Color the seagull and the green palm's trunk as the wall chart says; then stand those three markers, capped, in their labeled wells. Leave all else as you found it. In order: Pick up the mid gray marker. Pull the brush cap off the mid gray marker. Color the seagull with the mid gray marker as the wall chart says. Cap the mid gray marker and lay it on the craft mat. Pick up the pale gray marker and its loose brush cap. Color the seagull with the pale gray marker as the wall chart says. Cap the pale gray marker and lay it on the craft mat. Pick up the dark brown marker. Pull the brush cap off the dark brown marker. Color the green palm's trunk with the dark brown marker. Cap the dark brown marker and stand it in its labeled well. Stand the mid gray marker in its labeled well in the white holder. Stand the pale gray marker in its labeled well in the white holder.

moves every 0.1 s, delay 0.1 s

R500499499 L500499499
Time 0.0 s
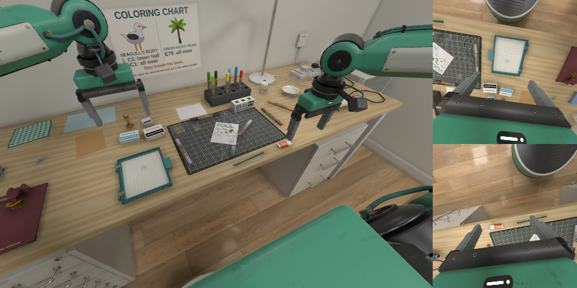C545 R562588349500600499408500460110e635516294 L435573347500600499409500459110e371528279 E476545

B501499496
B502497485
B505494470
B507491457
B509488445
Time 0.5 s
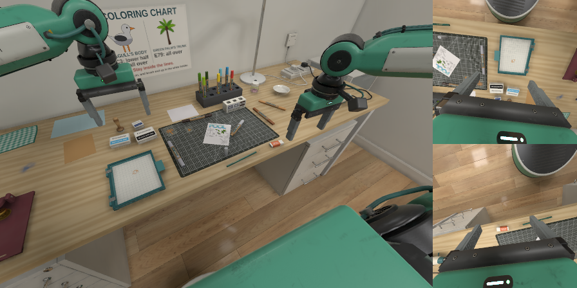C545 R563588349500600499408500460110e634516296 L435573347500600499409500460110e371528277 E476545

L500500499 B510486436
L500499498 B511485429
B511484426
B511484427
B511485431
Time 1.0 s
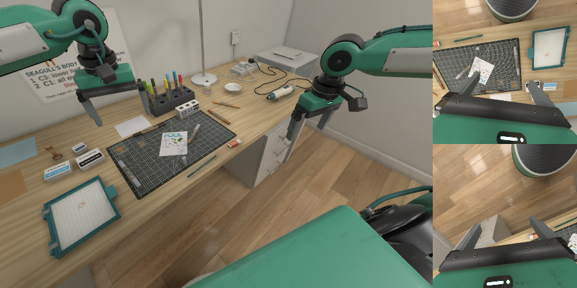C545 R563588349500600499408499460110e633516296 L435573347500600499409500459110e370528275 E476545

B510487438
B508489448
B506492461
B504495475
B502498489
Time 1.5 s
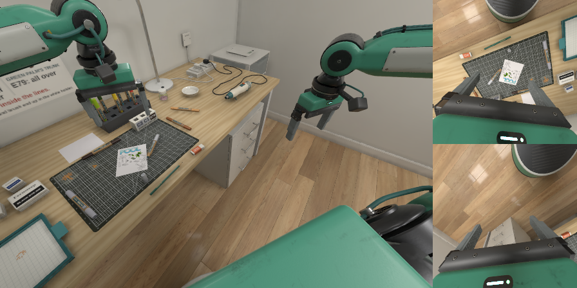C545 R562588349500600499408499460110e634516294 L435573347500600499409499459110e370528278 E476545

hold
hold
hold
hold
L500499499 E502500
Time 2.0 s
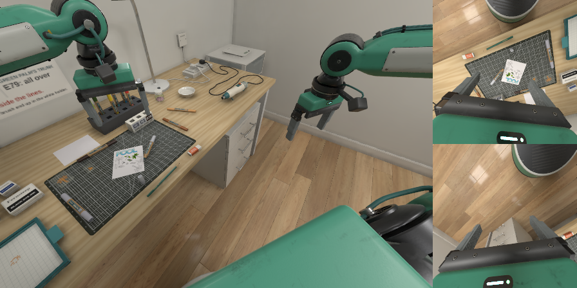C545 R562588349500600499408499460110e635516294 L435573347500600499409500459110e371528279 E476545

E519500
E548500
E581500
E604500
E610500
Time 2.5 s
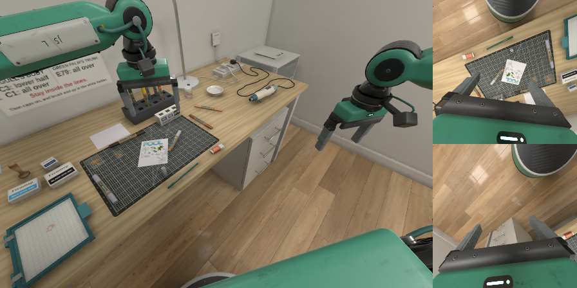C545 R586588332500600499402499481110e646516263 L461573357500600499402500480110e385528305 E489545

E594500
E562500
hold
hold
hold
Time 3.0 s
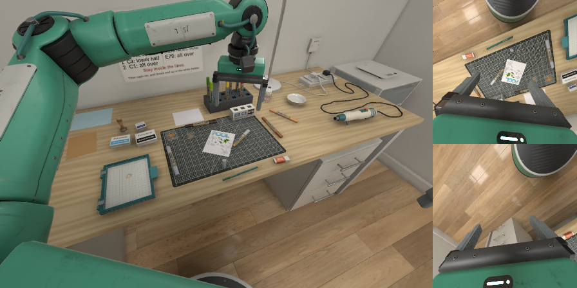C545 R618588290499600499402499520110e646516203 L512573361500600499402500519110e422528342 E511545

hold
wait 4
R500499499500501501500
R502499500501503502500
R504499501501504503500e505512498
R506500501501506505500e507517497
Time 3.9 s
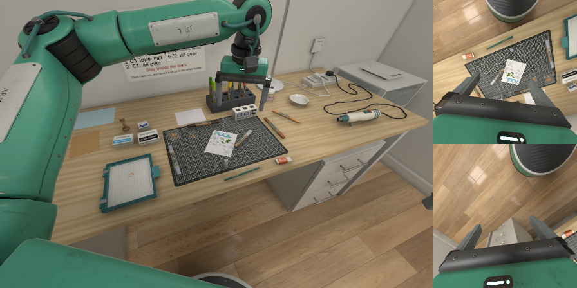C545 R619588289497600500403497523110e646517201 L513573361500600499402500520110e422528342 E512545

R507501502501507506500e508521496
R507501503501507507500e508522495
R507502504501508508500e508525498
R507504505501509510500e509530498
R506505507501509511500e510535500
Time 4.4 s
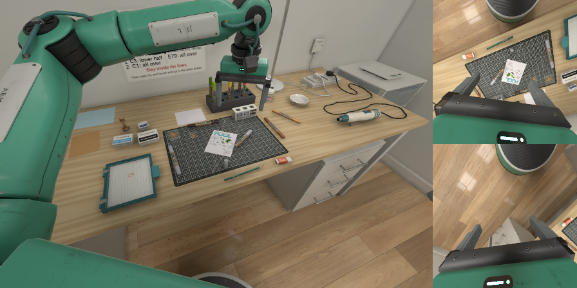C545 R624589291484599503408484536110e650528198 L513573361500600499402500520110e422528343 E512545

R505506509500509512500e510537504
R504507511500508512500e510540508
R501508514499507513500e510543513
R497508518499506514500e509542519
R494509521498505515500
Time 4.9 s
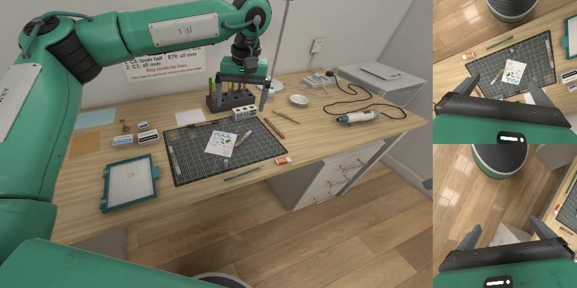C545 R626594298462592506421464549110e654547201 L513573361500600499402500520110e422528343 E512545

R491507524497504514500
R487506527496502514500e505537537
R482504531495500513500e502532543
R476502535494498513500e500527551
R469502536492497512500e496525556
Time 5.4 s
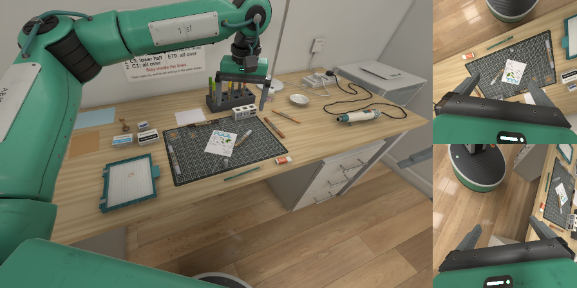C545 R619597313439579502435449555110e657566217 L513572361500600499402500520110e422528343 E512545

R462500537491496511500e493518559
R455499537490494509500e489510563
R451497536489493506500e485505565
R448495534488493504500e481499565
R447494530488493502500e478493562
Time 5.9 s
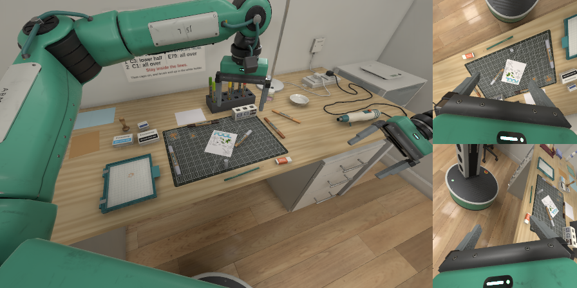C545 R597597333428566480437449559110e652574249 L513573361500600499402500520110e422528342 E512545

R448492526488493499500e476484557
R450490523489494496500e473481555
R453489521490494494500e470478552
R456489517491495493500e470477545
R460488515492496492500e469474541
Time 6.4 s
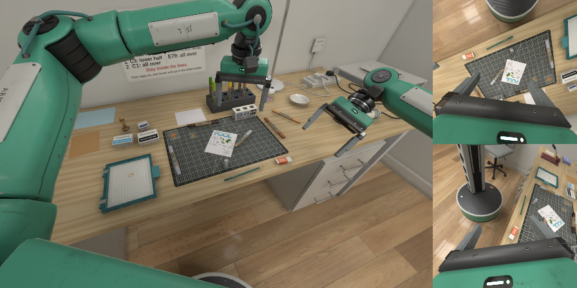C545 R571593346435563457428466560110e639566279 L513573360500600499402500520110e422528342 E512545

R465488513493497491500e469472536 Le501501500
R468488511494497490500e468472532
R472488508495498490500e470474527
R476488507497499491500e473476522
R480489506498499492500e475478518
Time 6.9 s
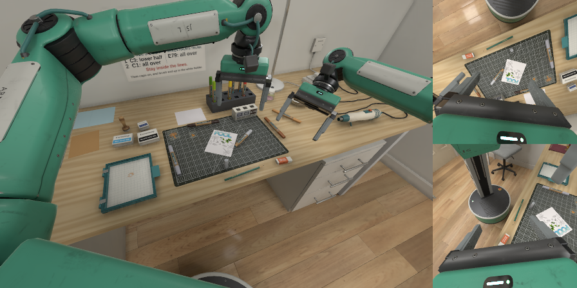C545 R554587353449567446420487559110e624551297 L513572360500600499402500520110e423528342 E512545

R484491505498500492500e477481515
R487492504498500493500e480485512
R490494503499500495500e484489509
R492495502500500496500e488492506
Re492496505
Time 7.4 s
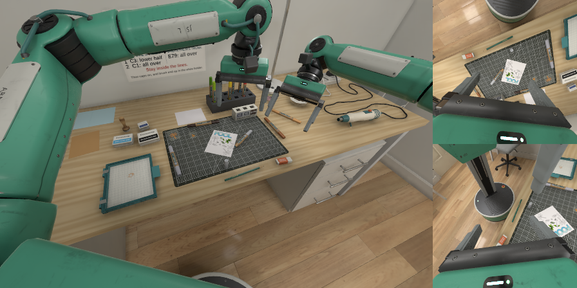C545 R547583356458571444419499559110e614540303 L513573360500600499402500520110e423528342 E512545

R498498499
hold
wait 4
R499498498
hold
R500498498
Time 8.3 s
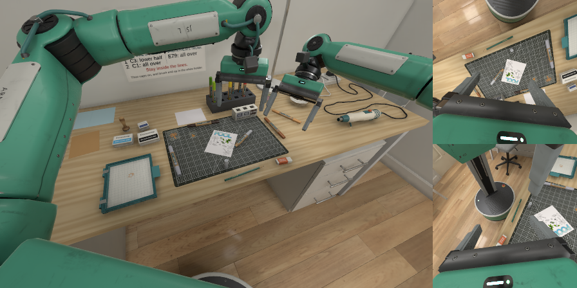C545 R546582356459572444419500559110e612539304 L513573360500600499402500520110e423528342 E512545

hold
hold
R499503499500500500460 L496502499500493500460
R499507499500500500460 L491505499499485500460
R499512499499500499460 L485510499499473500460
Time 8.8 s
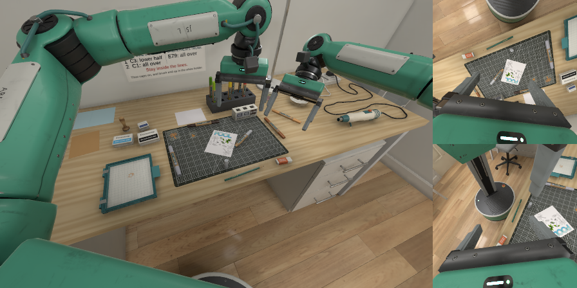C545 R546583355459572444419500559097e613539303 L513573360500600499401500516106e422528342 E512545

R500514499499500499460 L480513499498463499460
R500513499 L476515498498458499466
R500509499 L475516498499456500500
L475517498500455500500e476501494
R500500499 L476516499500454500500e476500493
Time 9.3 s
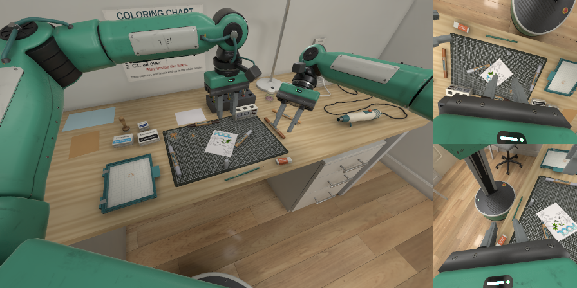C545 R546589355460572443419501559036e613543304 L502581360501600497412500452032e411530340 E512545

L476516499500454500500e478502493
L476516499500455500500e479503493
L476516499500455500500e479502492
L476516499500455500500
L476516498500455500500
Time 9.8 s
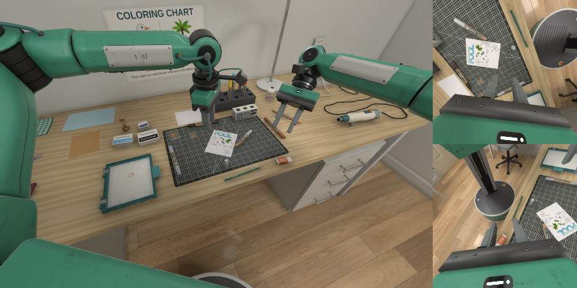C545 R546590355460572443419501559036e613543304 L489590360503600499478499402032e398530336 E512545

L476516498500454499500
L476517499501454498500e479504490
L475517499502455498500e479503489
L476516499503455498500e479504489
L476516499504455497500e479505488
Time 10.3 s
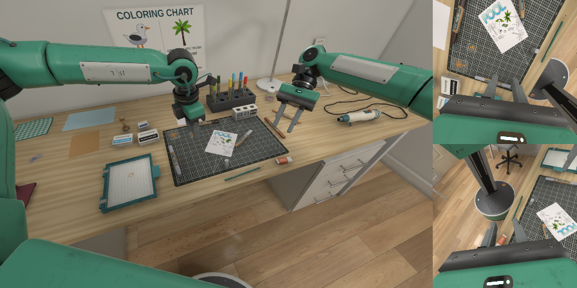C545 R546589355460572443419501559036e613543304 L476599360504600503559500419032e386532330 E512545

L476516499506454497500
L476516498508454497500
L477516498509455498500
L476517499510456499500e494504496
L479518499510460501500e500503501
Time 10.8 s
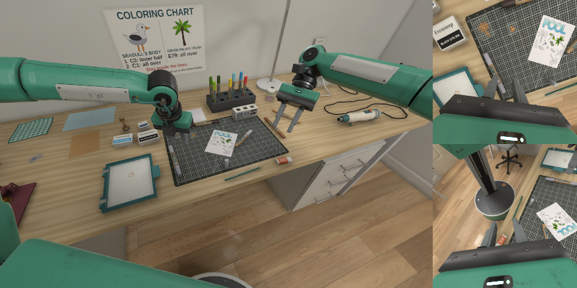C545 R546589356460572443419501559036e613543304 L463608359501598518600501490032e375535324 E512545

L483518499509467501500e503505504
L490515499506479501500
R500499499 L495511499503490501500
hold
L500501499
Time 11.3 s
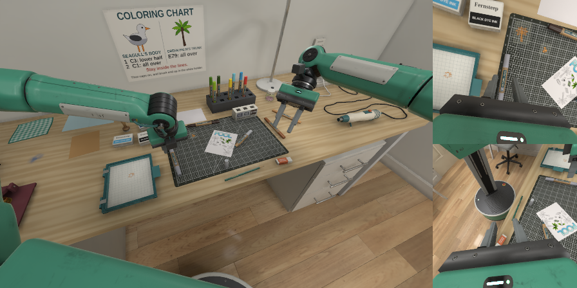C545 R546590356460572443419501559036e613543304 L455618359488595528592500539032e375537324 E512545

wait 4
R501499499 L501498498
hold
hold
hold
L500504499
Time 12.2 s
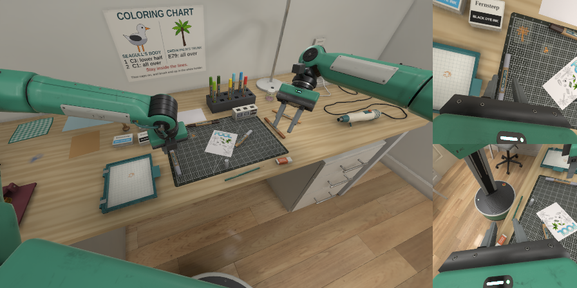C545 R546590356460572443419501559036e613543304 L455618359488595528592500539032e375538325 E512545

L500510499
L500518500500499500500
L501523500
L501520499
L500513499e505504504
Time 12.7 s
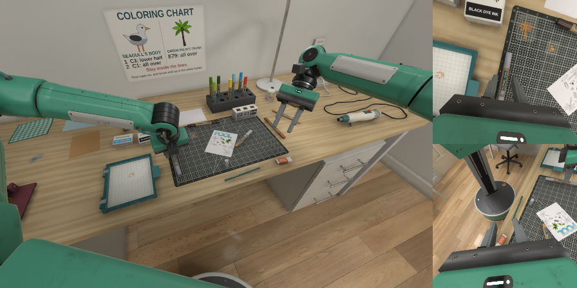C545 R546590356460572443419501559036e613543304 L455625359487595528592501540032e377541326 E512545

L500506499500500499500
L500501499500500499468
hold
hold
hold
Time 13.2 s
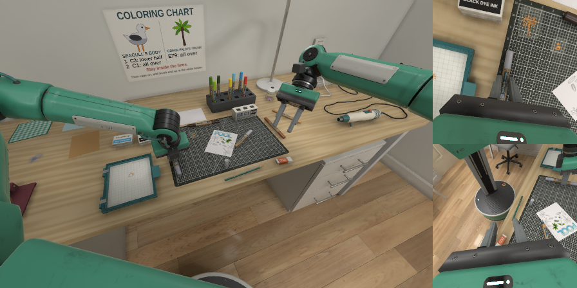C545 R546589356460572443419501559036e613543304 L455629359488595528592500540015e377542327 E512545

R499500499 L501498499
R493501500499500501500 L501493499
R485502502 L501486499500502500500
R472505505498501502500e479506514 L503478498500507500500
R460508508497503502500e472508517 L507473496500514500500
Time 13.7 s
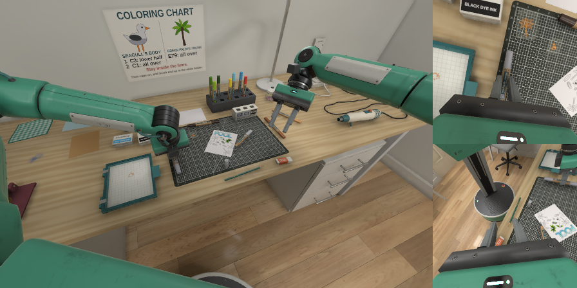C545 R542590357459570442419501559036e611544306 L456625359489595528593500538014e376541326 E512545

R453510509497503503500e467512519 L513473495500523500500
R452510509497503503500e464513519 L517477493500531500500
R452510509497503503500e462514518 L519478492500535500500
R451510509497503503500e460523518 L519477491500535500500
R451510509497503503500e459528516 L519477490501535500500
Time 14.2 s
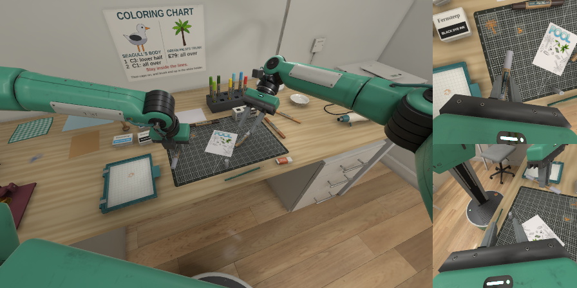C545 R514596363452564440422501563036e590552317 L465611356506595529598500482015e373535322 E512545

R453511509496503503500 L520478492501535500500
R454509509497503503500 L520481494500532500500
R457509508497502503500e454522508 L518485497500526500500
R468506506498502502500 L514489500500517500500e504499502
R480504503 L509493502500509500500
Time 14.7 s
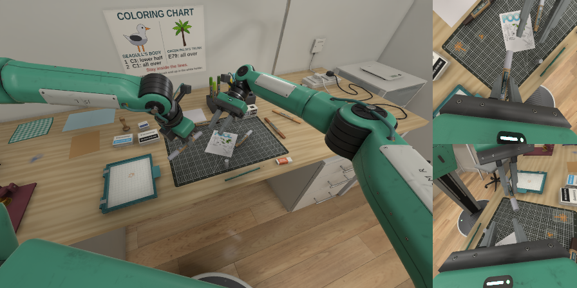C545 R492601367447557438425502566036e571560321 L473602354520595523578500437014e373532321 E512545

R491499501500501501500 L506495501
hold
hold
hold
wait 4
R499498496
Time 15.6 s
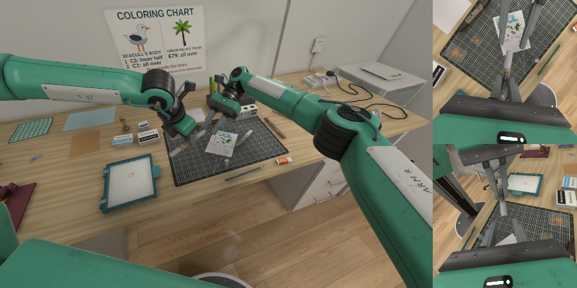C545 R488602368446557438425501567036e565563322 L475602354521595522575499434014e375532322 E512545

R495497492500500501500
R489497487
R486497482
R487498484
R491498488e499508501
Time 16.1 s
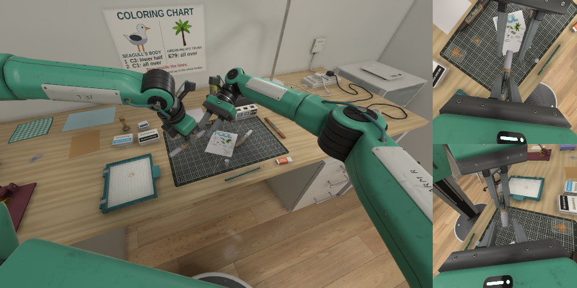C545 R483601363445556438425501567036e568563321 L475602354521595522575499434014e375532322 E512545

hold
R500499497500500501464
hold
L501499499
hold
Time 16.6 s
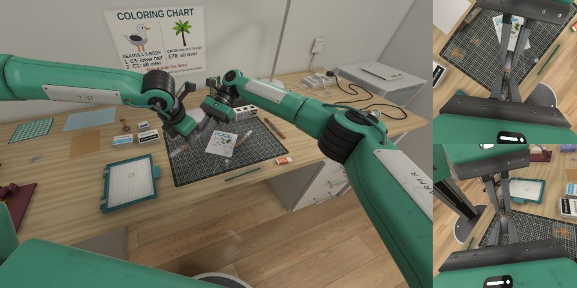C545 R481602361445556438425500567014e569565321 L475602354521595522574499433014e375532322 E512545

hold
R501499499 L499499499
R502499501 L498499498
R505499503 L497499495
R508500505 L495499492
R513500510501501499500 L492499488
R512500511501502499500 L493499490498498501500
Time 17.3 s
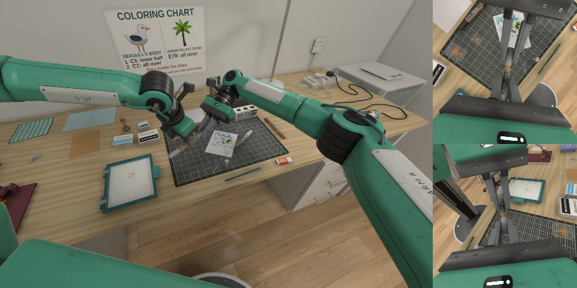C545 R483602362445556438425500567014e569565321 L474602353521595522575499434014e373533321 E512545

R514503514501509498500 L499501496493493504500
R517507516502517498500 L508503504488487508500
R522511519503525497500e545499492 L519505512482480511500
R523514521503532496500 L526506518478475512500e559492534
R523514521503535495500 L528506520475474511500
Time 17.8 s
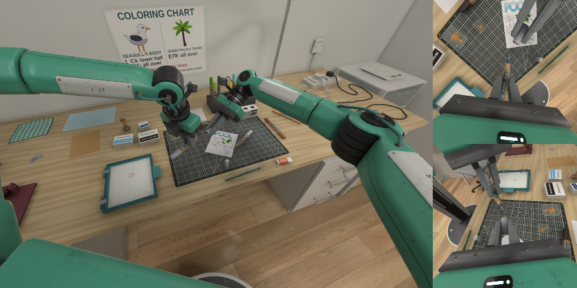C545 R491605371435560454443501582014e580565320 L476603354508599508586497449014e383530327 E512545

R522513520502535495500 L527505521474474509500
R521514520501534496500 L527506521474473506500
R521514521501534497500 L528506521474473503500
R522514521501534497500 L527507521473474500500
R521515520500533497500 L526508520474475498500
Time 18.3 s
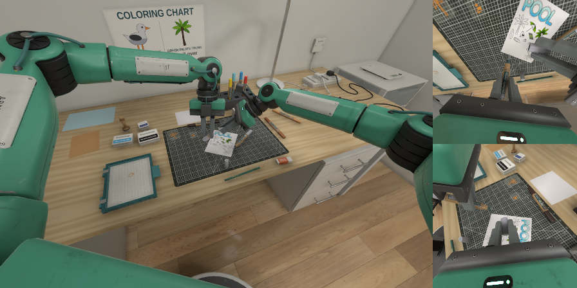C545 R502613382426567502504501600014e603561311 L490607365500592461600499498014e410535341 E512545

R517517516500527498500e503477498 L520511516480479497500
R511519511500519499500 L514515512486485497500
R506516505500510499500 L507515506493492499500
R502512501 L503512501498497500500
R500506499 L501506499
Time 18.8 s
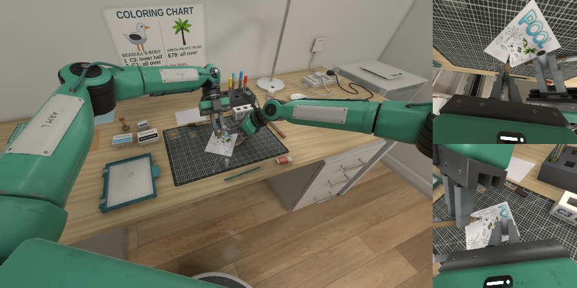C545 R510622390435569532545501589014e606551309 L500613373520574436595500531014e422551346 E512545

R500502498
hold
L499499499500500500500
hold
L500499499
R499499499
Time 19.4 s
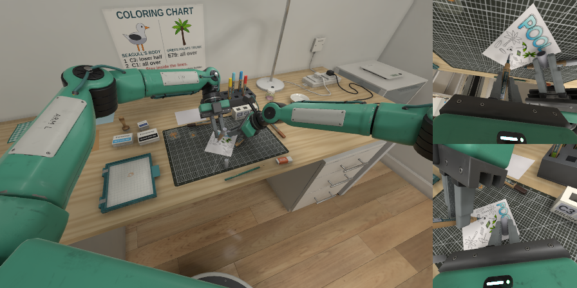C545 R510624390436570532545501589014e606552309 L500615373521574436595500531014e422552346 E512545

R499499500
R499499500
hold
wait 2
R500503498 L497501502
R499506498500501501500 L495503505
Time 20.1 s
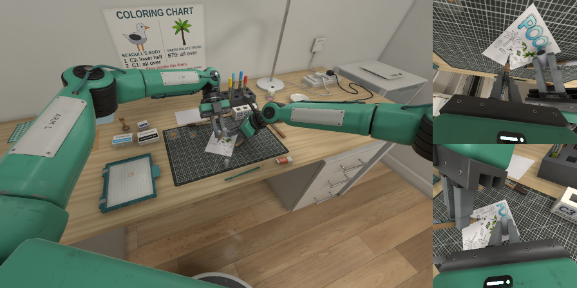C545 R509625390436570532545501589014e605553310 L500615373521574436595500531014e422552346 E512545

R499507499 L496504504
R500505499 L499503501
R500503499 L500503499
L500502499
L500502499
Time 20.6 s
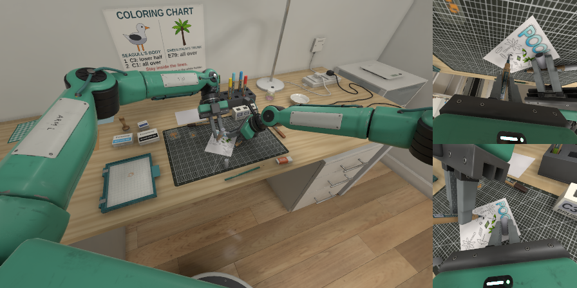C545 R509627390435569532546501589014e605555310 L499617375521574436595500531014e423553347 E512545

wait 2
L500501498
hold
L500500498
L499497499
L499494499
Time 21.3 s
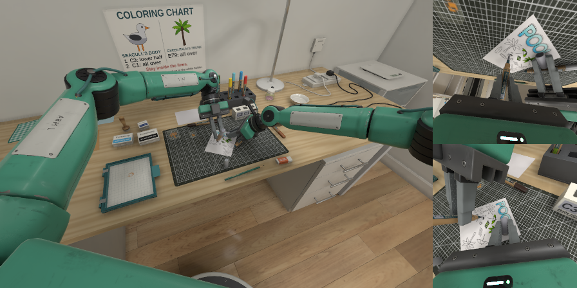C545 R509627391435569532546501589014e606555310 L499617375521574436595500531014e423553347 E512545

L500494499
hold
hold
hold
L500501500
L500503500
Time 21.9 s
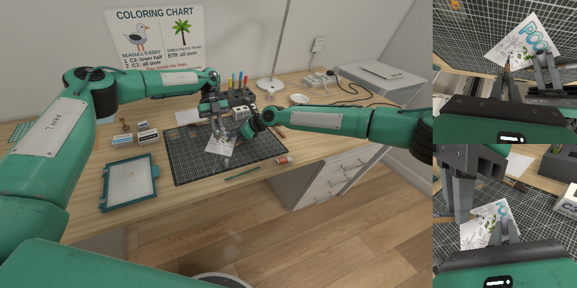C545 R509627390435569532546501589014e606555310 L499616375521574436595500531014e422552346 E512545

L500504499
L500503499
hold
hold
L499500499
hold
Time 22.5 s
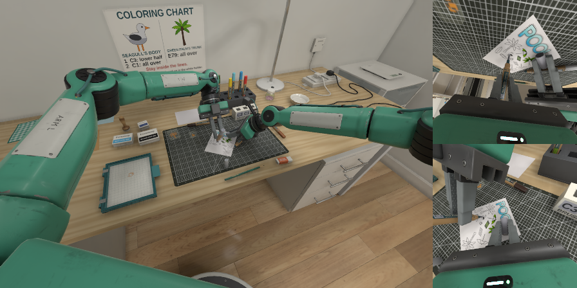C545 R509627391435569532546501589014e606555310 L499617375521574436595500531014e422553347 E512545

L500500498
hold
L501500498
L502500498
L503500498
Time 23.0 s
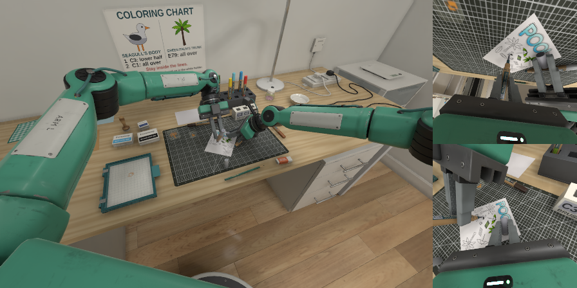C545 R509627391435569532546501589014e606555310 L499617374521574436595500531014e422553347 E512545

L503500498
L503500499
L502500500
L501500500
hold
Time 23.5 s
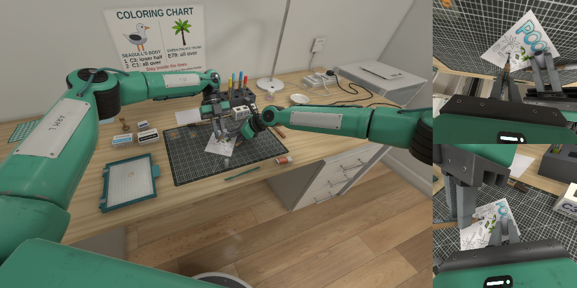C545 R509627391435569532546501589014e606555310 L500617374521574436595500531014e423553347 E512545

L499500499
L498500499
L497500500
L496500500
L497500500
L498500501
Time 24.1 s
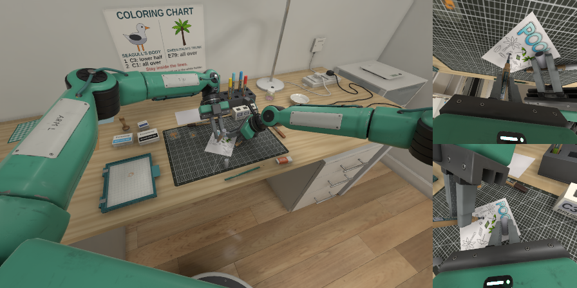C545 R509627391435569532546501589014e606555310 L499617375521574436595500531014e423553347 E512545

Le505500501
L500500502
L500500502
L499500501
L498500499
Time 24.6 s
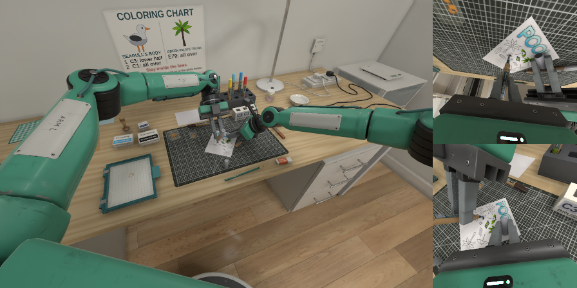C545 R509628391435569532546501589014e605555310 L499618376521574436595500531014e423554347 E512545

hold
L499500498
L500500498
L500500498
L501500498
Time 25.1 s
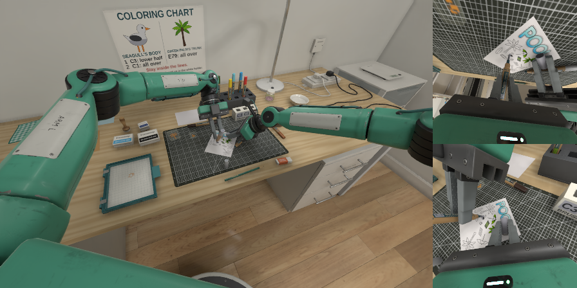C545 R509628391435569532546501589014e605555310 L498618375521574436595500531014e423554347 E512545

hold
hold
L500497499
L500493498
L503492496
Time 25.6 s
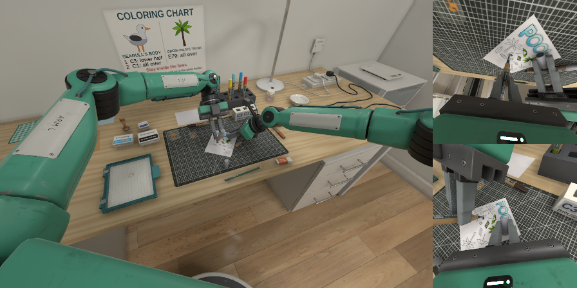C545 R509628391435569532546501589014e605555310 L499618375521574436595500531014e423554347 E512545

L505494495
L504497496
hold
hold
hold
R500497498 L500495499
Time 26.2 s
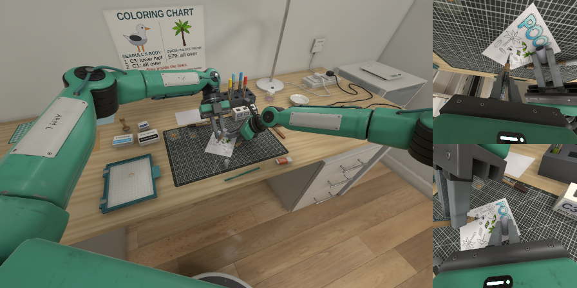C545 R509628390435569532546501589014e605555310 L500616373521574436595500531014e422552346 E512545

R501491498500499499500 L500490499501501500500
R502482497500497500500 L499485499504506500500
R503477494501495501500 L498482498509512501500
R505479490501493502500 L498486497515520502500
R506483488501491503500 L496491498520526502500
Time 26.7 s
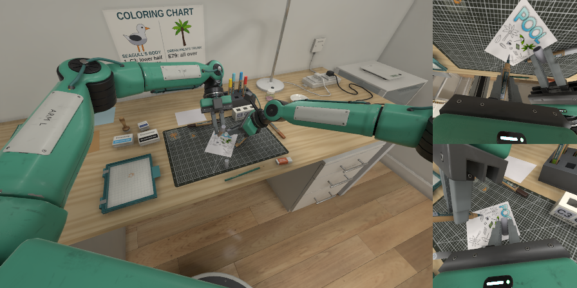C545 R510621389433568529541501591014e608553308 L500610373512580441598499519014e423548346 E512545

R507485488501489504500 L495494499522530500500e505476497
R507484488501489504500 L495494501521532498500e500476495
R506485487501489503500 L495494500519533496500
R506485487501489503500 L495494500518534494500
R506485488501489503500 L494494499516535492500
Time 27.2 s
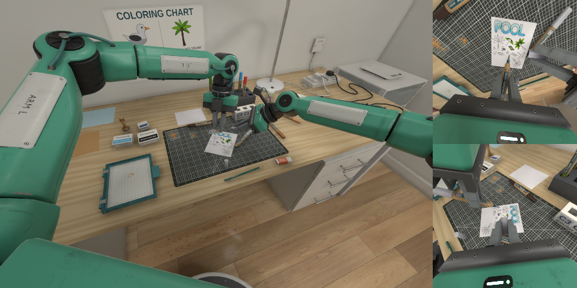C545 R513612382424563516522501598014e615559304 L497607373491596475592499461014e422535344 E512545

R507484488501489503500 L495494499513535490500
R506485487500489503500 L495494500511535488500
R505486488500489504500 L495494500510535487500
R503487489500490503500e498503502 L495494499509535484500
R500488490500492502500 L496495499507534482500e464515491
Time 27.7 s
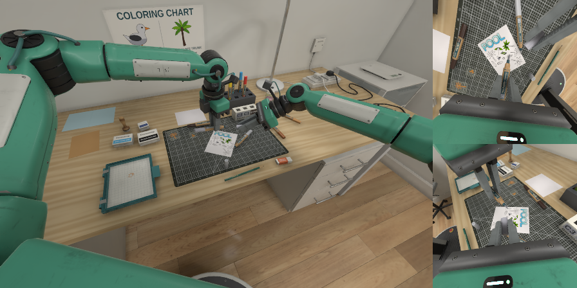C545 R517605376419558501502501600014e618563302 L495604374505600501548498412014e408533340 E512545

R495491493500495501500 L498495499506529483500
R494496496500497501500 L503495499504523486500
R496499498 L505498499502515492500
L506499500501508496500
L505499499
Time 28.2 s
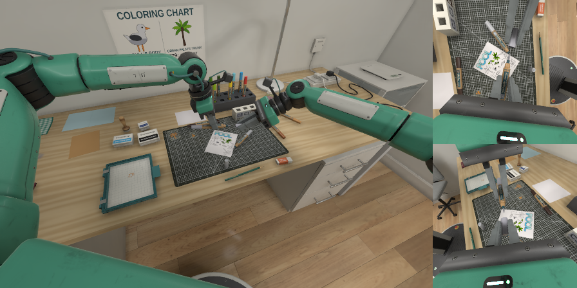C545 R516602374418557495495501600014e617563302 L495602374530595501507499400014e394541336 E512545

hold
hold
L499499499
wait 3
L500499498
hold
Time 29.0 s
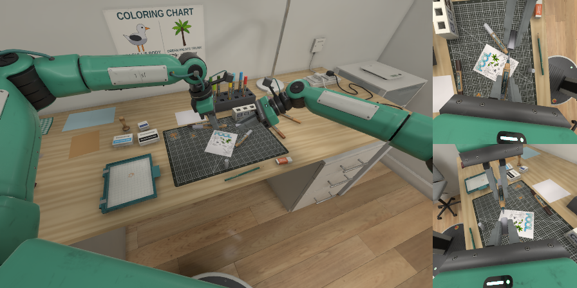C545 R516602374418557495495501600014e617563302 L496602374531595501505499400014e394541337 E512545

hold
hold
R497499499
R493498498
R487498498
R483498498
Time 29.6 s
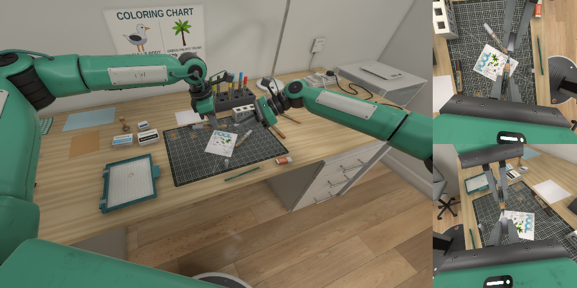C545 R514602374418557495495501600014e617563303 L496602373530595501505499400014e394541337 E512545

R480498498
R480499498
R480499497
R482499498
R484498497
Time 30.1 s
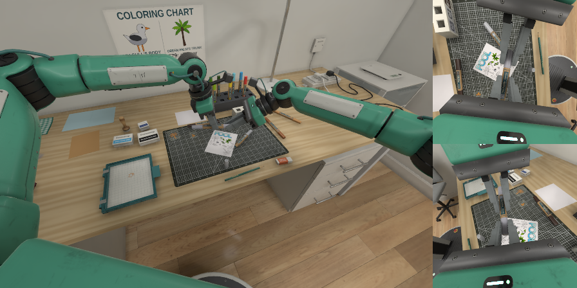C545 R504602374418557496495501600014e612562306 L495602374530596501506499400014e394541337 E512545

R484498497
R486498497499499502500
hold
R494499496
R500499496
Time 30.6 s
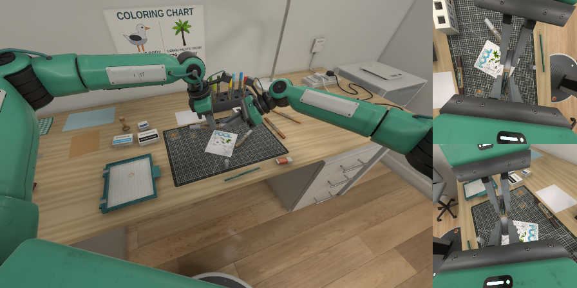C545 R503602374418558495494502600014e610562307 L494602374528596500506499400014e393541336 E512545

R505499497e502500499
R507499498500500501500e503501498
R505499499e502504498
Re500502500
hold
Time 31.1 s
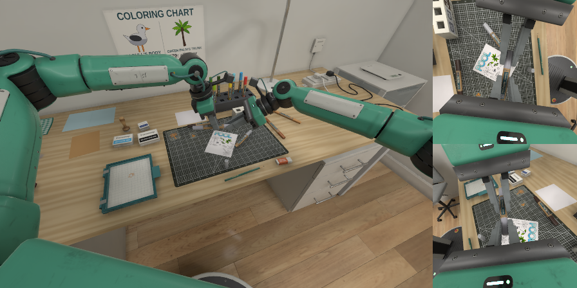C545 R505602373418557495494501600014e612563306 L496603373530595500505499400014e394541337 E512545

hold
R502498499500500500518
hold
R501499499
hold
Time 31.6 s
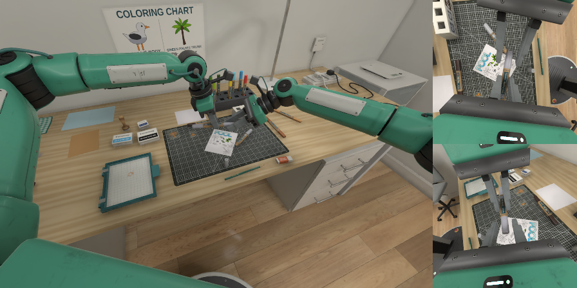C545 R505600373418557495494501600032e612560306 L496601373531595501505499400014e394541337 E512545

R501499499 L499499499
R504499499 L497499499
R507499499 L493500498501501500500
R511500500500499499500 L485504496501506500500
R513501501501497498500 L478511494500513500500
R510502501501494496500 L473521491500524500500
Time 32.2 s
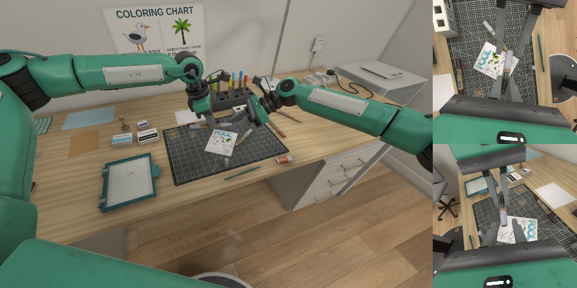C545 R508600374418557494494502600032e613561305 L492602373531595500502500400014e390542335 E512545

R506503501501492494500 L471529489500534500500
R504503502502491493500 L470533487500538500500
R504503502502491493500 L472534487500537500500e492520497
R504503501501491493500 L479532490500528501500e497513499
R504504501502491493500 L487528494500518501500
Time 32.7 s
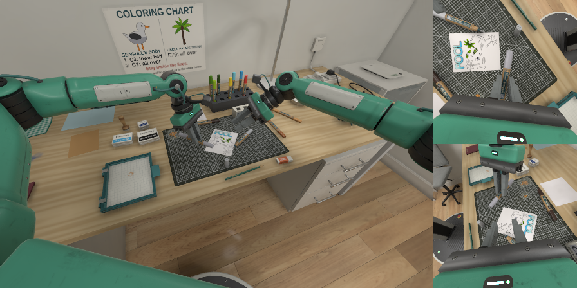C545 R512603375426565485480500598032e609559308 L477617367526595483446500416014e382553332 E512545

R505504502502491493500 L494520497500509500500
R505503502502490493500 L499511498
R504503501503490493500 L501506499
R504504501503491493500 L501504499
R504504502503491494500e483494507
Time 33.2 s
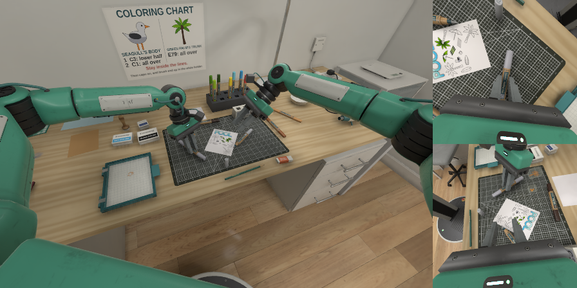C545 R514605377440576475461500592032e599555313 L474627366523595479433500426014e382556332 E512545

R504504502503491494500 L500501499
R504503502504491493500
R505504502504491493500 L500501499500500500517
R504503502504491494500
R504504502504490494500
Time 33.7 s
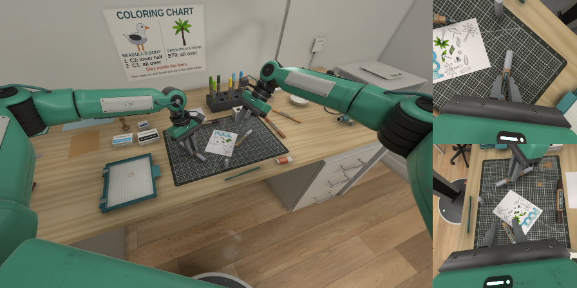C545 R516608378453583471448500585032e593553316 L474628366523595480433500426018e382557332 E512545

R504503501504490494500
R504503501505491494500 L501497499
R505503501505491495500 L501493499
R505503501505491495500 L502486498500500500504
R505504502505491495500 L505479497503502502500
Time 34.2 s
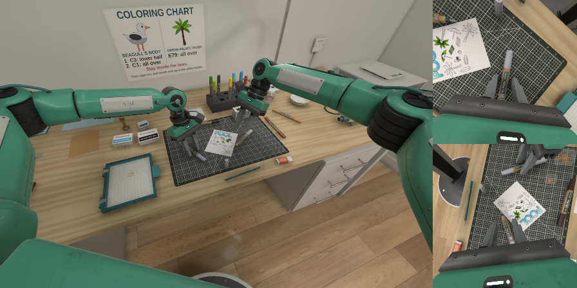C545 R518610379467590471433500575032e588551317 L474628366523595479433500426032e382557332 E512545

R504504502505491495500 L509474494506504506500
R504506501505492495500 L519477490512508511500
R504508501504493496500e491499502 L528484486518513516500
R503509500502496498500 L535489483523515518500
R502508500501498499500 L536490482525516519500
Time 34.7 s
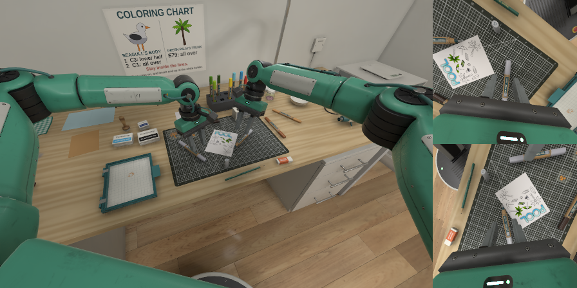C545 R520614381479594474423500563032e584550318 L481617362507600494424501435036e391547336 E512545

R500505499 L537490482526516518500e564469516
L536492482527516515500
L532495484525515513500
L527499486520512510500
L517504491512507506500
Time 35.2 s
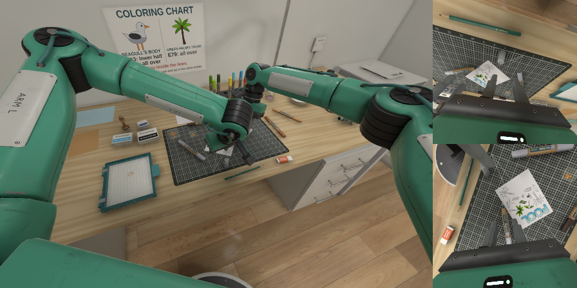C545 R520616381481595474421501562032e583550318 L500613354483589543408501460036e423532343 E512545

L507506496506503503500
L502504498
hold
hold
hold
R500504499 L499505499500501500500
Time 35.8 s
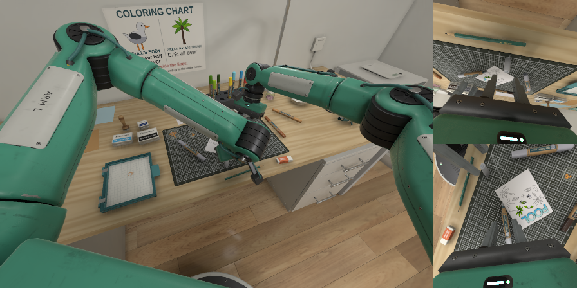C545 R520616381481595474422501562032e583550318 L505615351481582554406500467036e433531344 E512545

R500510499 L499511499
R501518499500501500500 L499518499499502500500
R501523499 L500523499
R501521498 L500520499500502499500
R500514498501500500500 L500514499
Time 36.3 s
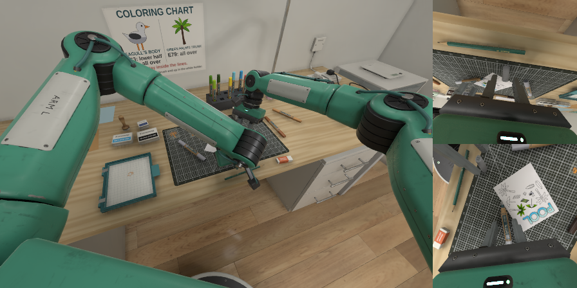C545 R521623381480595475422501563032e583554319 L504622351482582554405499469036e434536345 E512545

R500506499 L500506499
R500501499500500500468e495499501 L500502498500500500464
Re495497501
hold
hold
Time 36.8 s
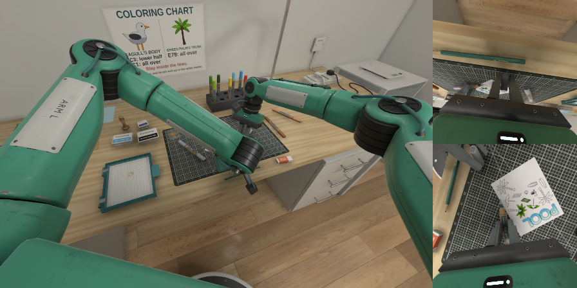C545 R521627381480595475422500563015e583556319 L504626351483582554405500470015e434539346 E512545

R500498499 L500498499
R500493499 L500494500
R499488499501499500500 L500488500499499500500
R498482500503494498500 L499484498496495498500
R496478503506487497500 L498483497492489495500
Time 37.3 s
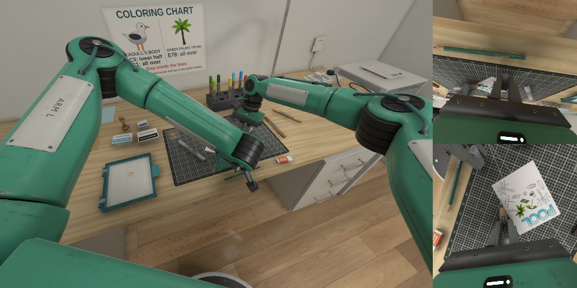C545 R520624381481595475421500561014e583554319 L504623351483583553405500469014e434537345 E512545

R491480506510478495500 L497488497487480492500
R488486508513471494500 L497495496483474489500
R487489509514466495500 L497500495482470487500
R487489510513464497500e488490500 L498501495483469487500
R487489510512464499500e489492501 L498501495487468487500e477514499
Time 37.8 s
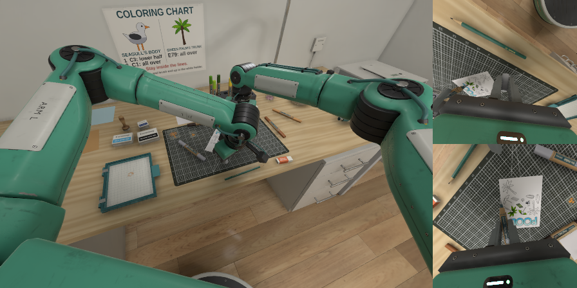C545 R515615386498600493400499509014e576546319 L503620349484597516432501427014e422543345 E512545

R487489510510465500500e492495500 L498500495490467487500
R488489509508465501500e494500501 L498501496493467487500
R487490508507464502500e496503501 L499501497495467487500
R486492506507464504500e500506501 L499501499497467488500
R486491504507464505500e503506500 L499501501499467488500
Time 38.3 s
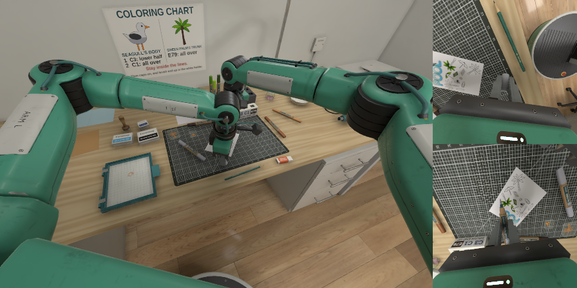C545 R508611391496600506413499451014e574544320 L502620348502600500482500402014e411548344 E512545

R486491502507464507500e506508500 L500500503501467487500
R485493499507464509500e509512500 L501500505503467486500
R484494496507465511500e511516500 L502500509505467485500
R483495493506465514500e511521500 L503499513507467484500
R483496489505465517500e511527500 L503498517511468483500
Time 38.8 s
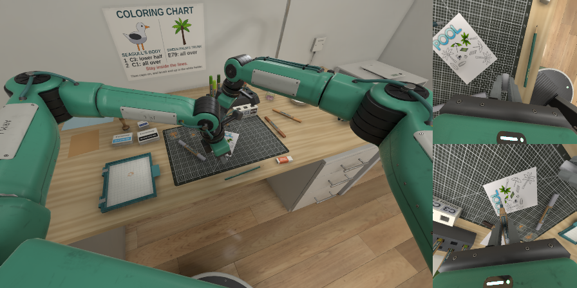C545 R499607391474596509462498408014e578549319 L502621351525596513543501410014e398552340 E512545

R482498486503466520500e509532500 L504498519515469482500
R483499483501468522500 L504498521518470482500
R484501482499471522500 L505497523518472483500
R486508481499477518500 L505502521515478487500
R489514482499484512500 L504508518511485491500
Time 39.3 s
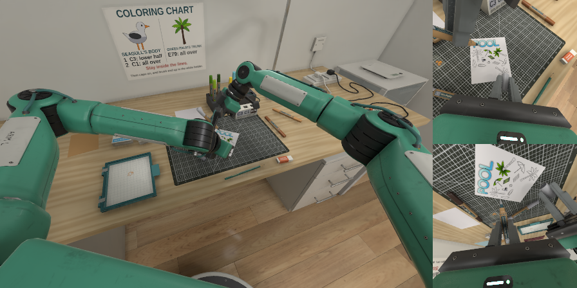C545 R490607384440579486520498402014e582564319 L504620363535576554584500445014e393561338 E512545

R494515486500492506500 L503510513506492496500
R498511491 L502509507
R501505496500500500500 L501505502501500500500
R501502498
hold
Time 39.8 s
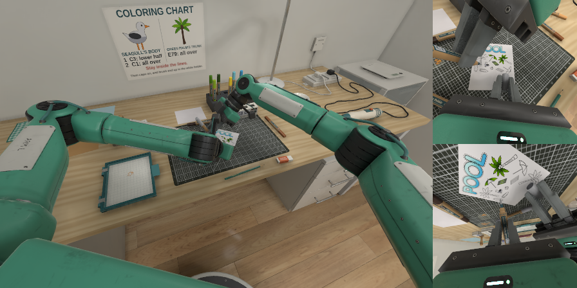C545 R488613379436574479530499405014e582574318 L505625368533570563589500454014e396569338 E512545

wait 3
L501499499
R501498499
hold
L501499499
hold
hold
R507502502e499499499 L501501498500502500500
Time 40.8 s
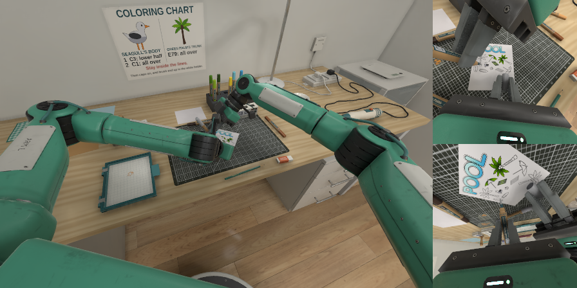C545 R488613379436574479530499405014e582574318 L505624368533570563589500454014e396569339 E512545

R512505505 L502504497500504500500
R509505504 L501506498
R503505501 L501506498
R500502499 L500502499
R501502499
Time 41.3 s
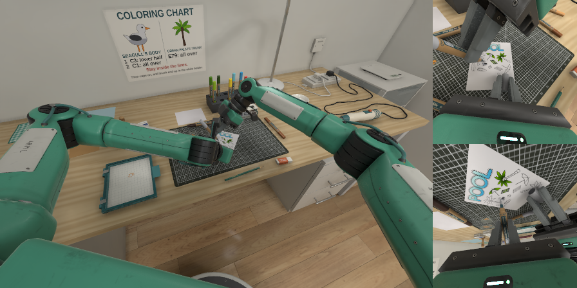C545 R491617381436574479530499405014e582576317 L506628367536570562587499451014e395572338 E512545

R501501499
hold
R500501498
R499501498
R499501497
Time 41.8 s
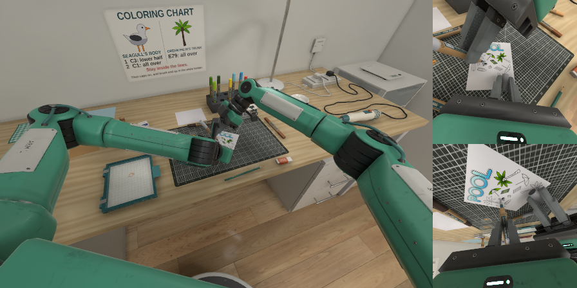C545 R491617381436574479530500405014e582576318 L506628367536569562587499451014e395572338 E512545

hold
hold
hold
R501497499
R501494499
hold
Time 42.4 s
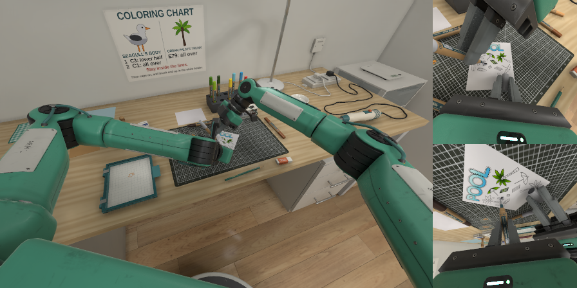C545 R490617380436574479530499405014e582576318 L506628367536569562587499451014e395572338 E512545

R500497499
hold
hold
R500501499
R500503499
R500503499
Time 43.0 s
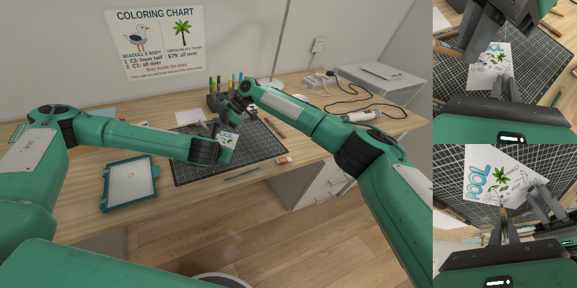C545 R490616380436574479530499405014e582576318 L506628367536569562587499451014e395572338 E512545

R501502499
R501501499
hold
R500501500
hold
R499500498
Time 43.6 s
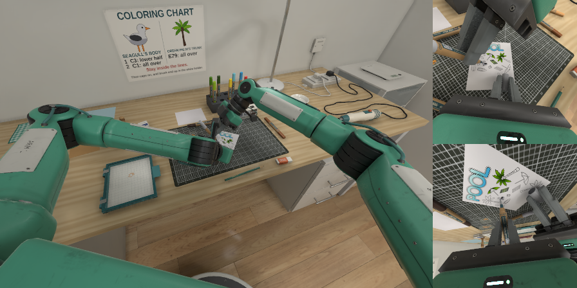C545 R490617380436574479530499405014e582576318 L506628367536569562587499451014e395572338 E512545

R499500497
R500500496
hold
R502500497
R502500497
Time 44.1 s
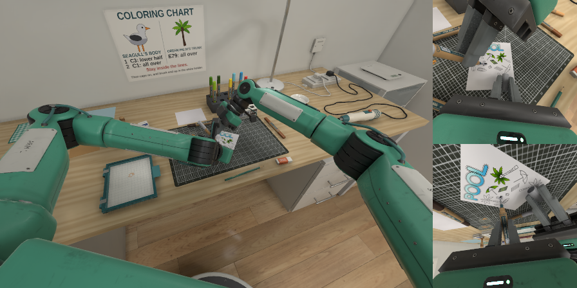C545 R490617380436574479530499405014e583576317 L506628367536569562587499451014e395572338 E512545

R503500497
R503500497
R503500498
R503500499
R503500499
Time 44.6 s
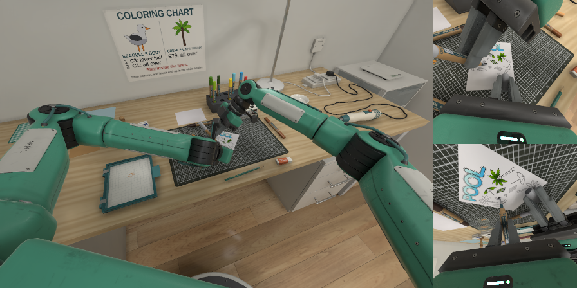C545 R490617379436574479530500405014e584577317 L506628367536569562587499451014e395572338 E512545

R503500499
R503500500
R503500500
hold
hold
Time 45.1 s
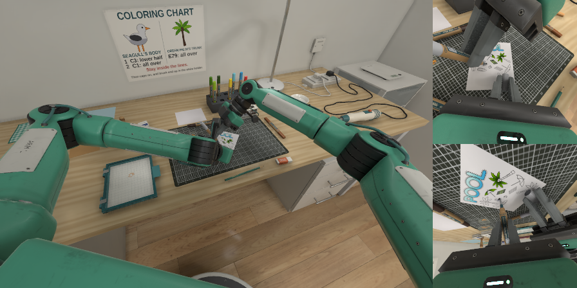C545 R491617379436574479530500405014e584577317 L506628367536569562587499451014e395572338 E512545

R500500499
R499500499
R499500499
R499500499
R499500500
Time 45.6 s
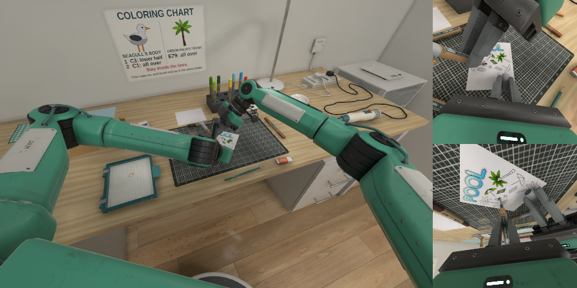C545 R491617379436574479531500405014e584577317 L506628367536569562587499451014e395572338 E512545

hold
R500500500
R500500500
R500500501
hold
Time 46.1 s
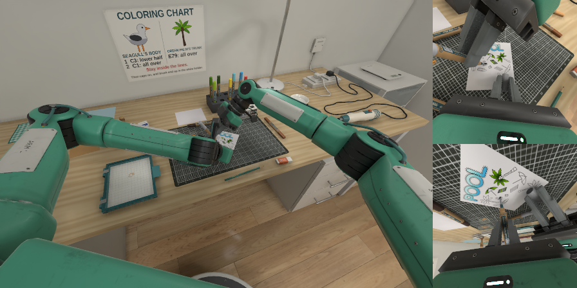C545 R490617379436574479530499405014e583577317 L506628367536569562587499451014e395572338 E512545

R501500501
hold
R501500501
R502500501
R503500502
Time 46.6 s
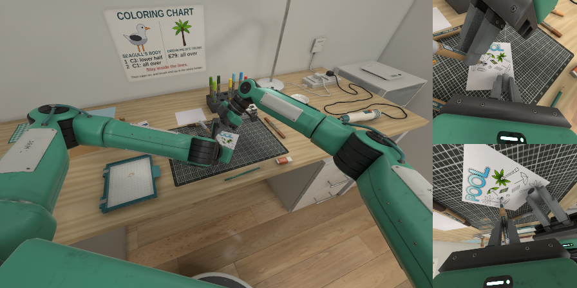C545 R490617380436574479530499405014e582577317 L506628367536569562587499451014e395572338 E512545

R503500502
R502501501
Re497497502
R501500500
hold
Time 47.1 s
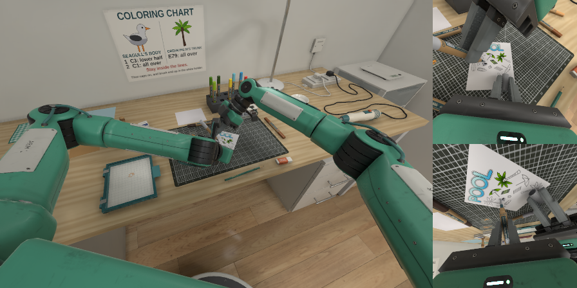C545 R491617381436574479531499405014e582576318 L506628367536569562587499451014e395572338 E512545

R500501500
R499501499
R499500498
R499500497
R499501497
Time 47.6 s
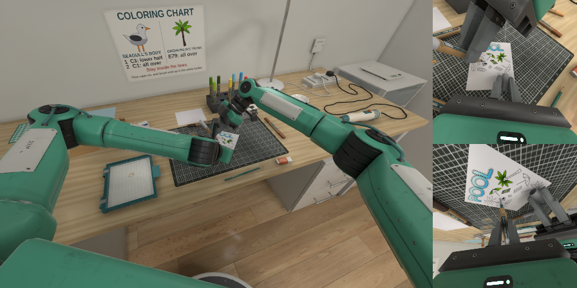C545 R491617381436574479530499405014e582576318 L506628367536569562587499451014e395572338 E512545

R498500497
hold
hold
R501497499
R500494498
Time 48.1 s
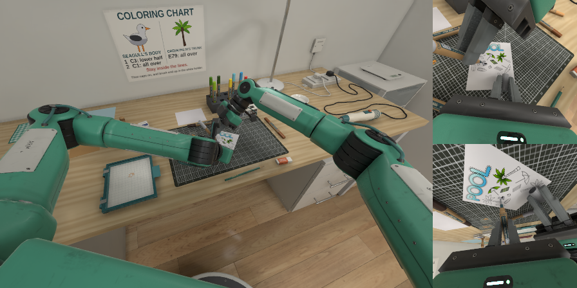C545 R490617380436574479530499405014e582576318 L506628367536569562587499451014e395572338 E512545

R496492496
R493493495
R495495496
hold
hold
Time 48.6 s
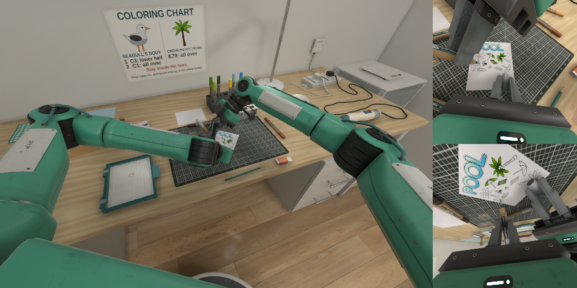C545 R488615379436574479530499405014e582575318 L506628367536569562587499451014e395572338 E512545

hold
R500495499 L500497499
R501490499500501499500 L500491499
R502485499501506496500 L499483498500501500500
R504483500501512491500 L497479496501502500500
R506486500501520484500e507466502 L494481495502502499500
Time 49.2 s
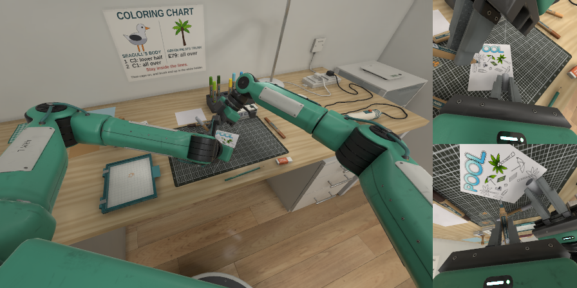C545 R488611379437576482527499404014e583572318 L505625367536570562587499450014e394570338 E512545

R508491501501528479500 L492485495502503499500
R509494500500533478500 L491488495502503498500e484493493
R510495500497535479500 L491488495502503498500e485491493
R510494500495537481500 L491488495502504499500e485494492
R511495500494539484500 L491489495502504499500e485497491
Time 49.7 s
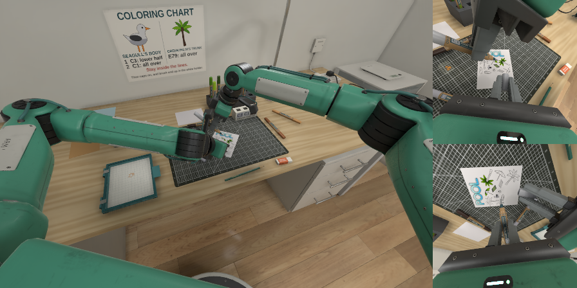C545 R492607380466594506475497403014e584552318 L501617365541567562584499446014e387565335 E512545

R511495500493539488500 L492489495502503498500e484497491
R511495499492540491500 L492488495503503499500e487494492
R511495499492540493500 L492488496503503499500
R511495499493539495500e485492501 L492488496502504499500
R511496498493540497500e490494500 L493488496502504498500
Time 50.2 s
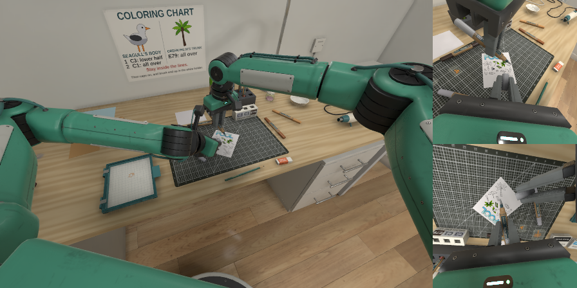C545 R498605380494600507417499445014e574540319 L496611363546563562580499441014e379563330 E512545

R510495498493540498500e492499501 L493488496502503498500
R510495499491539500500e494502501 L493488495502503499500
R510496499489539501500e495504501 L493488496502503499500
R511496498487539503500e500507501 L495489499502503499500
R510496498486538505500e505511501 L498491501502503499500
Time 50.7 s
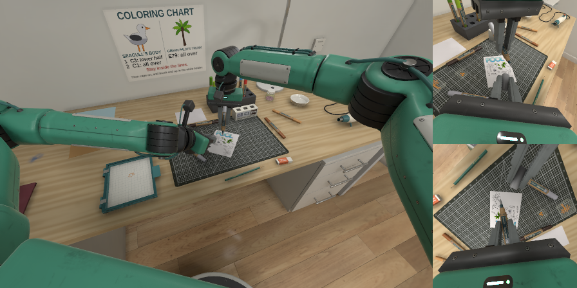C545 R503603380498600492401499516014e571538319 L492605361552559561576499436014e372560324 E512545

R507496497487533506500e507511501 L501494503
R503497495489527506500e509510500 L503497504
R500498493493516504500e507507500
R498498493497508502500e504504500
R498498495499503501500e500503501
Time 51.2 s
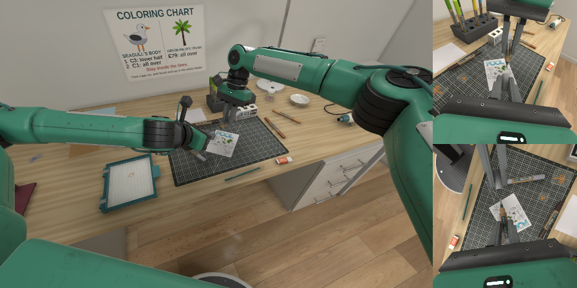C545 R505602378481595477424501565014e576542319 L492603363554558561575500433014e370559323 E512545

Re498503501 L501499499
hold
hold
L502499501
L505499504
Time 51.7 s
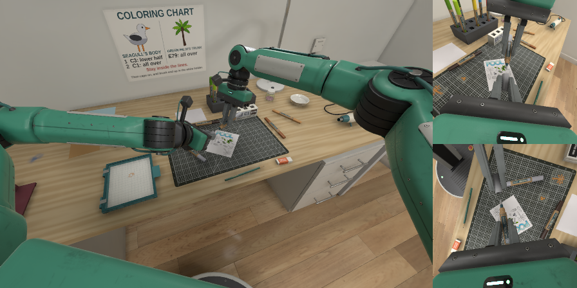C545 R505601378479595476425501567014e576542319 L492603363554558561575500434014e371559323 E512545

L509499508500501500500
L512499512
L514499514
L515499514
L515498513
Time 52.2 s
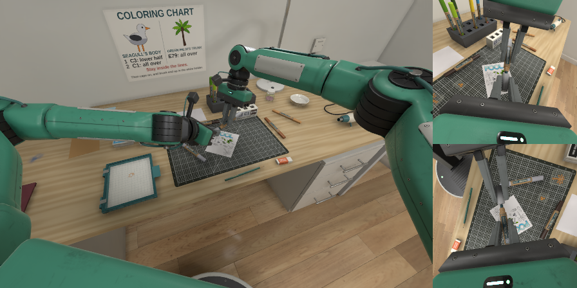C545 R505601378480595476425501567014e576542319 L497603368555558560574499433014e375559327 E512545

L513498512e513497510
L511498511501500499500
L510498510
hold
hold
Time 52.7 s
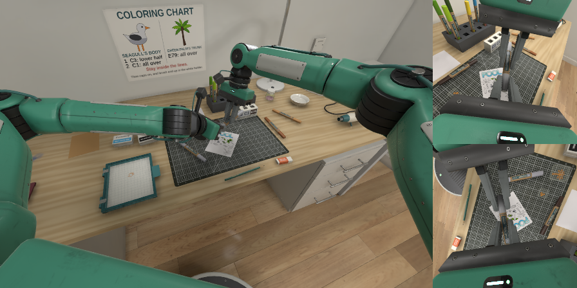C545 R507601379481596478426501567014e577541319 L502602373555558560574499433014e380558330 E512545

L502499503
L498499498
L495499495
L495499493
L497499495
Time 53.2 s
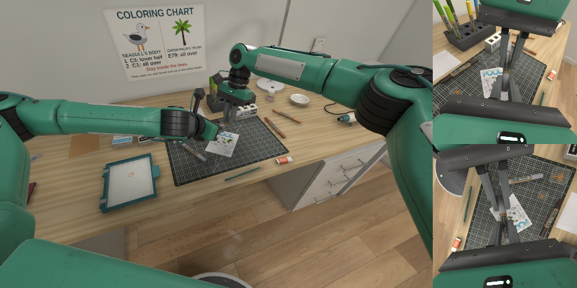C545 R505601378480595477426501567014e576542319 L500602372555558560574499433014e378559329 E512545

hold
hold
L500499498500500500518
hold
hold
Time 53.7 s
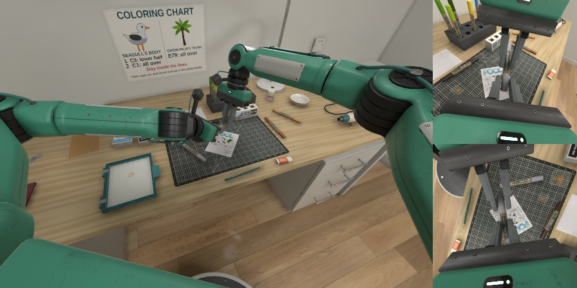C545 R505601378480595476425501567014e576542319 L499602371555558560574499433029e377559329 E512545

hold
R501499499 L500499498
R503499502 L498499496
R506499504 L496499494500499500500
R512502506500504500500 L493500494497496502500
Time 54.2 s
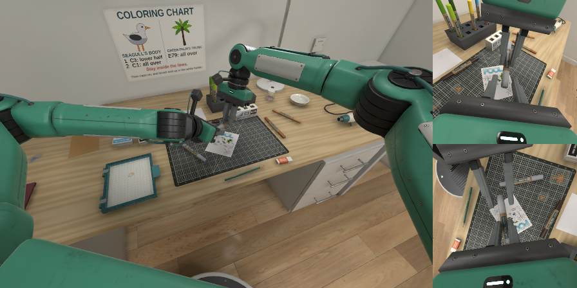C545 R506601378479595476425501567014e576542319 L498602370555558560574499433032e377559328 E512545

R520507507500510500500 L491501497494491504500e505492505
R529515505500518500500 L492502504489484506500
R535521501501524500500 L494504510484477508500
R538525499500528500500e540505488 L494504514481474509500e537483521
R538524498500529501500 L494503515481473509500
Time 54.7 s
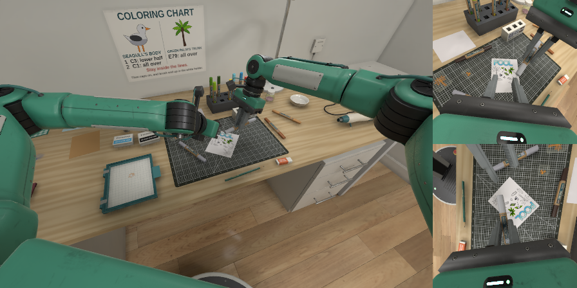C545 R519610381474595483448501586014e587545317 L494605372532574559590496457032e382556332 E512545

R536523498500529500500 L493502514483472506500
R534524498500527500500 L494502514484472504500
R525524498500519500500 L494503515486472502500
R516524498500512500500e510508496 L494504516488472500500
R507518499500506500500 L493504515490472499500
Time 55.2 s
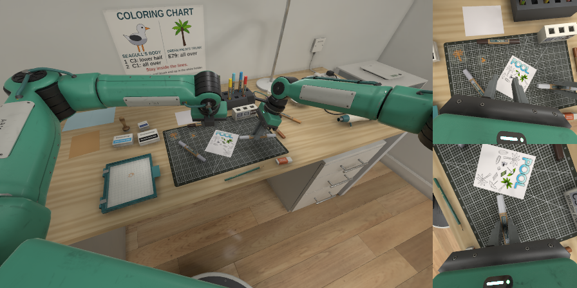C545 R535623381469595496491501600014e605547309 L490607381498591541600499508032e399551340 E512545

R502511499 L493503515491472499500
R500506499 L494503515494472499500e519501506
R500504499 L494503516496472498500
R500502499 L493503516498472498500
L493504516498472499500
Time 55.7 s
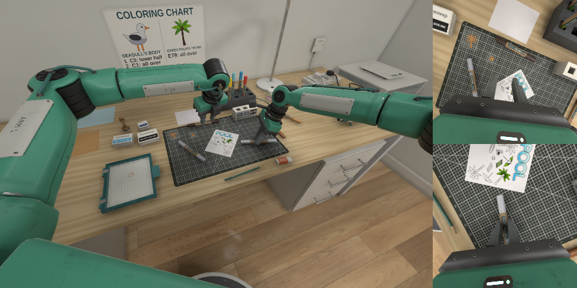C545 R536628380469595497494501600014e606550309 L487609390484596523582500557032e408552343 E512545

L494504515499473500500
R500500499500500500517 L494503515500473501500
L494503516501472501500
L494503516501472501500
L494503515501472501500
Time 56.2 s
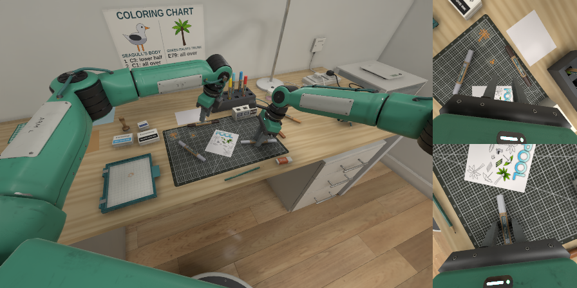C545 R536628380469595497494501600031e606550309 L483611399474596511542501591032e416554345 E512545

R499497499 L494503515500472501500
R500492499 L494503515500473501500
R500486499500500500504 L494504515500473501500
R500475499 L494506513501476501500
R500467499e499485499 L495509511501480501500
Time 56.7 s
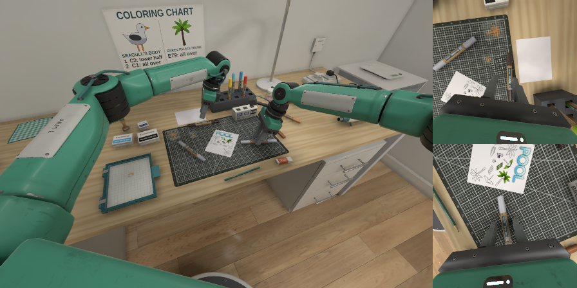C545 R536624380469595497494501600035e607549309 L480614407470595496492502600032e426557347 E512545

R500470499e499485498 L497510506500488501500
R500478499 L499508502500495500500
R500489499 L499504500501498500500
hold
R500499499
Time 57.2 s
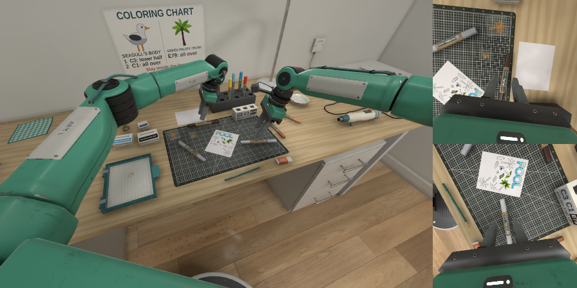C545 R536613381469595497494501600035e607542307 L479618410470595492476501597032e431560347 E512545

L500499499
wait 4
R499500499
hold
R500499499
hold
L500502499
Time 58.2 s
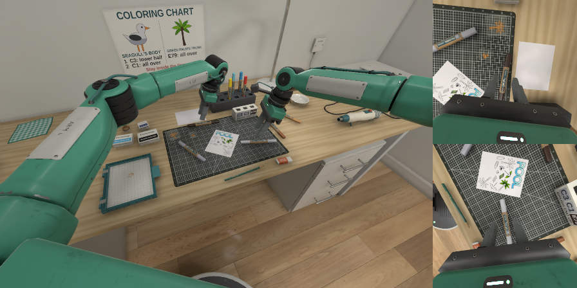C545 R536613381469595497494501600035e607542307 L479618410470595492476501597032e431560347 E512545

L499507499
L499514499
L498520499500501500500
L498521499
L499517500
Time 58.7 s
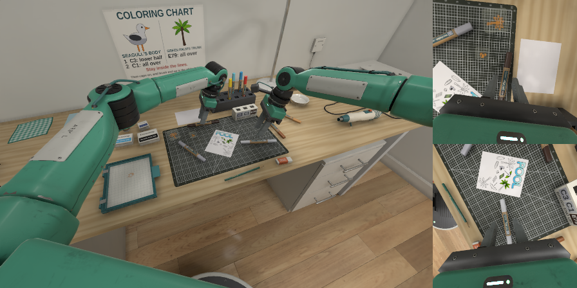C545 R536613381469595497494501600035e607542307 L479625410470595492477501597032e431563347 E512545

L499510499
hold
L500499499501500500468
hold
L500498499500500500500
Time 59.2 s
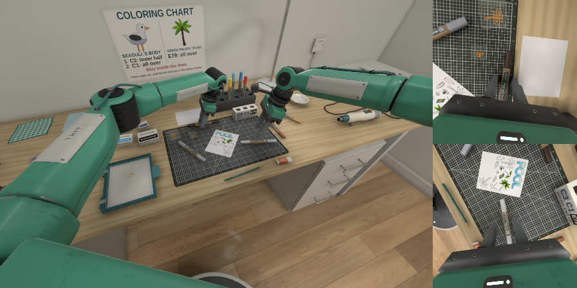C545 R536613381469595497494501600035e607542307 L479629410470595493477500597020e431565347 E512545

hold
R498499498500499501500 L500495499
R496498497500497502500 L500490498
R494496496499495504500 L501483494500506499500
R490494495499492507500 L503477488500514497500
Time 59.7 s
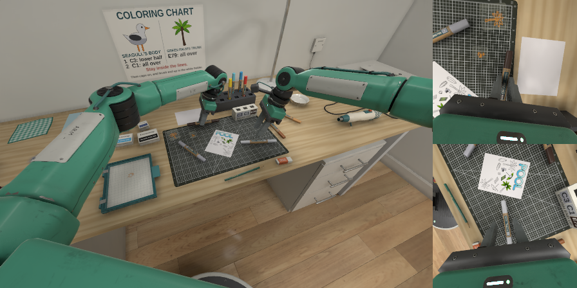C545 R535613380467594496491501600035e607543307 L479627410470595493478500598014e431564347 E512545

R487494494498489509500 L505477479500525495500
R486494493497488509500 L507481471499536493500
R485493493497488510500 L509485465498543493500
R485493492498488510500 L510487463498545494500
R486493492498488510500 L512487462497547495500
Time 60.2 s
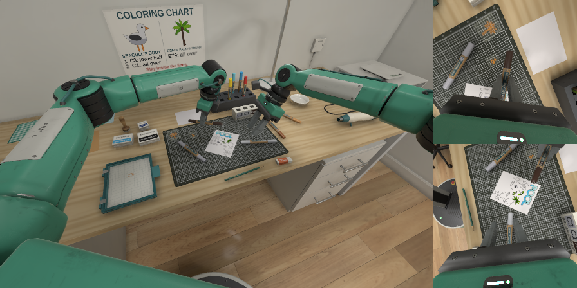C545 R528610377454587483471503596035e606549309 L482617397480598507537501593014e415559345 E512545

R486493493497488510500 L511487462497547496500
R485493493496488510500e485512508 L511487462498547498500e481492494
R485494492495488509500 L511487462499546499500
R485493492495488508500 L511487462501546500500
R486494493494488508500 L510487463503546500500
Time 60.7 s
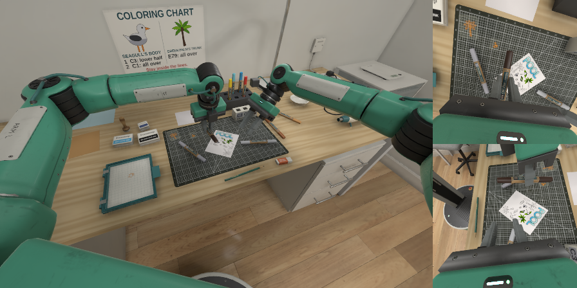C545 R520607374445576466450502586035e601556312 L488610377495599515595500532014e403556342 E512545

R486493493494488508500 L511487463505546500500
R486493492494488508500 L511487463506546499500
R486493492494489508500 L511487466507543498500e487498494
R487494493494489508500 L511489472506538497500e487496494
R489495494495490507500 L511492481505529497500e492499496
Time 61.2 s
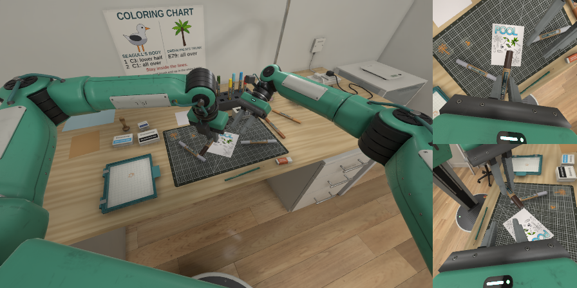C545 R513603371444563446432502573035e589561317 L494604358513596523587500451014e395554339 E512545

R493495495497493504500e479503506 L509495492503516498500
R497496496498496502500 L507497498501507500500
hold
R500500498 L501500499500500500500
hold
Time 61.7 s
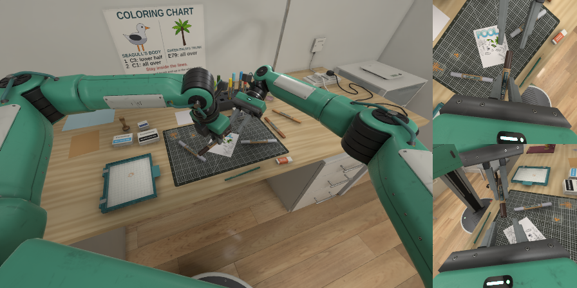C545 R510602369446556438425501566035e581563319 L497601355520595523574500433014e393552338 E512545

hold
hold
R501499499
R502499499
hold
hold
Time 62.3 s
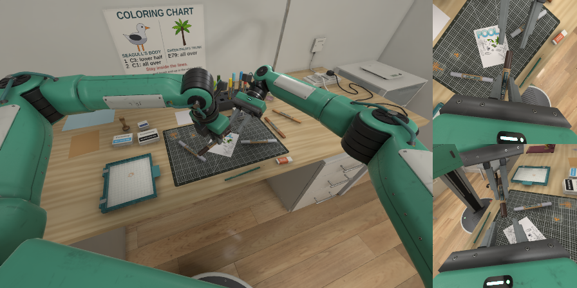C545 R510602369446557438425501566035e581563319 L497602355521595523574500433014e393552338 E512545

hold
R497498495501500500500
R494497492
R489497487501501500500
R485498482501501500500
R486499483
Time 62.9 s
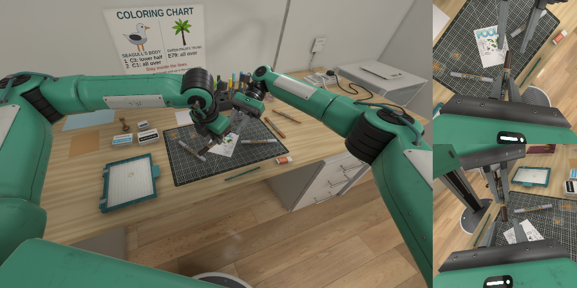C545 R507601366445557439426500567035e584563318 L497602355521595523574500433014e393552338 E512545

R491499488
R495499494500500500500
R499499497500500500464
hold
R501498499
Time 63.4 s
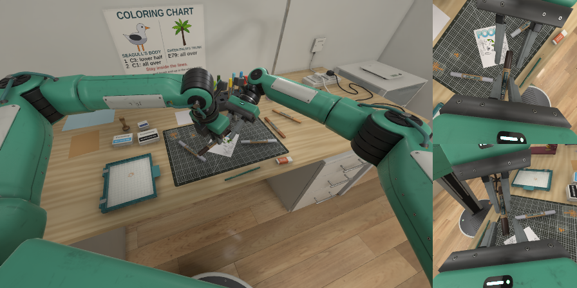C545 R503601361445558439426500567027e586563318 L497602355521595523574500433014e393552338 E512545

hold
L500499499
R502499500 L499499498
R503499501 L498499497
R505499504 L496499495
R508499506 L494499492
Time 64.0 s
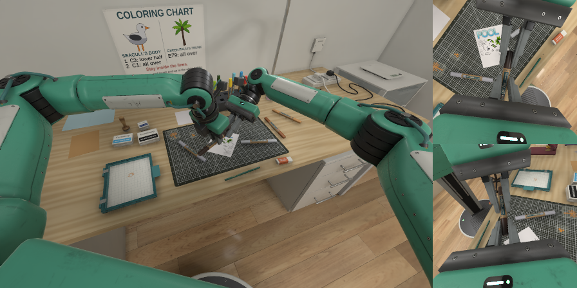C545 R503601361445558439426500567014e586563318 L497601355521595523574500433014e393552338 E512545

R508499507 L493499490
R509499508 L491500490499498501500
R508499507e492497502 L489503496495491503500
R507499505 L488507502490483505500
R504499503 L489510510486475507500
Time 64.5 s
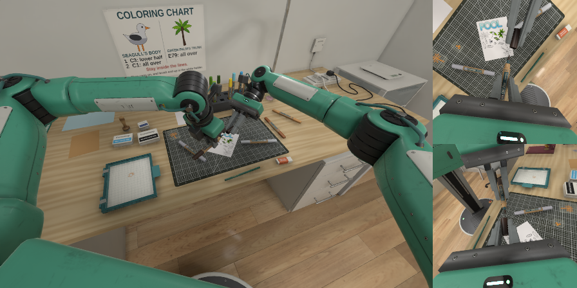C545 R507601366445558439426500567014e584563318 L492602351518596521578499438014e390553336 E512545

R502500500 L490512515484470508500
L491512518483467507500
R502498498501499500500 L491512517483467505500
R505494495503495498500 L493511517484467502500
R510489492507489496500 L496511517485467500500
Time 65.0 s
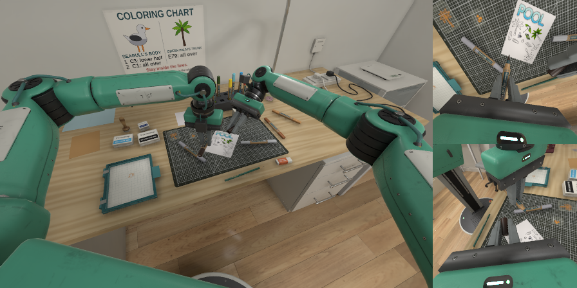C545 R508602367446558439425500567014e584563318 L486610359501600495599499488014e396556339 E512545

R514486489513481494500 L503509517484467498500
R516485488517473492500 L511506517484467495500
R516485488520468491500e492467500 L522503516484467492500
R515486488522465492500e497467498 L533500515484467489500
R514488488522464495500e504470495 L545497513483468486500
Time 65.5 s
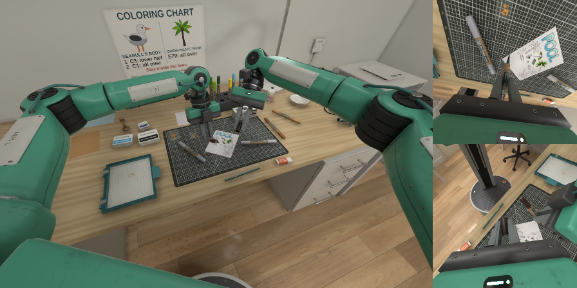C545 R515595362477578442405497533014e583550318 L490614369518594470587499549014e399563340 E512545

R511490488521463499500 L553495511484469484500
R507493489519463502500 L556499507488475486500
R503495489517462503500 L552503504492482489500
R500499490514462505500e512494495 L538506500496490494500
R497501491510461506500e511499496 L522506498
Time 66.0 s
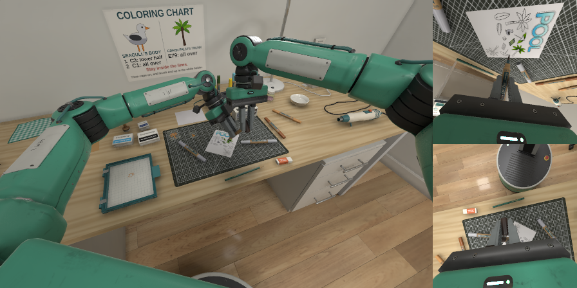C545 R520591356509596472407498463014e589538315 L517614375555576465553501585014e408573342 E512545

R494504491507461505500e507503498 L510503498
R491507491505461503500e502505500 L503501498500500500500e504499501
R490508493502461501500e496507503
R490509494500461499500e493506504
R490511496500461496500e488504505
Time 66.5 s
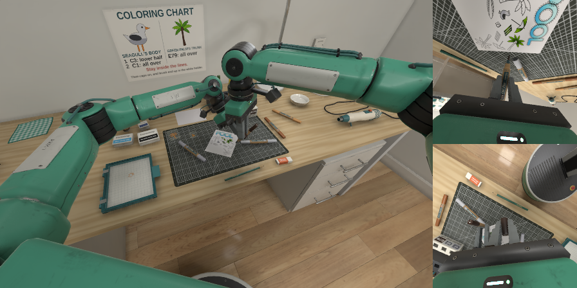C545 R516594352514599493455500410014e592539314 L522616374558574466550501587014e412574343 E512545

R490512497500460493500e483502506
R491513500501461491500e481501506
R491514503503461489500e481499505
R492515506506461486500e482497504
R493516508508461485500e481496504
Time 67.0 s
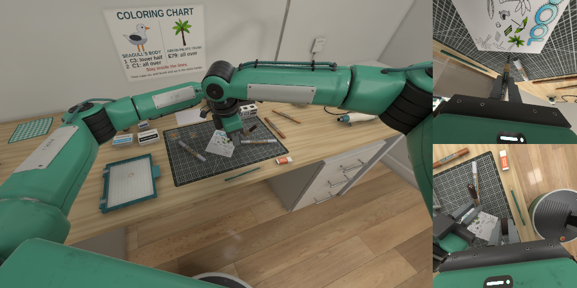C545 R511601352527596509527501404014e584539317 L522616374558574466550501587014e412574343 E512545

R493517511511461485500e487495502
R493519514513462486500e492497501
R494520516515463488500e498498500
R494521517516465490500
R495525516514472493500
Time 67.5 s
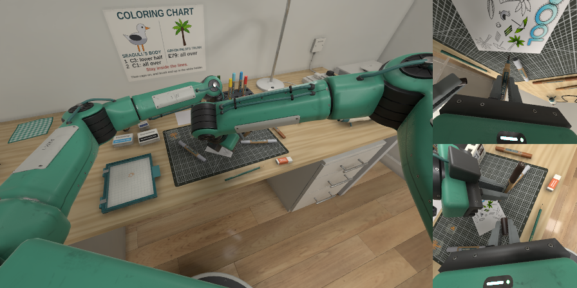C545 R507611360531581550584501446014e577536318 L522616374558574466550501587014e412574343 E512545

R495528515510481495500
R497524511505490498500
R498516506
R500507501
R500502499500500500500
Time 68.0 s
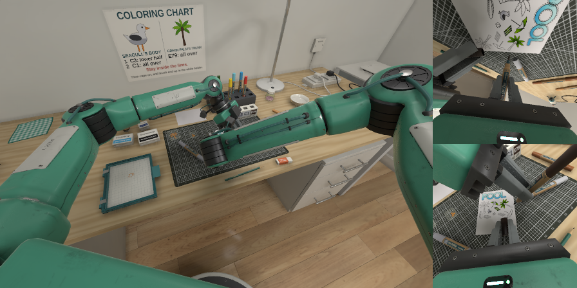C545 R505624367518570569597500475014e577542319 L522616374558574466550501587014e412574343 E512545

hold
hold
R502502500 L497501501
R503506501501501500500 L493503502
R503507501 L494504501
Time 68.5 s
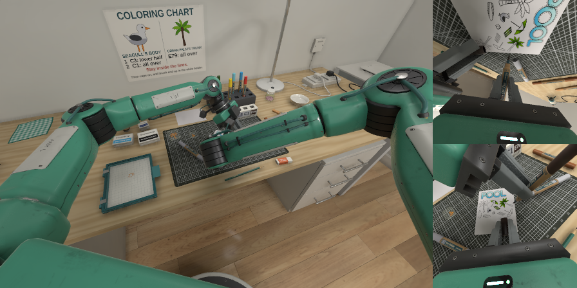C545 R505626367518570569597500474014e576543319 L521616375557574466550501587014e412574343 E512545

R501506500 L499503499
L501502498
L501502499
R500502499499500500500
hold
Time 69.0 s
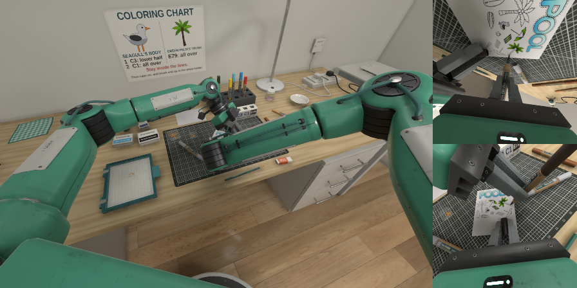C545 R505628368519569570597500474014e576544320 L520618375558574466550501587014e411575343 E512545

L502501498
L503501497
hold
L501500499
L500497499
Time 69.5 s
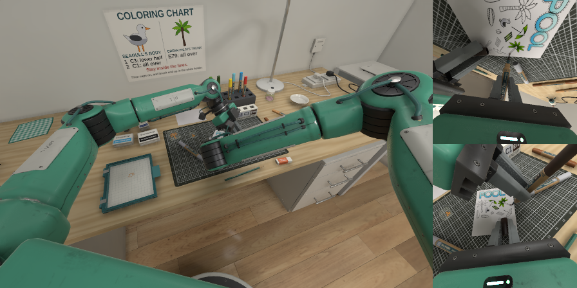C545 R505628368519569570596500474014e576544320 L521618375558574466550501587014e411575343 E512545

L500494499
L500494499
hold
hold
L500501499
L500503499
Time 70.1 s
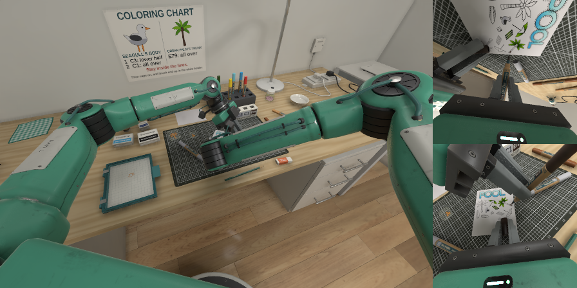C545 R505628368519569570596500474014e576544320 L521617375557574466550501587014e411575343 E512545

L501503499
L501502499
hold
L500500499
hold
L501500499
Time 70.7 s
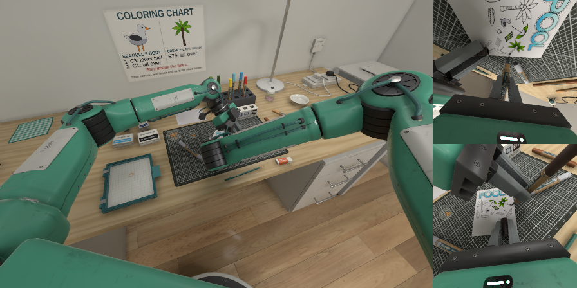C545 R505628368519569570596500474014e576544320 L521618375558574466550501587014e411575343 E512545

hold
L501500500
L499500501
L498500502
L497500502
L498500501
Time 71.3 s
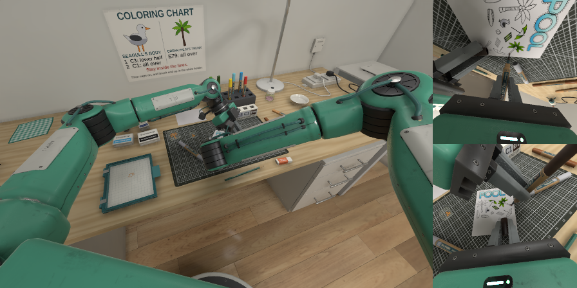C545 R505628368519569570596500474014e576544320 L521618375558574466550501587014e411575343 E512545

L498500501
L498500501
L498500501
L499500501
L499500502
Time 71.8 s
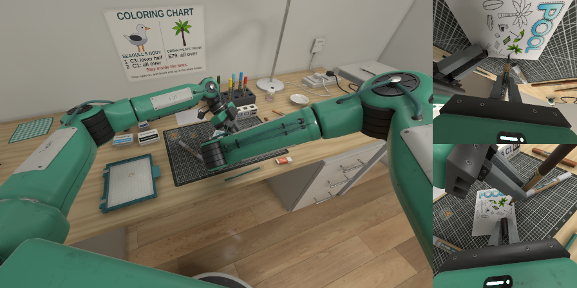C545 R505628368519569570596500474014e576544320 L519618376558574466550501587014e410575343 E512545

L499500502
L498500502
L498500502
L498500502
L499500501
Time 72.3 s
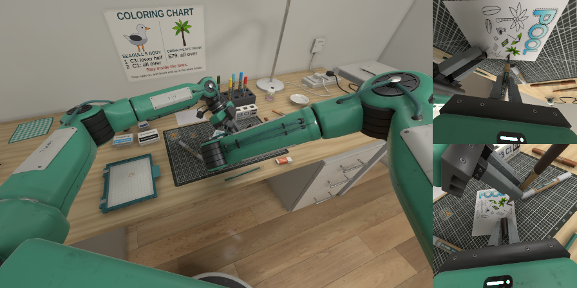C545 R505628368519569570596500474014e576544320 L519618377558574466550501587014e410575343 E512545

L499500501
L498500501
L499500501
hold
L501500498
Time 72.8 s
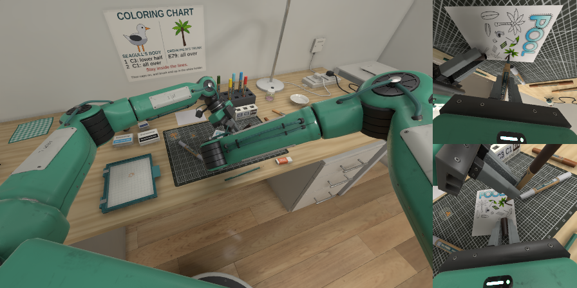C545 R505628368519569570596500474014e576544320 L518618378558574466550501587014e410575343 E512545

hold
L501500497
L502500497
L503500496
L503500496
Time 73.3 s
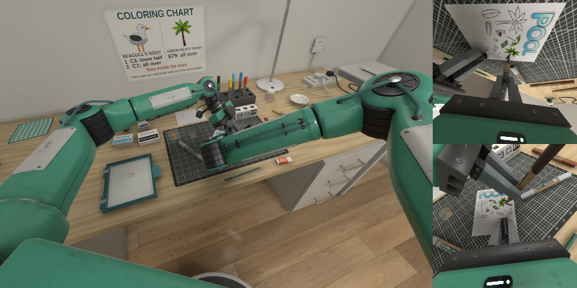C545 R505628368519569570596500474014e576544320 L518618378558574466550501587014e410575343 E512545

L502500497
L502500497
L503500497
L503500496
L502500496
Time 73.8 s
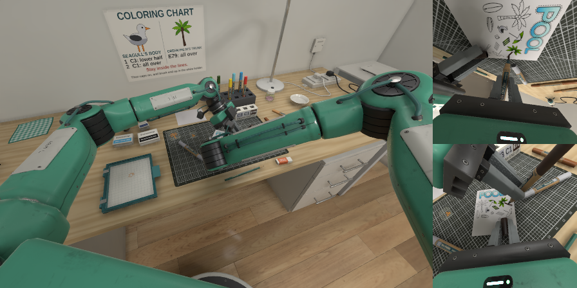C545 R505628368519569570596500474014e576544320 L519618376558574466550501587014e410575343 E512545

L502500497
L502500497
L503500496
L503500496
L502500497
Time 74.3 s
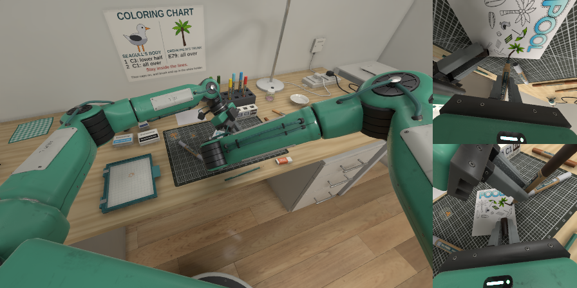C545 R505628368519569570596500474014e576544320 L520618375558574466550501587014e410575343 E512545

L502500498
hold
L501500500
L501500501
hold
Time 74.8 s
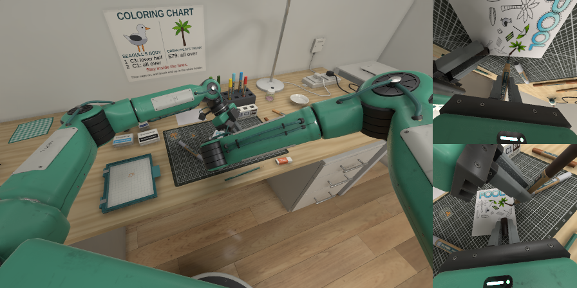C545 R505628368519569570596500474014e576544320 L521618374558574466550501587014e411575343 E512545

L501499499
L500496499
L500493499
L503492500
L505494500
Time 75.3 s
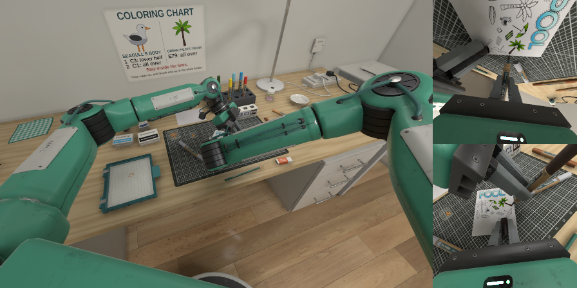C545 R505628368519569570596500474014e576544320 L521617374557574466550501587014e411575343 E512545

L504497499
hold
hold
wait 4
L500500499
hold
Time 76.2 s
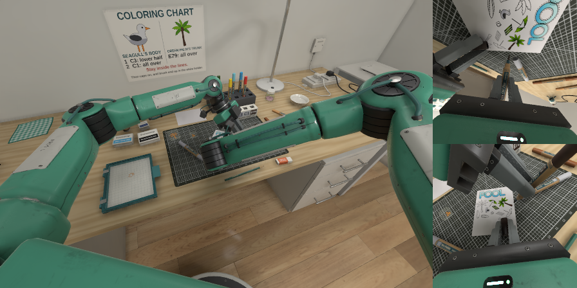C545 R505628368519569570596500474014e576544320 L522616374558574466550501587014e412574343 E512545

hold
hold
R501497498 L500493500
R502492497499502500500 L500487500
R507486492496508502500 L501484499
R512484485493515504500 L501485498
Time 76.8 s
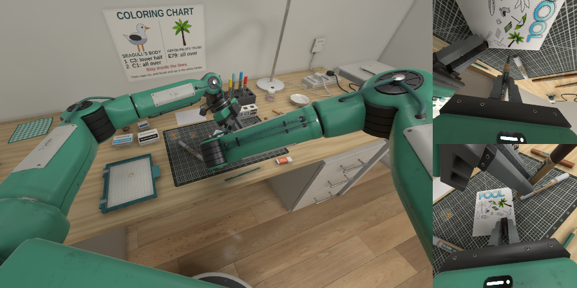C545 R506626367521570568596500471014e576543319 L522613374558574466550501587014e412573343 E512545

R519487478489525507500 L501490498
R524493473486534509500e513504498
R527497471485538512500 L500500499
R528498470486540514500
R528498471489541515500
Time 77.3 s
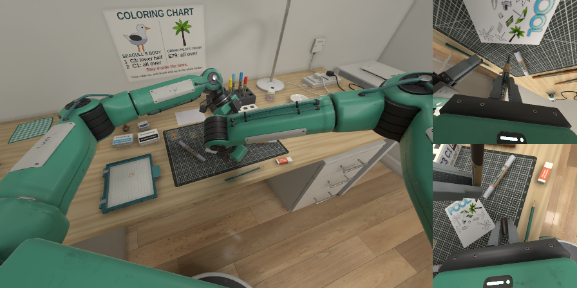C545 R519621353535589529561502421014e587546317 L522610374558574466550501587014e412571344 E512545

R528497473491541515500e536515489 L501499499
R527496477494540514500e538512486
R525496483497540513500e538512484 L500499499500501500500
R523496489499540511500e533510484 L495498499502504502500
R522494495500541509500e530508484 L491496499505509505500
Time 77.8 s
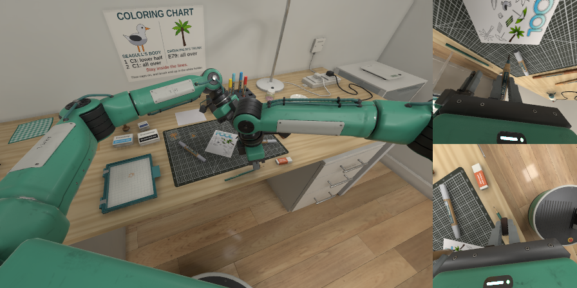C545 R531620343523597500497501400014e603551311 L522610374557575465551501586014e412571344 E512545

R521493501501541506500e524504486 L486494498509518510500
R519493506501540504500e516502490 L483491496513525514500
R517494511499540501500e509500494 L482492492516530515500
R514492516498540499500 L481490491517532513500
R511491521496540497500 L481491489517533510500
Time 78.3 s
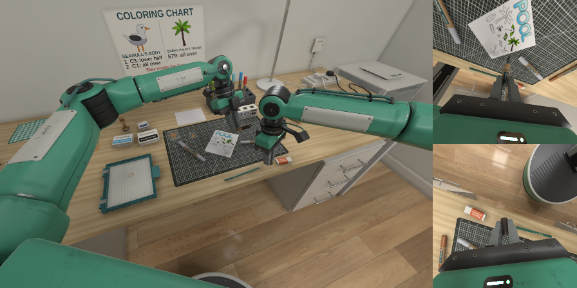C545 R541616346511599488429499430014e614552304 L513606373525591467582498558014e417561346 E512545

R509490523493540496500 L483491488516534508500
R507490525489540496500 L487492487515535505500
R505490526487540497500e479503513 L493493488514535503500
R502490527484539500500e477504513 L498495491513534501500
R500489526483538502500 L503496493512534498500
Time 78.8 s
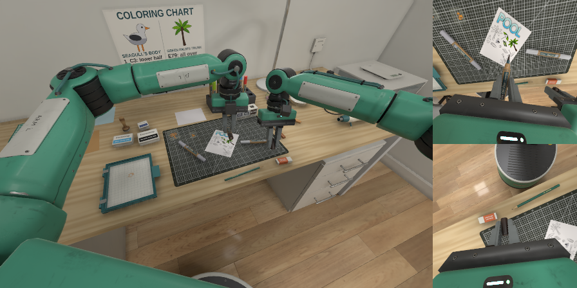C545 R545611360499593464400499498014e608553308 L507602367500599487600499497014e418552346 E512545

R498489525482537504500 L508497495512534496500
R496489524481537507500 L512497497513534494500
R495489522481536511500 L516499498514535492500e493502499
R495489521482534514500 L517500500514534490500e492505499
R493490517485530513500 L519500502512529490500e492508499
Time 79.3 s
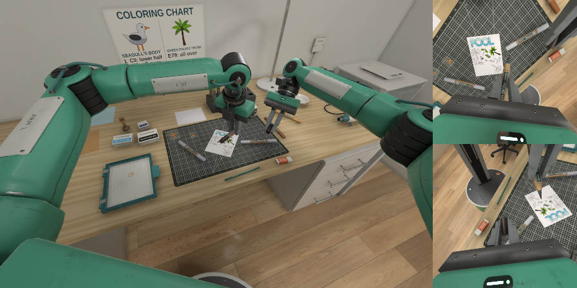C545 R543605373457573448422498562014e598560313 L513602365510599510577498437014e416551345 E512545

R490491512488525511500 L520500503509523490500
R489493506493516507500 L517500504506515494500
R491495502497507504500 L512499504503507497500
L506500501
R498499498500501500500
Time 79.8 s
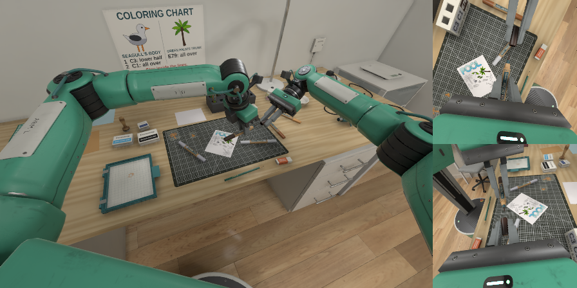C545 R538602378431557455445500584014e600566312 L521602368525595516555500416014e415554345 E512545

L500499499
hold
hold
hold
R499500499 L499499499
R498500499
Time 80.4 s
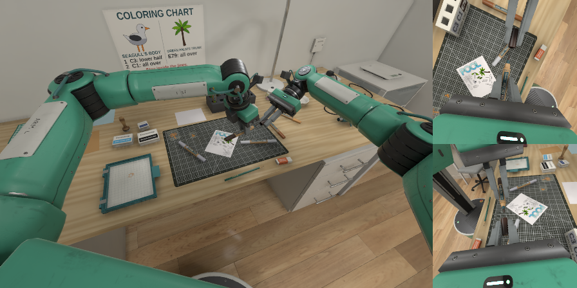C545 R538602378431557456446501584014e600566312 L521602368526595516555499416014e415554345 E512545

L499499499
hold
hold
R497498497500499501500
R494498496
R489498493500499500500
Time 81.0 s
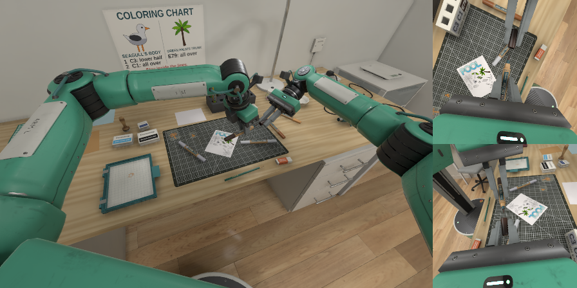C545 R538602378431557455446500584014e600567312 L521602368526595516555499416014e415554345 E512545

R485498490500499500500
R482498487
R482498487e503500498
R483498487e502498500
R484498488
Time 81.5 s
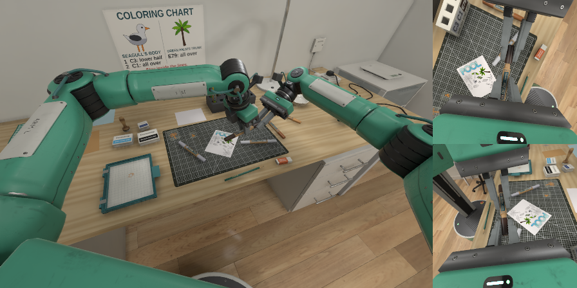C545 R529602373432557454445500583014e602567311 L521602368526595516555499416014e415554345 E512545

R486498490
R485498490 L502499502501500499500
R486499490 L504500503
R489499492
R494499495
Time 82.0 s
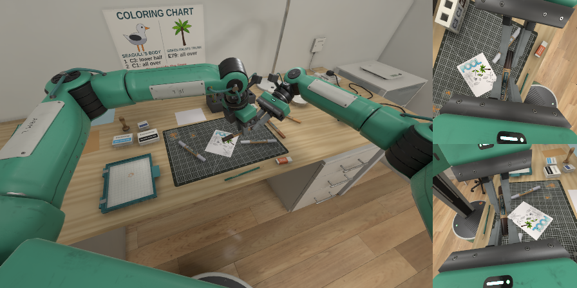C545 R527601371432558456446500584014e604566310 L519602366524596515554499416015e414554345 E512545

R498499498
R502499500
R505499502
R504499501
hold
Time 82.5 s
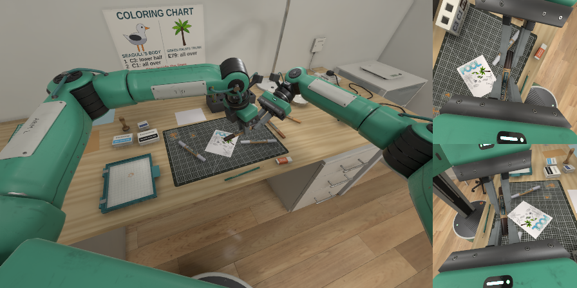C545 R528601372432557455445500583014e603567311 L521602368525595516555499416014e415554345 E512545

hold
L499499499501500499517
hold
hold
hold
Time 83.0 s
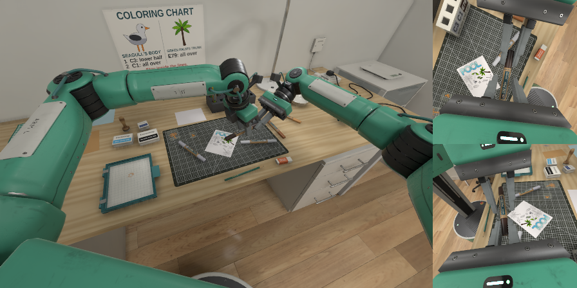C545 R529601372432557454445500583014e602567311 L521602368526595516555499416031e415554345 E512545

R501499500
R503499501 L498496497
R506499504501499499500 L495492496
R509497510503497496500 L489488494500496500500
R510494517506494492500 L484488493500491500500
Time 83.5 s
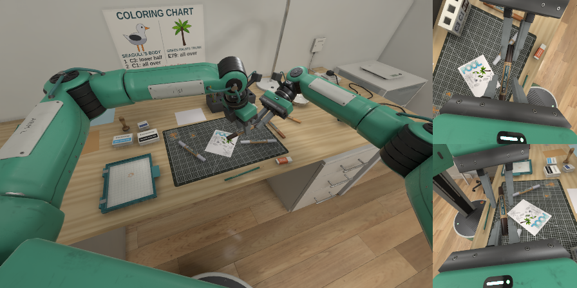C545 R531601374433558454444500583014e601567311 L519600367526595517555499417031e414554345 E512545

R507491526512490486500 L478494495501482499500
R505487532517485481500 L474502498502473499500
R503484535521483479500 L472508499502468499500
R504483536523482479500 L472510499502466499500
R505483536525482480500 L472510499503465498500e488500496
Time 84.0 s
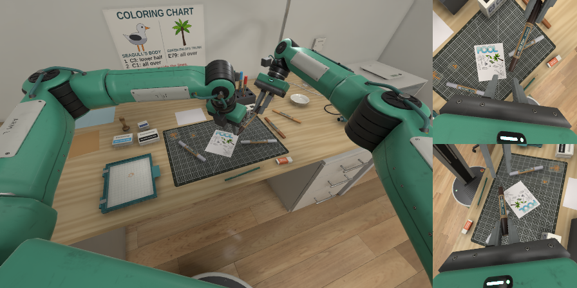C545 R534596391463585462426498567014e579554320 L507600365517594529585500448031e406552342 E512545

R504482536526482481500e449478503 L472511499504465499500
R505483537527482483500e472479498 L472510499505465500500
R505483538529482485500e497479498 L472510499507464500500
R505484537530482487500 L472511499509464501500
R505483538530482490500 L473511499510465503500
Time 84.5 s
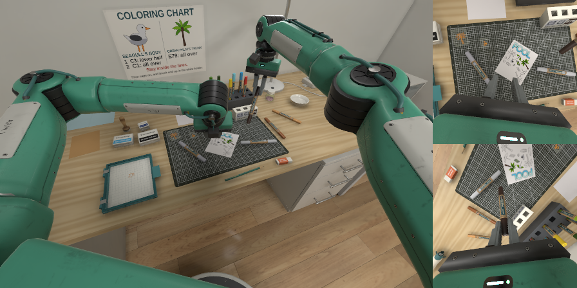C545 R536588411499600502408499538014e561541320 L491607366495590543599500511031e402552341 E512545

R505483537530482492500 L473510499511465505500e515503505
R504484536530482494500 L473511499512465507500e521486506
R503490530526484496500 L476512499512469507500e524474505
R502498522520488497500 L480512498510475507500e523477504
R501505512512493499500 L487511498506484505500e518487503
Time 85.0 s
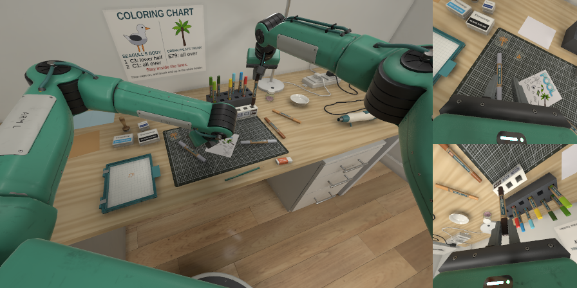C545 R538582430503586550400499508014e575533317 L477613366458578547575501566031e409548343 E512545

R500507505505497500500 L494509499503492502500e512494502
R500505500 L498505499
L500501499
hold
hold
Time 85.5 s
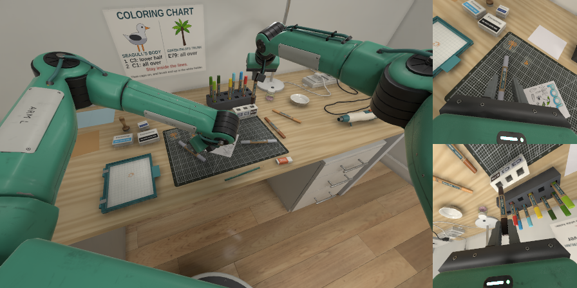C545 R538584432501582557400499503014e579535317 L474617365451575545567500574031e414544344 E512545

hold
hold
L501499499
hold
L501499499
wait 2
R501502498501501499500 L500504499
R502505498 L500510499
R502506498501500499500 L500518499
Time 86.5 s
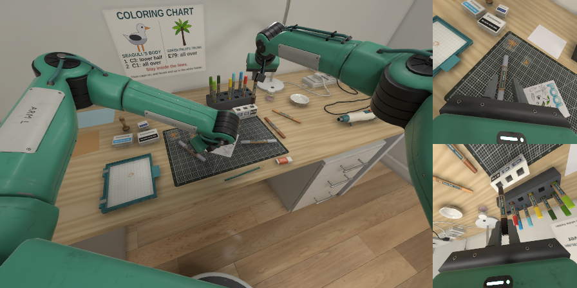C545 R538585432502582557400500504014e579535317 L475617366451575545567500574031e414544344 E512545

R501506499 L500523499500500501500
R500508499 L499520499
R500511499 L499513498
R500516498 L500505499
R500520498 L501501499
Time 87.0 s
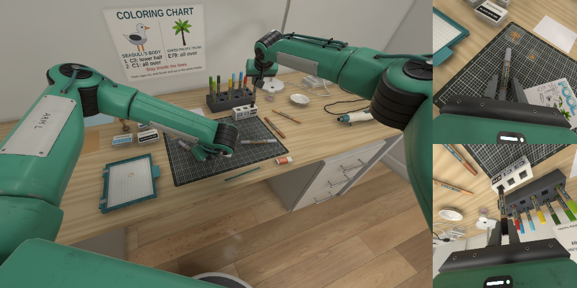C545 R538589432503582558400500504014e579537317 L474627365450574545567501574031e416550345 E512545

R501519498
R501513499
R500506499e495504502
R500501498500500500511 L500499499500500500468
hold
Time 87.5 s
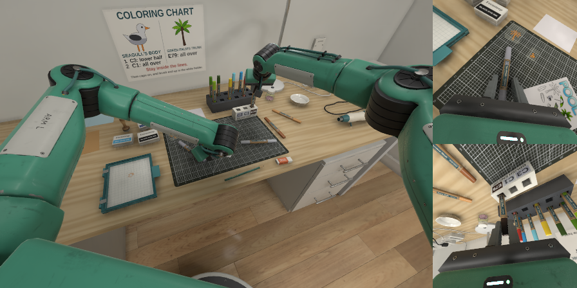C545 R538598432503582558400500504014e580541318 L474628365450574545567501574031e416551345 E512545

hold
hold
L500498499
R500495496 L500493499
R500490492500500500507 L501486500500499499500
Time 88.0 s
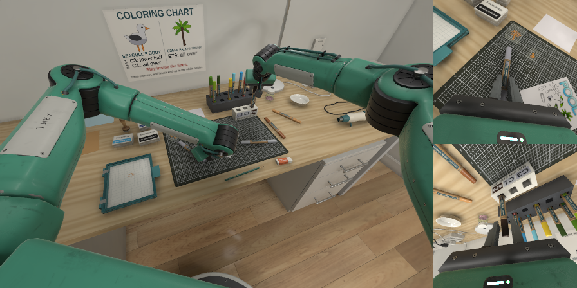C545 R538598432503582557400500504025e580541318 L474628365450574545567501574014e416551345 E512545

R500486485497497500500 L505478507497496495500
R501486478493493499500 L510472517493492490500
R502496471486484497500 L516472529489486484500e494494498
R502507466479476496500 L522475537487482479500e500500500
R502515464475472494500 L526476541487481475500e502505501
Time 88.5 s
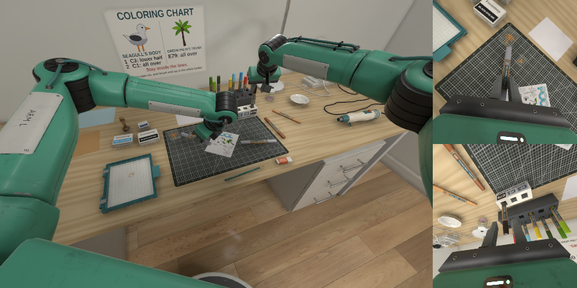C545 R539594422497589545401503487032e586537316 L480616375459587527555500584014e413547344 E512545

R502517462474469492500 L527476542488481473500
R501517461476468489500 L527476542490481472500
R501517461479468487500e481508506 L528476542492480471500
R502517461482468485500e483503505 L529476542494480470500
R502516462483468483500 L529476542496480470500
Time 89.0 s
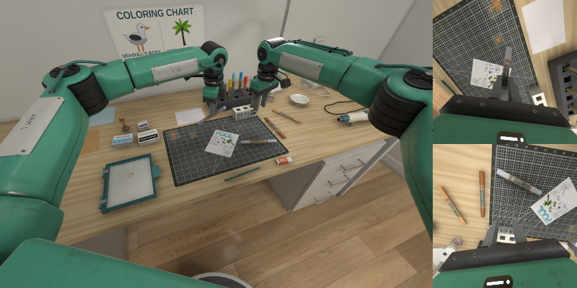C545 R540603402502600502425503434032e582542317 L494603398504600500520500598014e415551345 E512545

R501515463485468480500 L530478541499479470500
R499515466487468478500 L532479539501479469500
R496513470490469475500e475496504 L534480536504479469500
R494511474492470474500e471494504 L535482533506480471500
R491510480494473475500e469497503 L532491523506483476500
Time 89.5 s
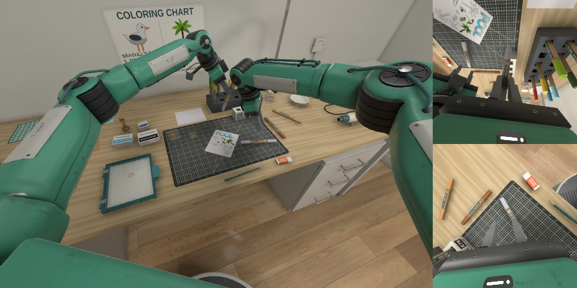C545 R539611385544589492476503403032e574540319 L511592420555583511481499598014e418558346 E512545

R490511486496478479500e470502503 L528501514504487482500
R492510493498486487500 L519507505503493489500
R496508498499494494500 L511509499502497495500
R499504499500498498500 L504506497
hold
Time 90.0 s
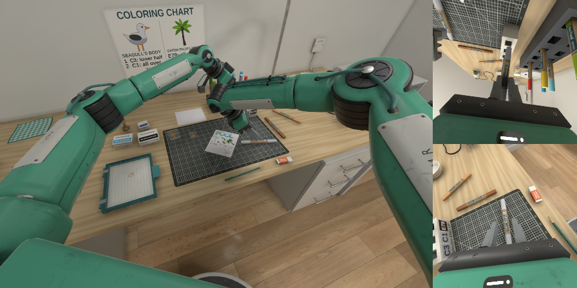C545 R535616380567574503505500400032e563539320 L522593425570567525465500594014e418567345 E512545

hold
L501499498
hold
hold
R502499499 L501499498
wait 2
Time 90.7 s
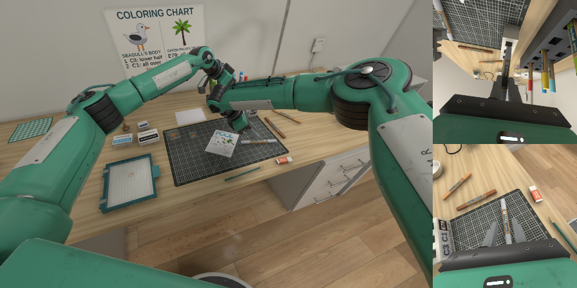C545 R535617380567574504505500400032e563539320 L522594425570567525465500594014e418567345 E512545

hold
R501504499 L501500498
R502510499 L502501498
R502517500499500500500 L502504498
R502521500 L501506498
R502520499 L500508499
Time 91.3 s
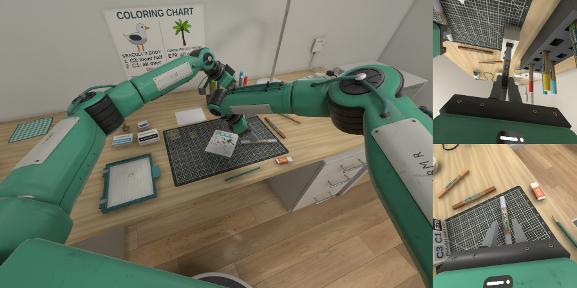C545 R536622381567574503505500400032e562542321 L522595425570567525466500594014e418568345 E512545

R502513499 L500511499
R501506498 L501516498
L501520498
L500518499
L500514499
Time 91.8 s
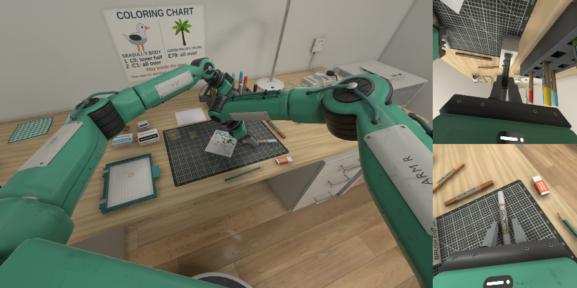C545 R536627380567574503505500400032e562547321 L522604425570567525466500594014e418572345 E512545

L501506499
R501499499500500500468 L501501498500500501510
hold
hold
hold
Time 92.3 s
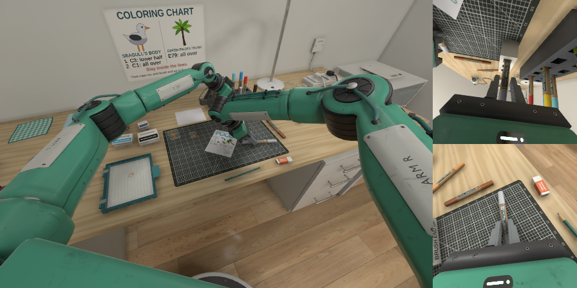C545 R536627380567574503505499400015e562547321 L522607425569568525466500594024e418573345 E512545

R500498499
R500493499e496496500 L497495498
R501486500500500501500 L493491496500500500507
R500478505501504506500 L486486494
R500474510501510512500 L480483493
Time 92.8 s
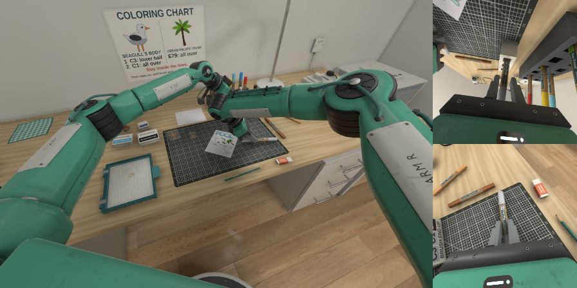C545 R536624381566575503505499400014e562545321 L520605424569568525466500594031e416573344 E512545

R500473519502516520500 L475482496
R499475526504521526500 L473483498
R499477529507523528500 L472486500
R498478529509524529500e515503499 L471486501
R498478529511524528500 L470487502
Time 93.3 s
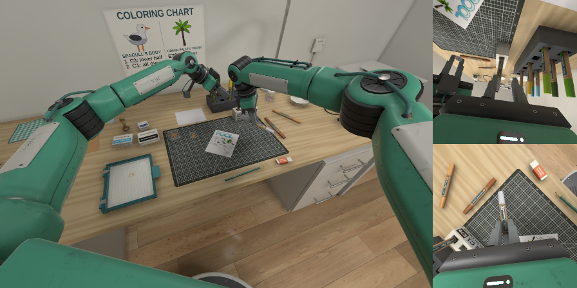C545 R535611394528596493470502405014e569544320 L505597423569567525465500594031e405570342 E512545

R497476530514523527500 L470488505
R497477530516523525500 L470489507
R498478530518524524500 L471490508
R497478530521524522500e533500491 L478493507
R497477530523523521500e532499490 L485495506
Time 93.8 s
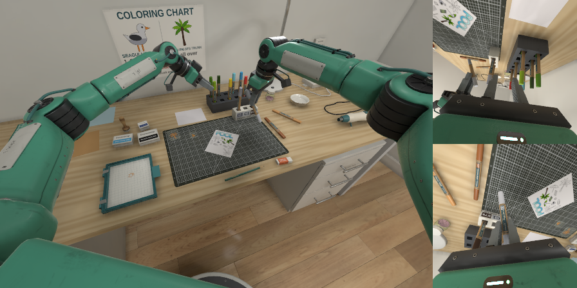C545 R533599411483597518430502428014e584544317 L489591427569567525466500594031e397568339 E512545

R496477530525523519500e526497491 L494497503
R496481529526522516500e519498493
R495488523522519512500 L501499499
R495497516517514509500
R497504509510508505500
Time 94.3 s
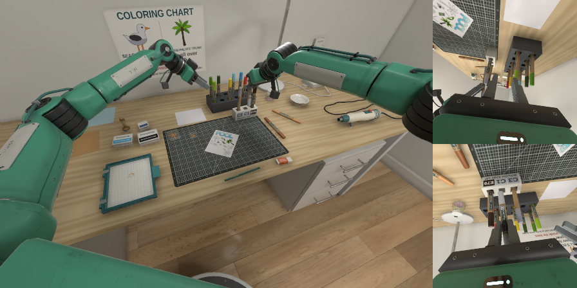C545 R531590426474573564408501462014e596541313 L486591429569568525466500594031e396567339 E512545

R498508502505503502500
R499506499
hold
R501499498
hold
hold
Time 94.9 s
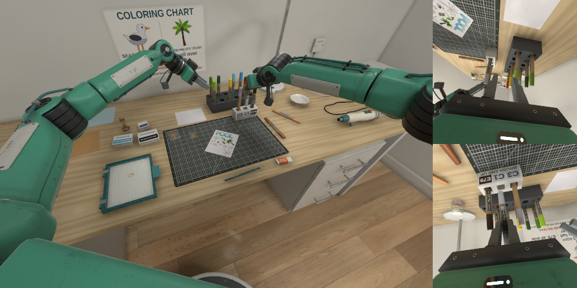C545 R531593428475567570406501466014e597542313 L487591429569568525466500594031e396568339 E512545

hold
R499501498500500501500
R498504497
R499506498
R500507498
R500509498
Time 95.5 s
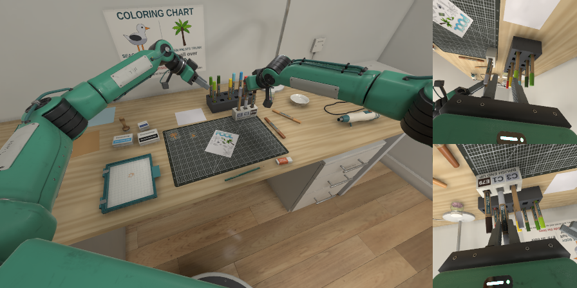C545 R530595428475567570406500466014e597543313 L486591429569568525466500594031e396568339 E512545

R500511498
R500516499
R501520499e496511503
R501519499e496509502
R501513498
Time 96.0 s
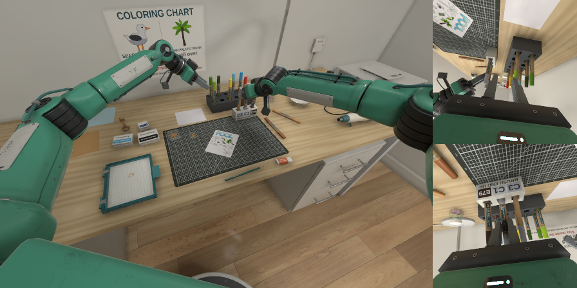C545 R530604427475567570406500466014e596547313 L486591429569568525466500594031e396568339 E512545

R501506498
R500500498500499500510
hold
R501499499
hold
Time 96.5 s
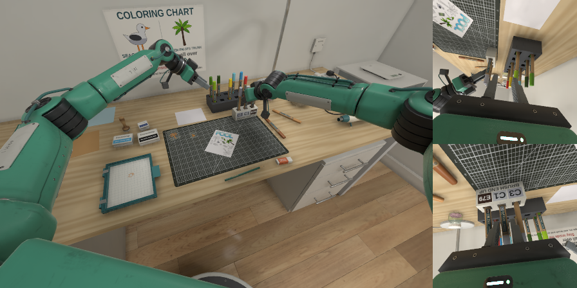C545 R530607427474567569406500465024e596549314 L486591429569568525466500594031e396567339 E512545

R501498498
R501495495
R503491491501500500516
R506483485
R508476479
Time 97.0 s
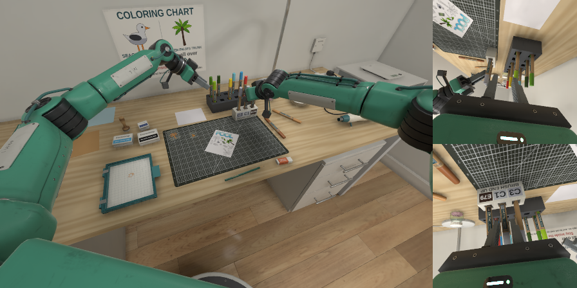C545 R531604425474567570406500465035e598547313 L487591429569568525466500594031e396567338 E512545

R509467475e519478487
R509461474
R509458475
R508461477
R506470482
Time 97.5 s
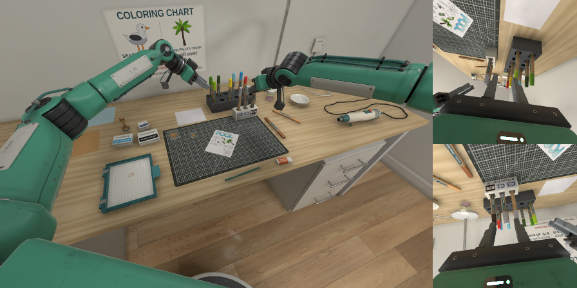C545 R535585413475567570406500466040e609536305 L486591429569568525466500594031e396567339 E512545

R504480488e505488493
R502490494e501495498
Re499500501
hold
R501500499
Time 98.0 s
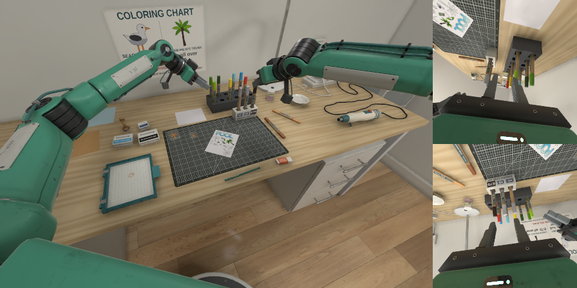C545 R537579409474567570406500465040e613531301 L487591429569568525466500594031e396568339 E512545

hold
hold
hold
hold
hold
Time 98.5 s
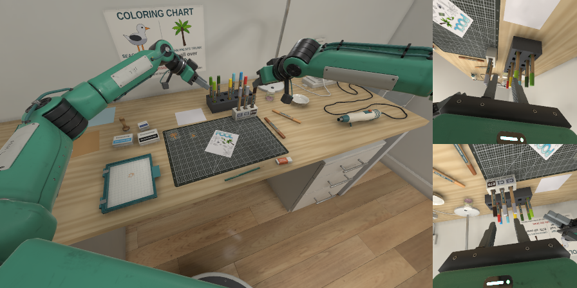C545 R537579409474567570406500465040e613531301 L487591429569568525466500594031e396568339 E512545

hold
hold
hold
hold
hold
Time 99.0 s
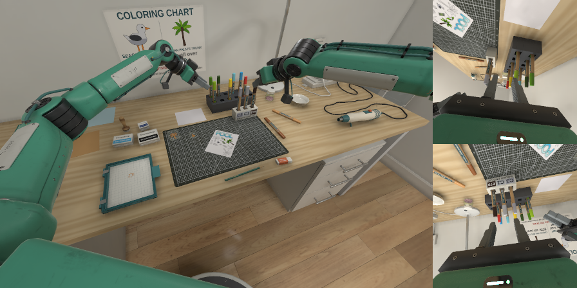C545 R537579409474567570406500465040e613531301 L486591429569568525466500594031e396568339 E512545

done
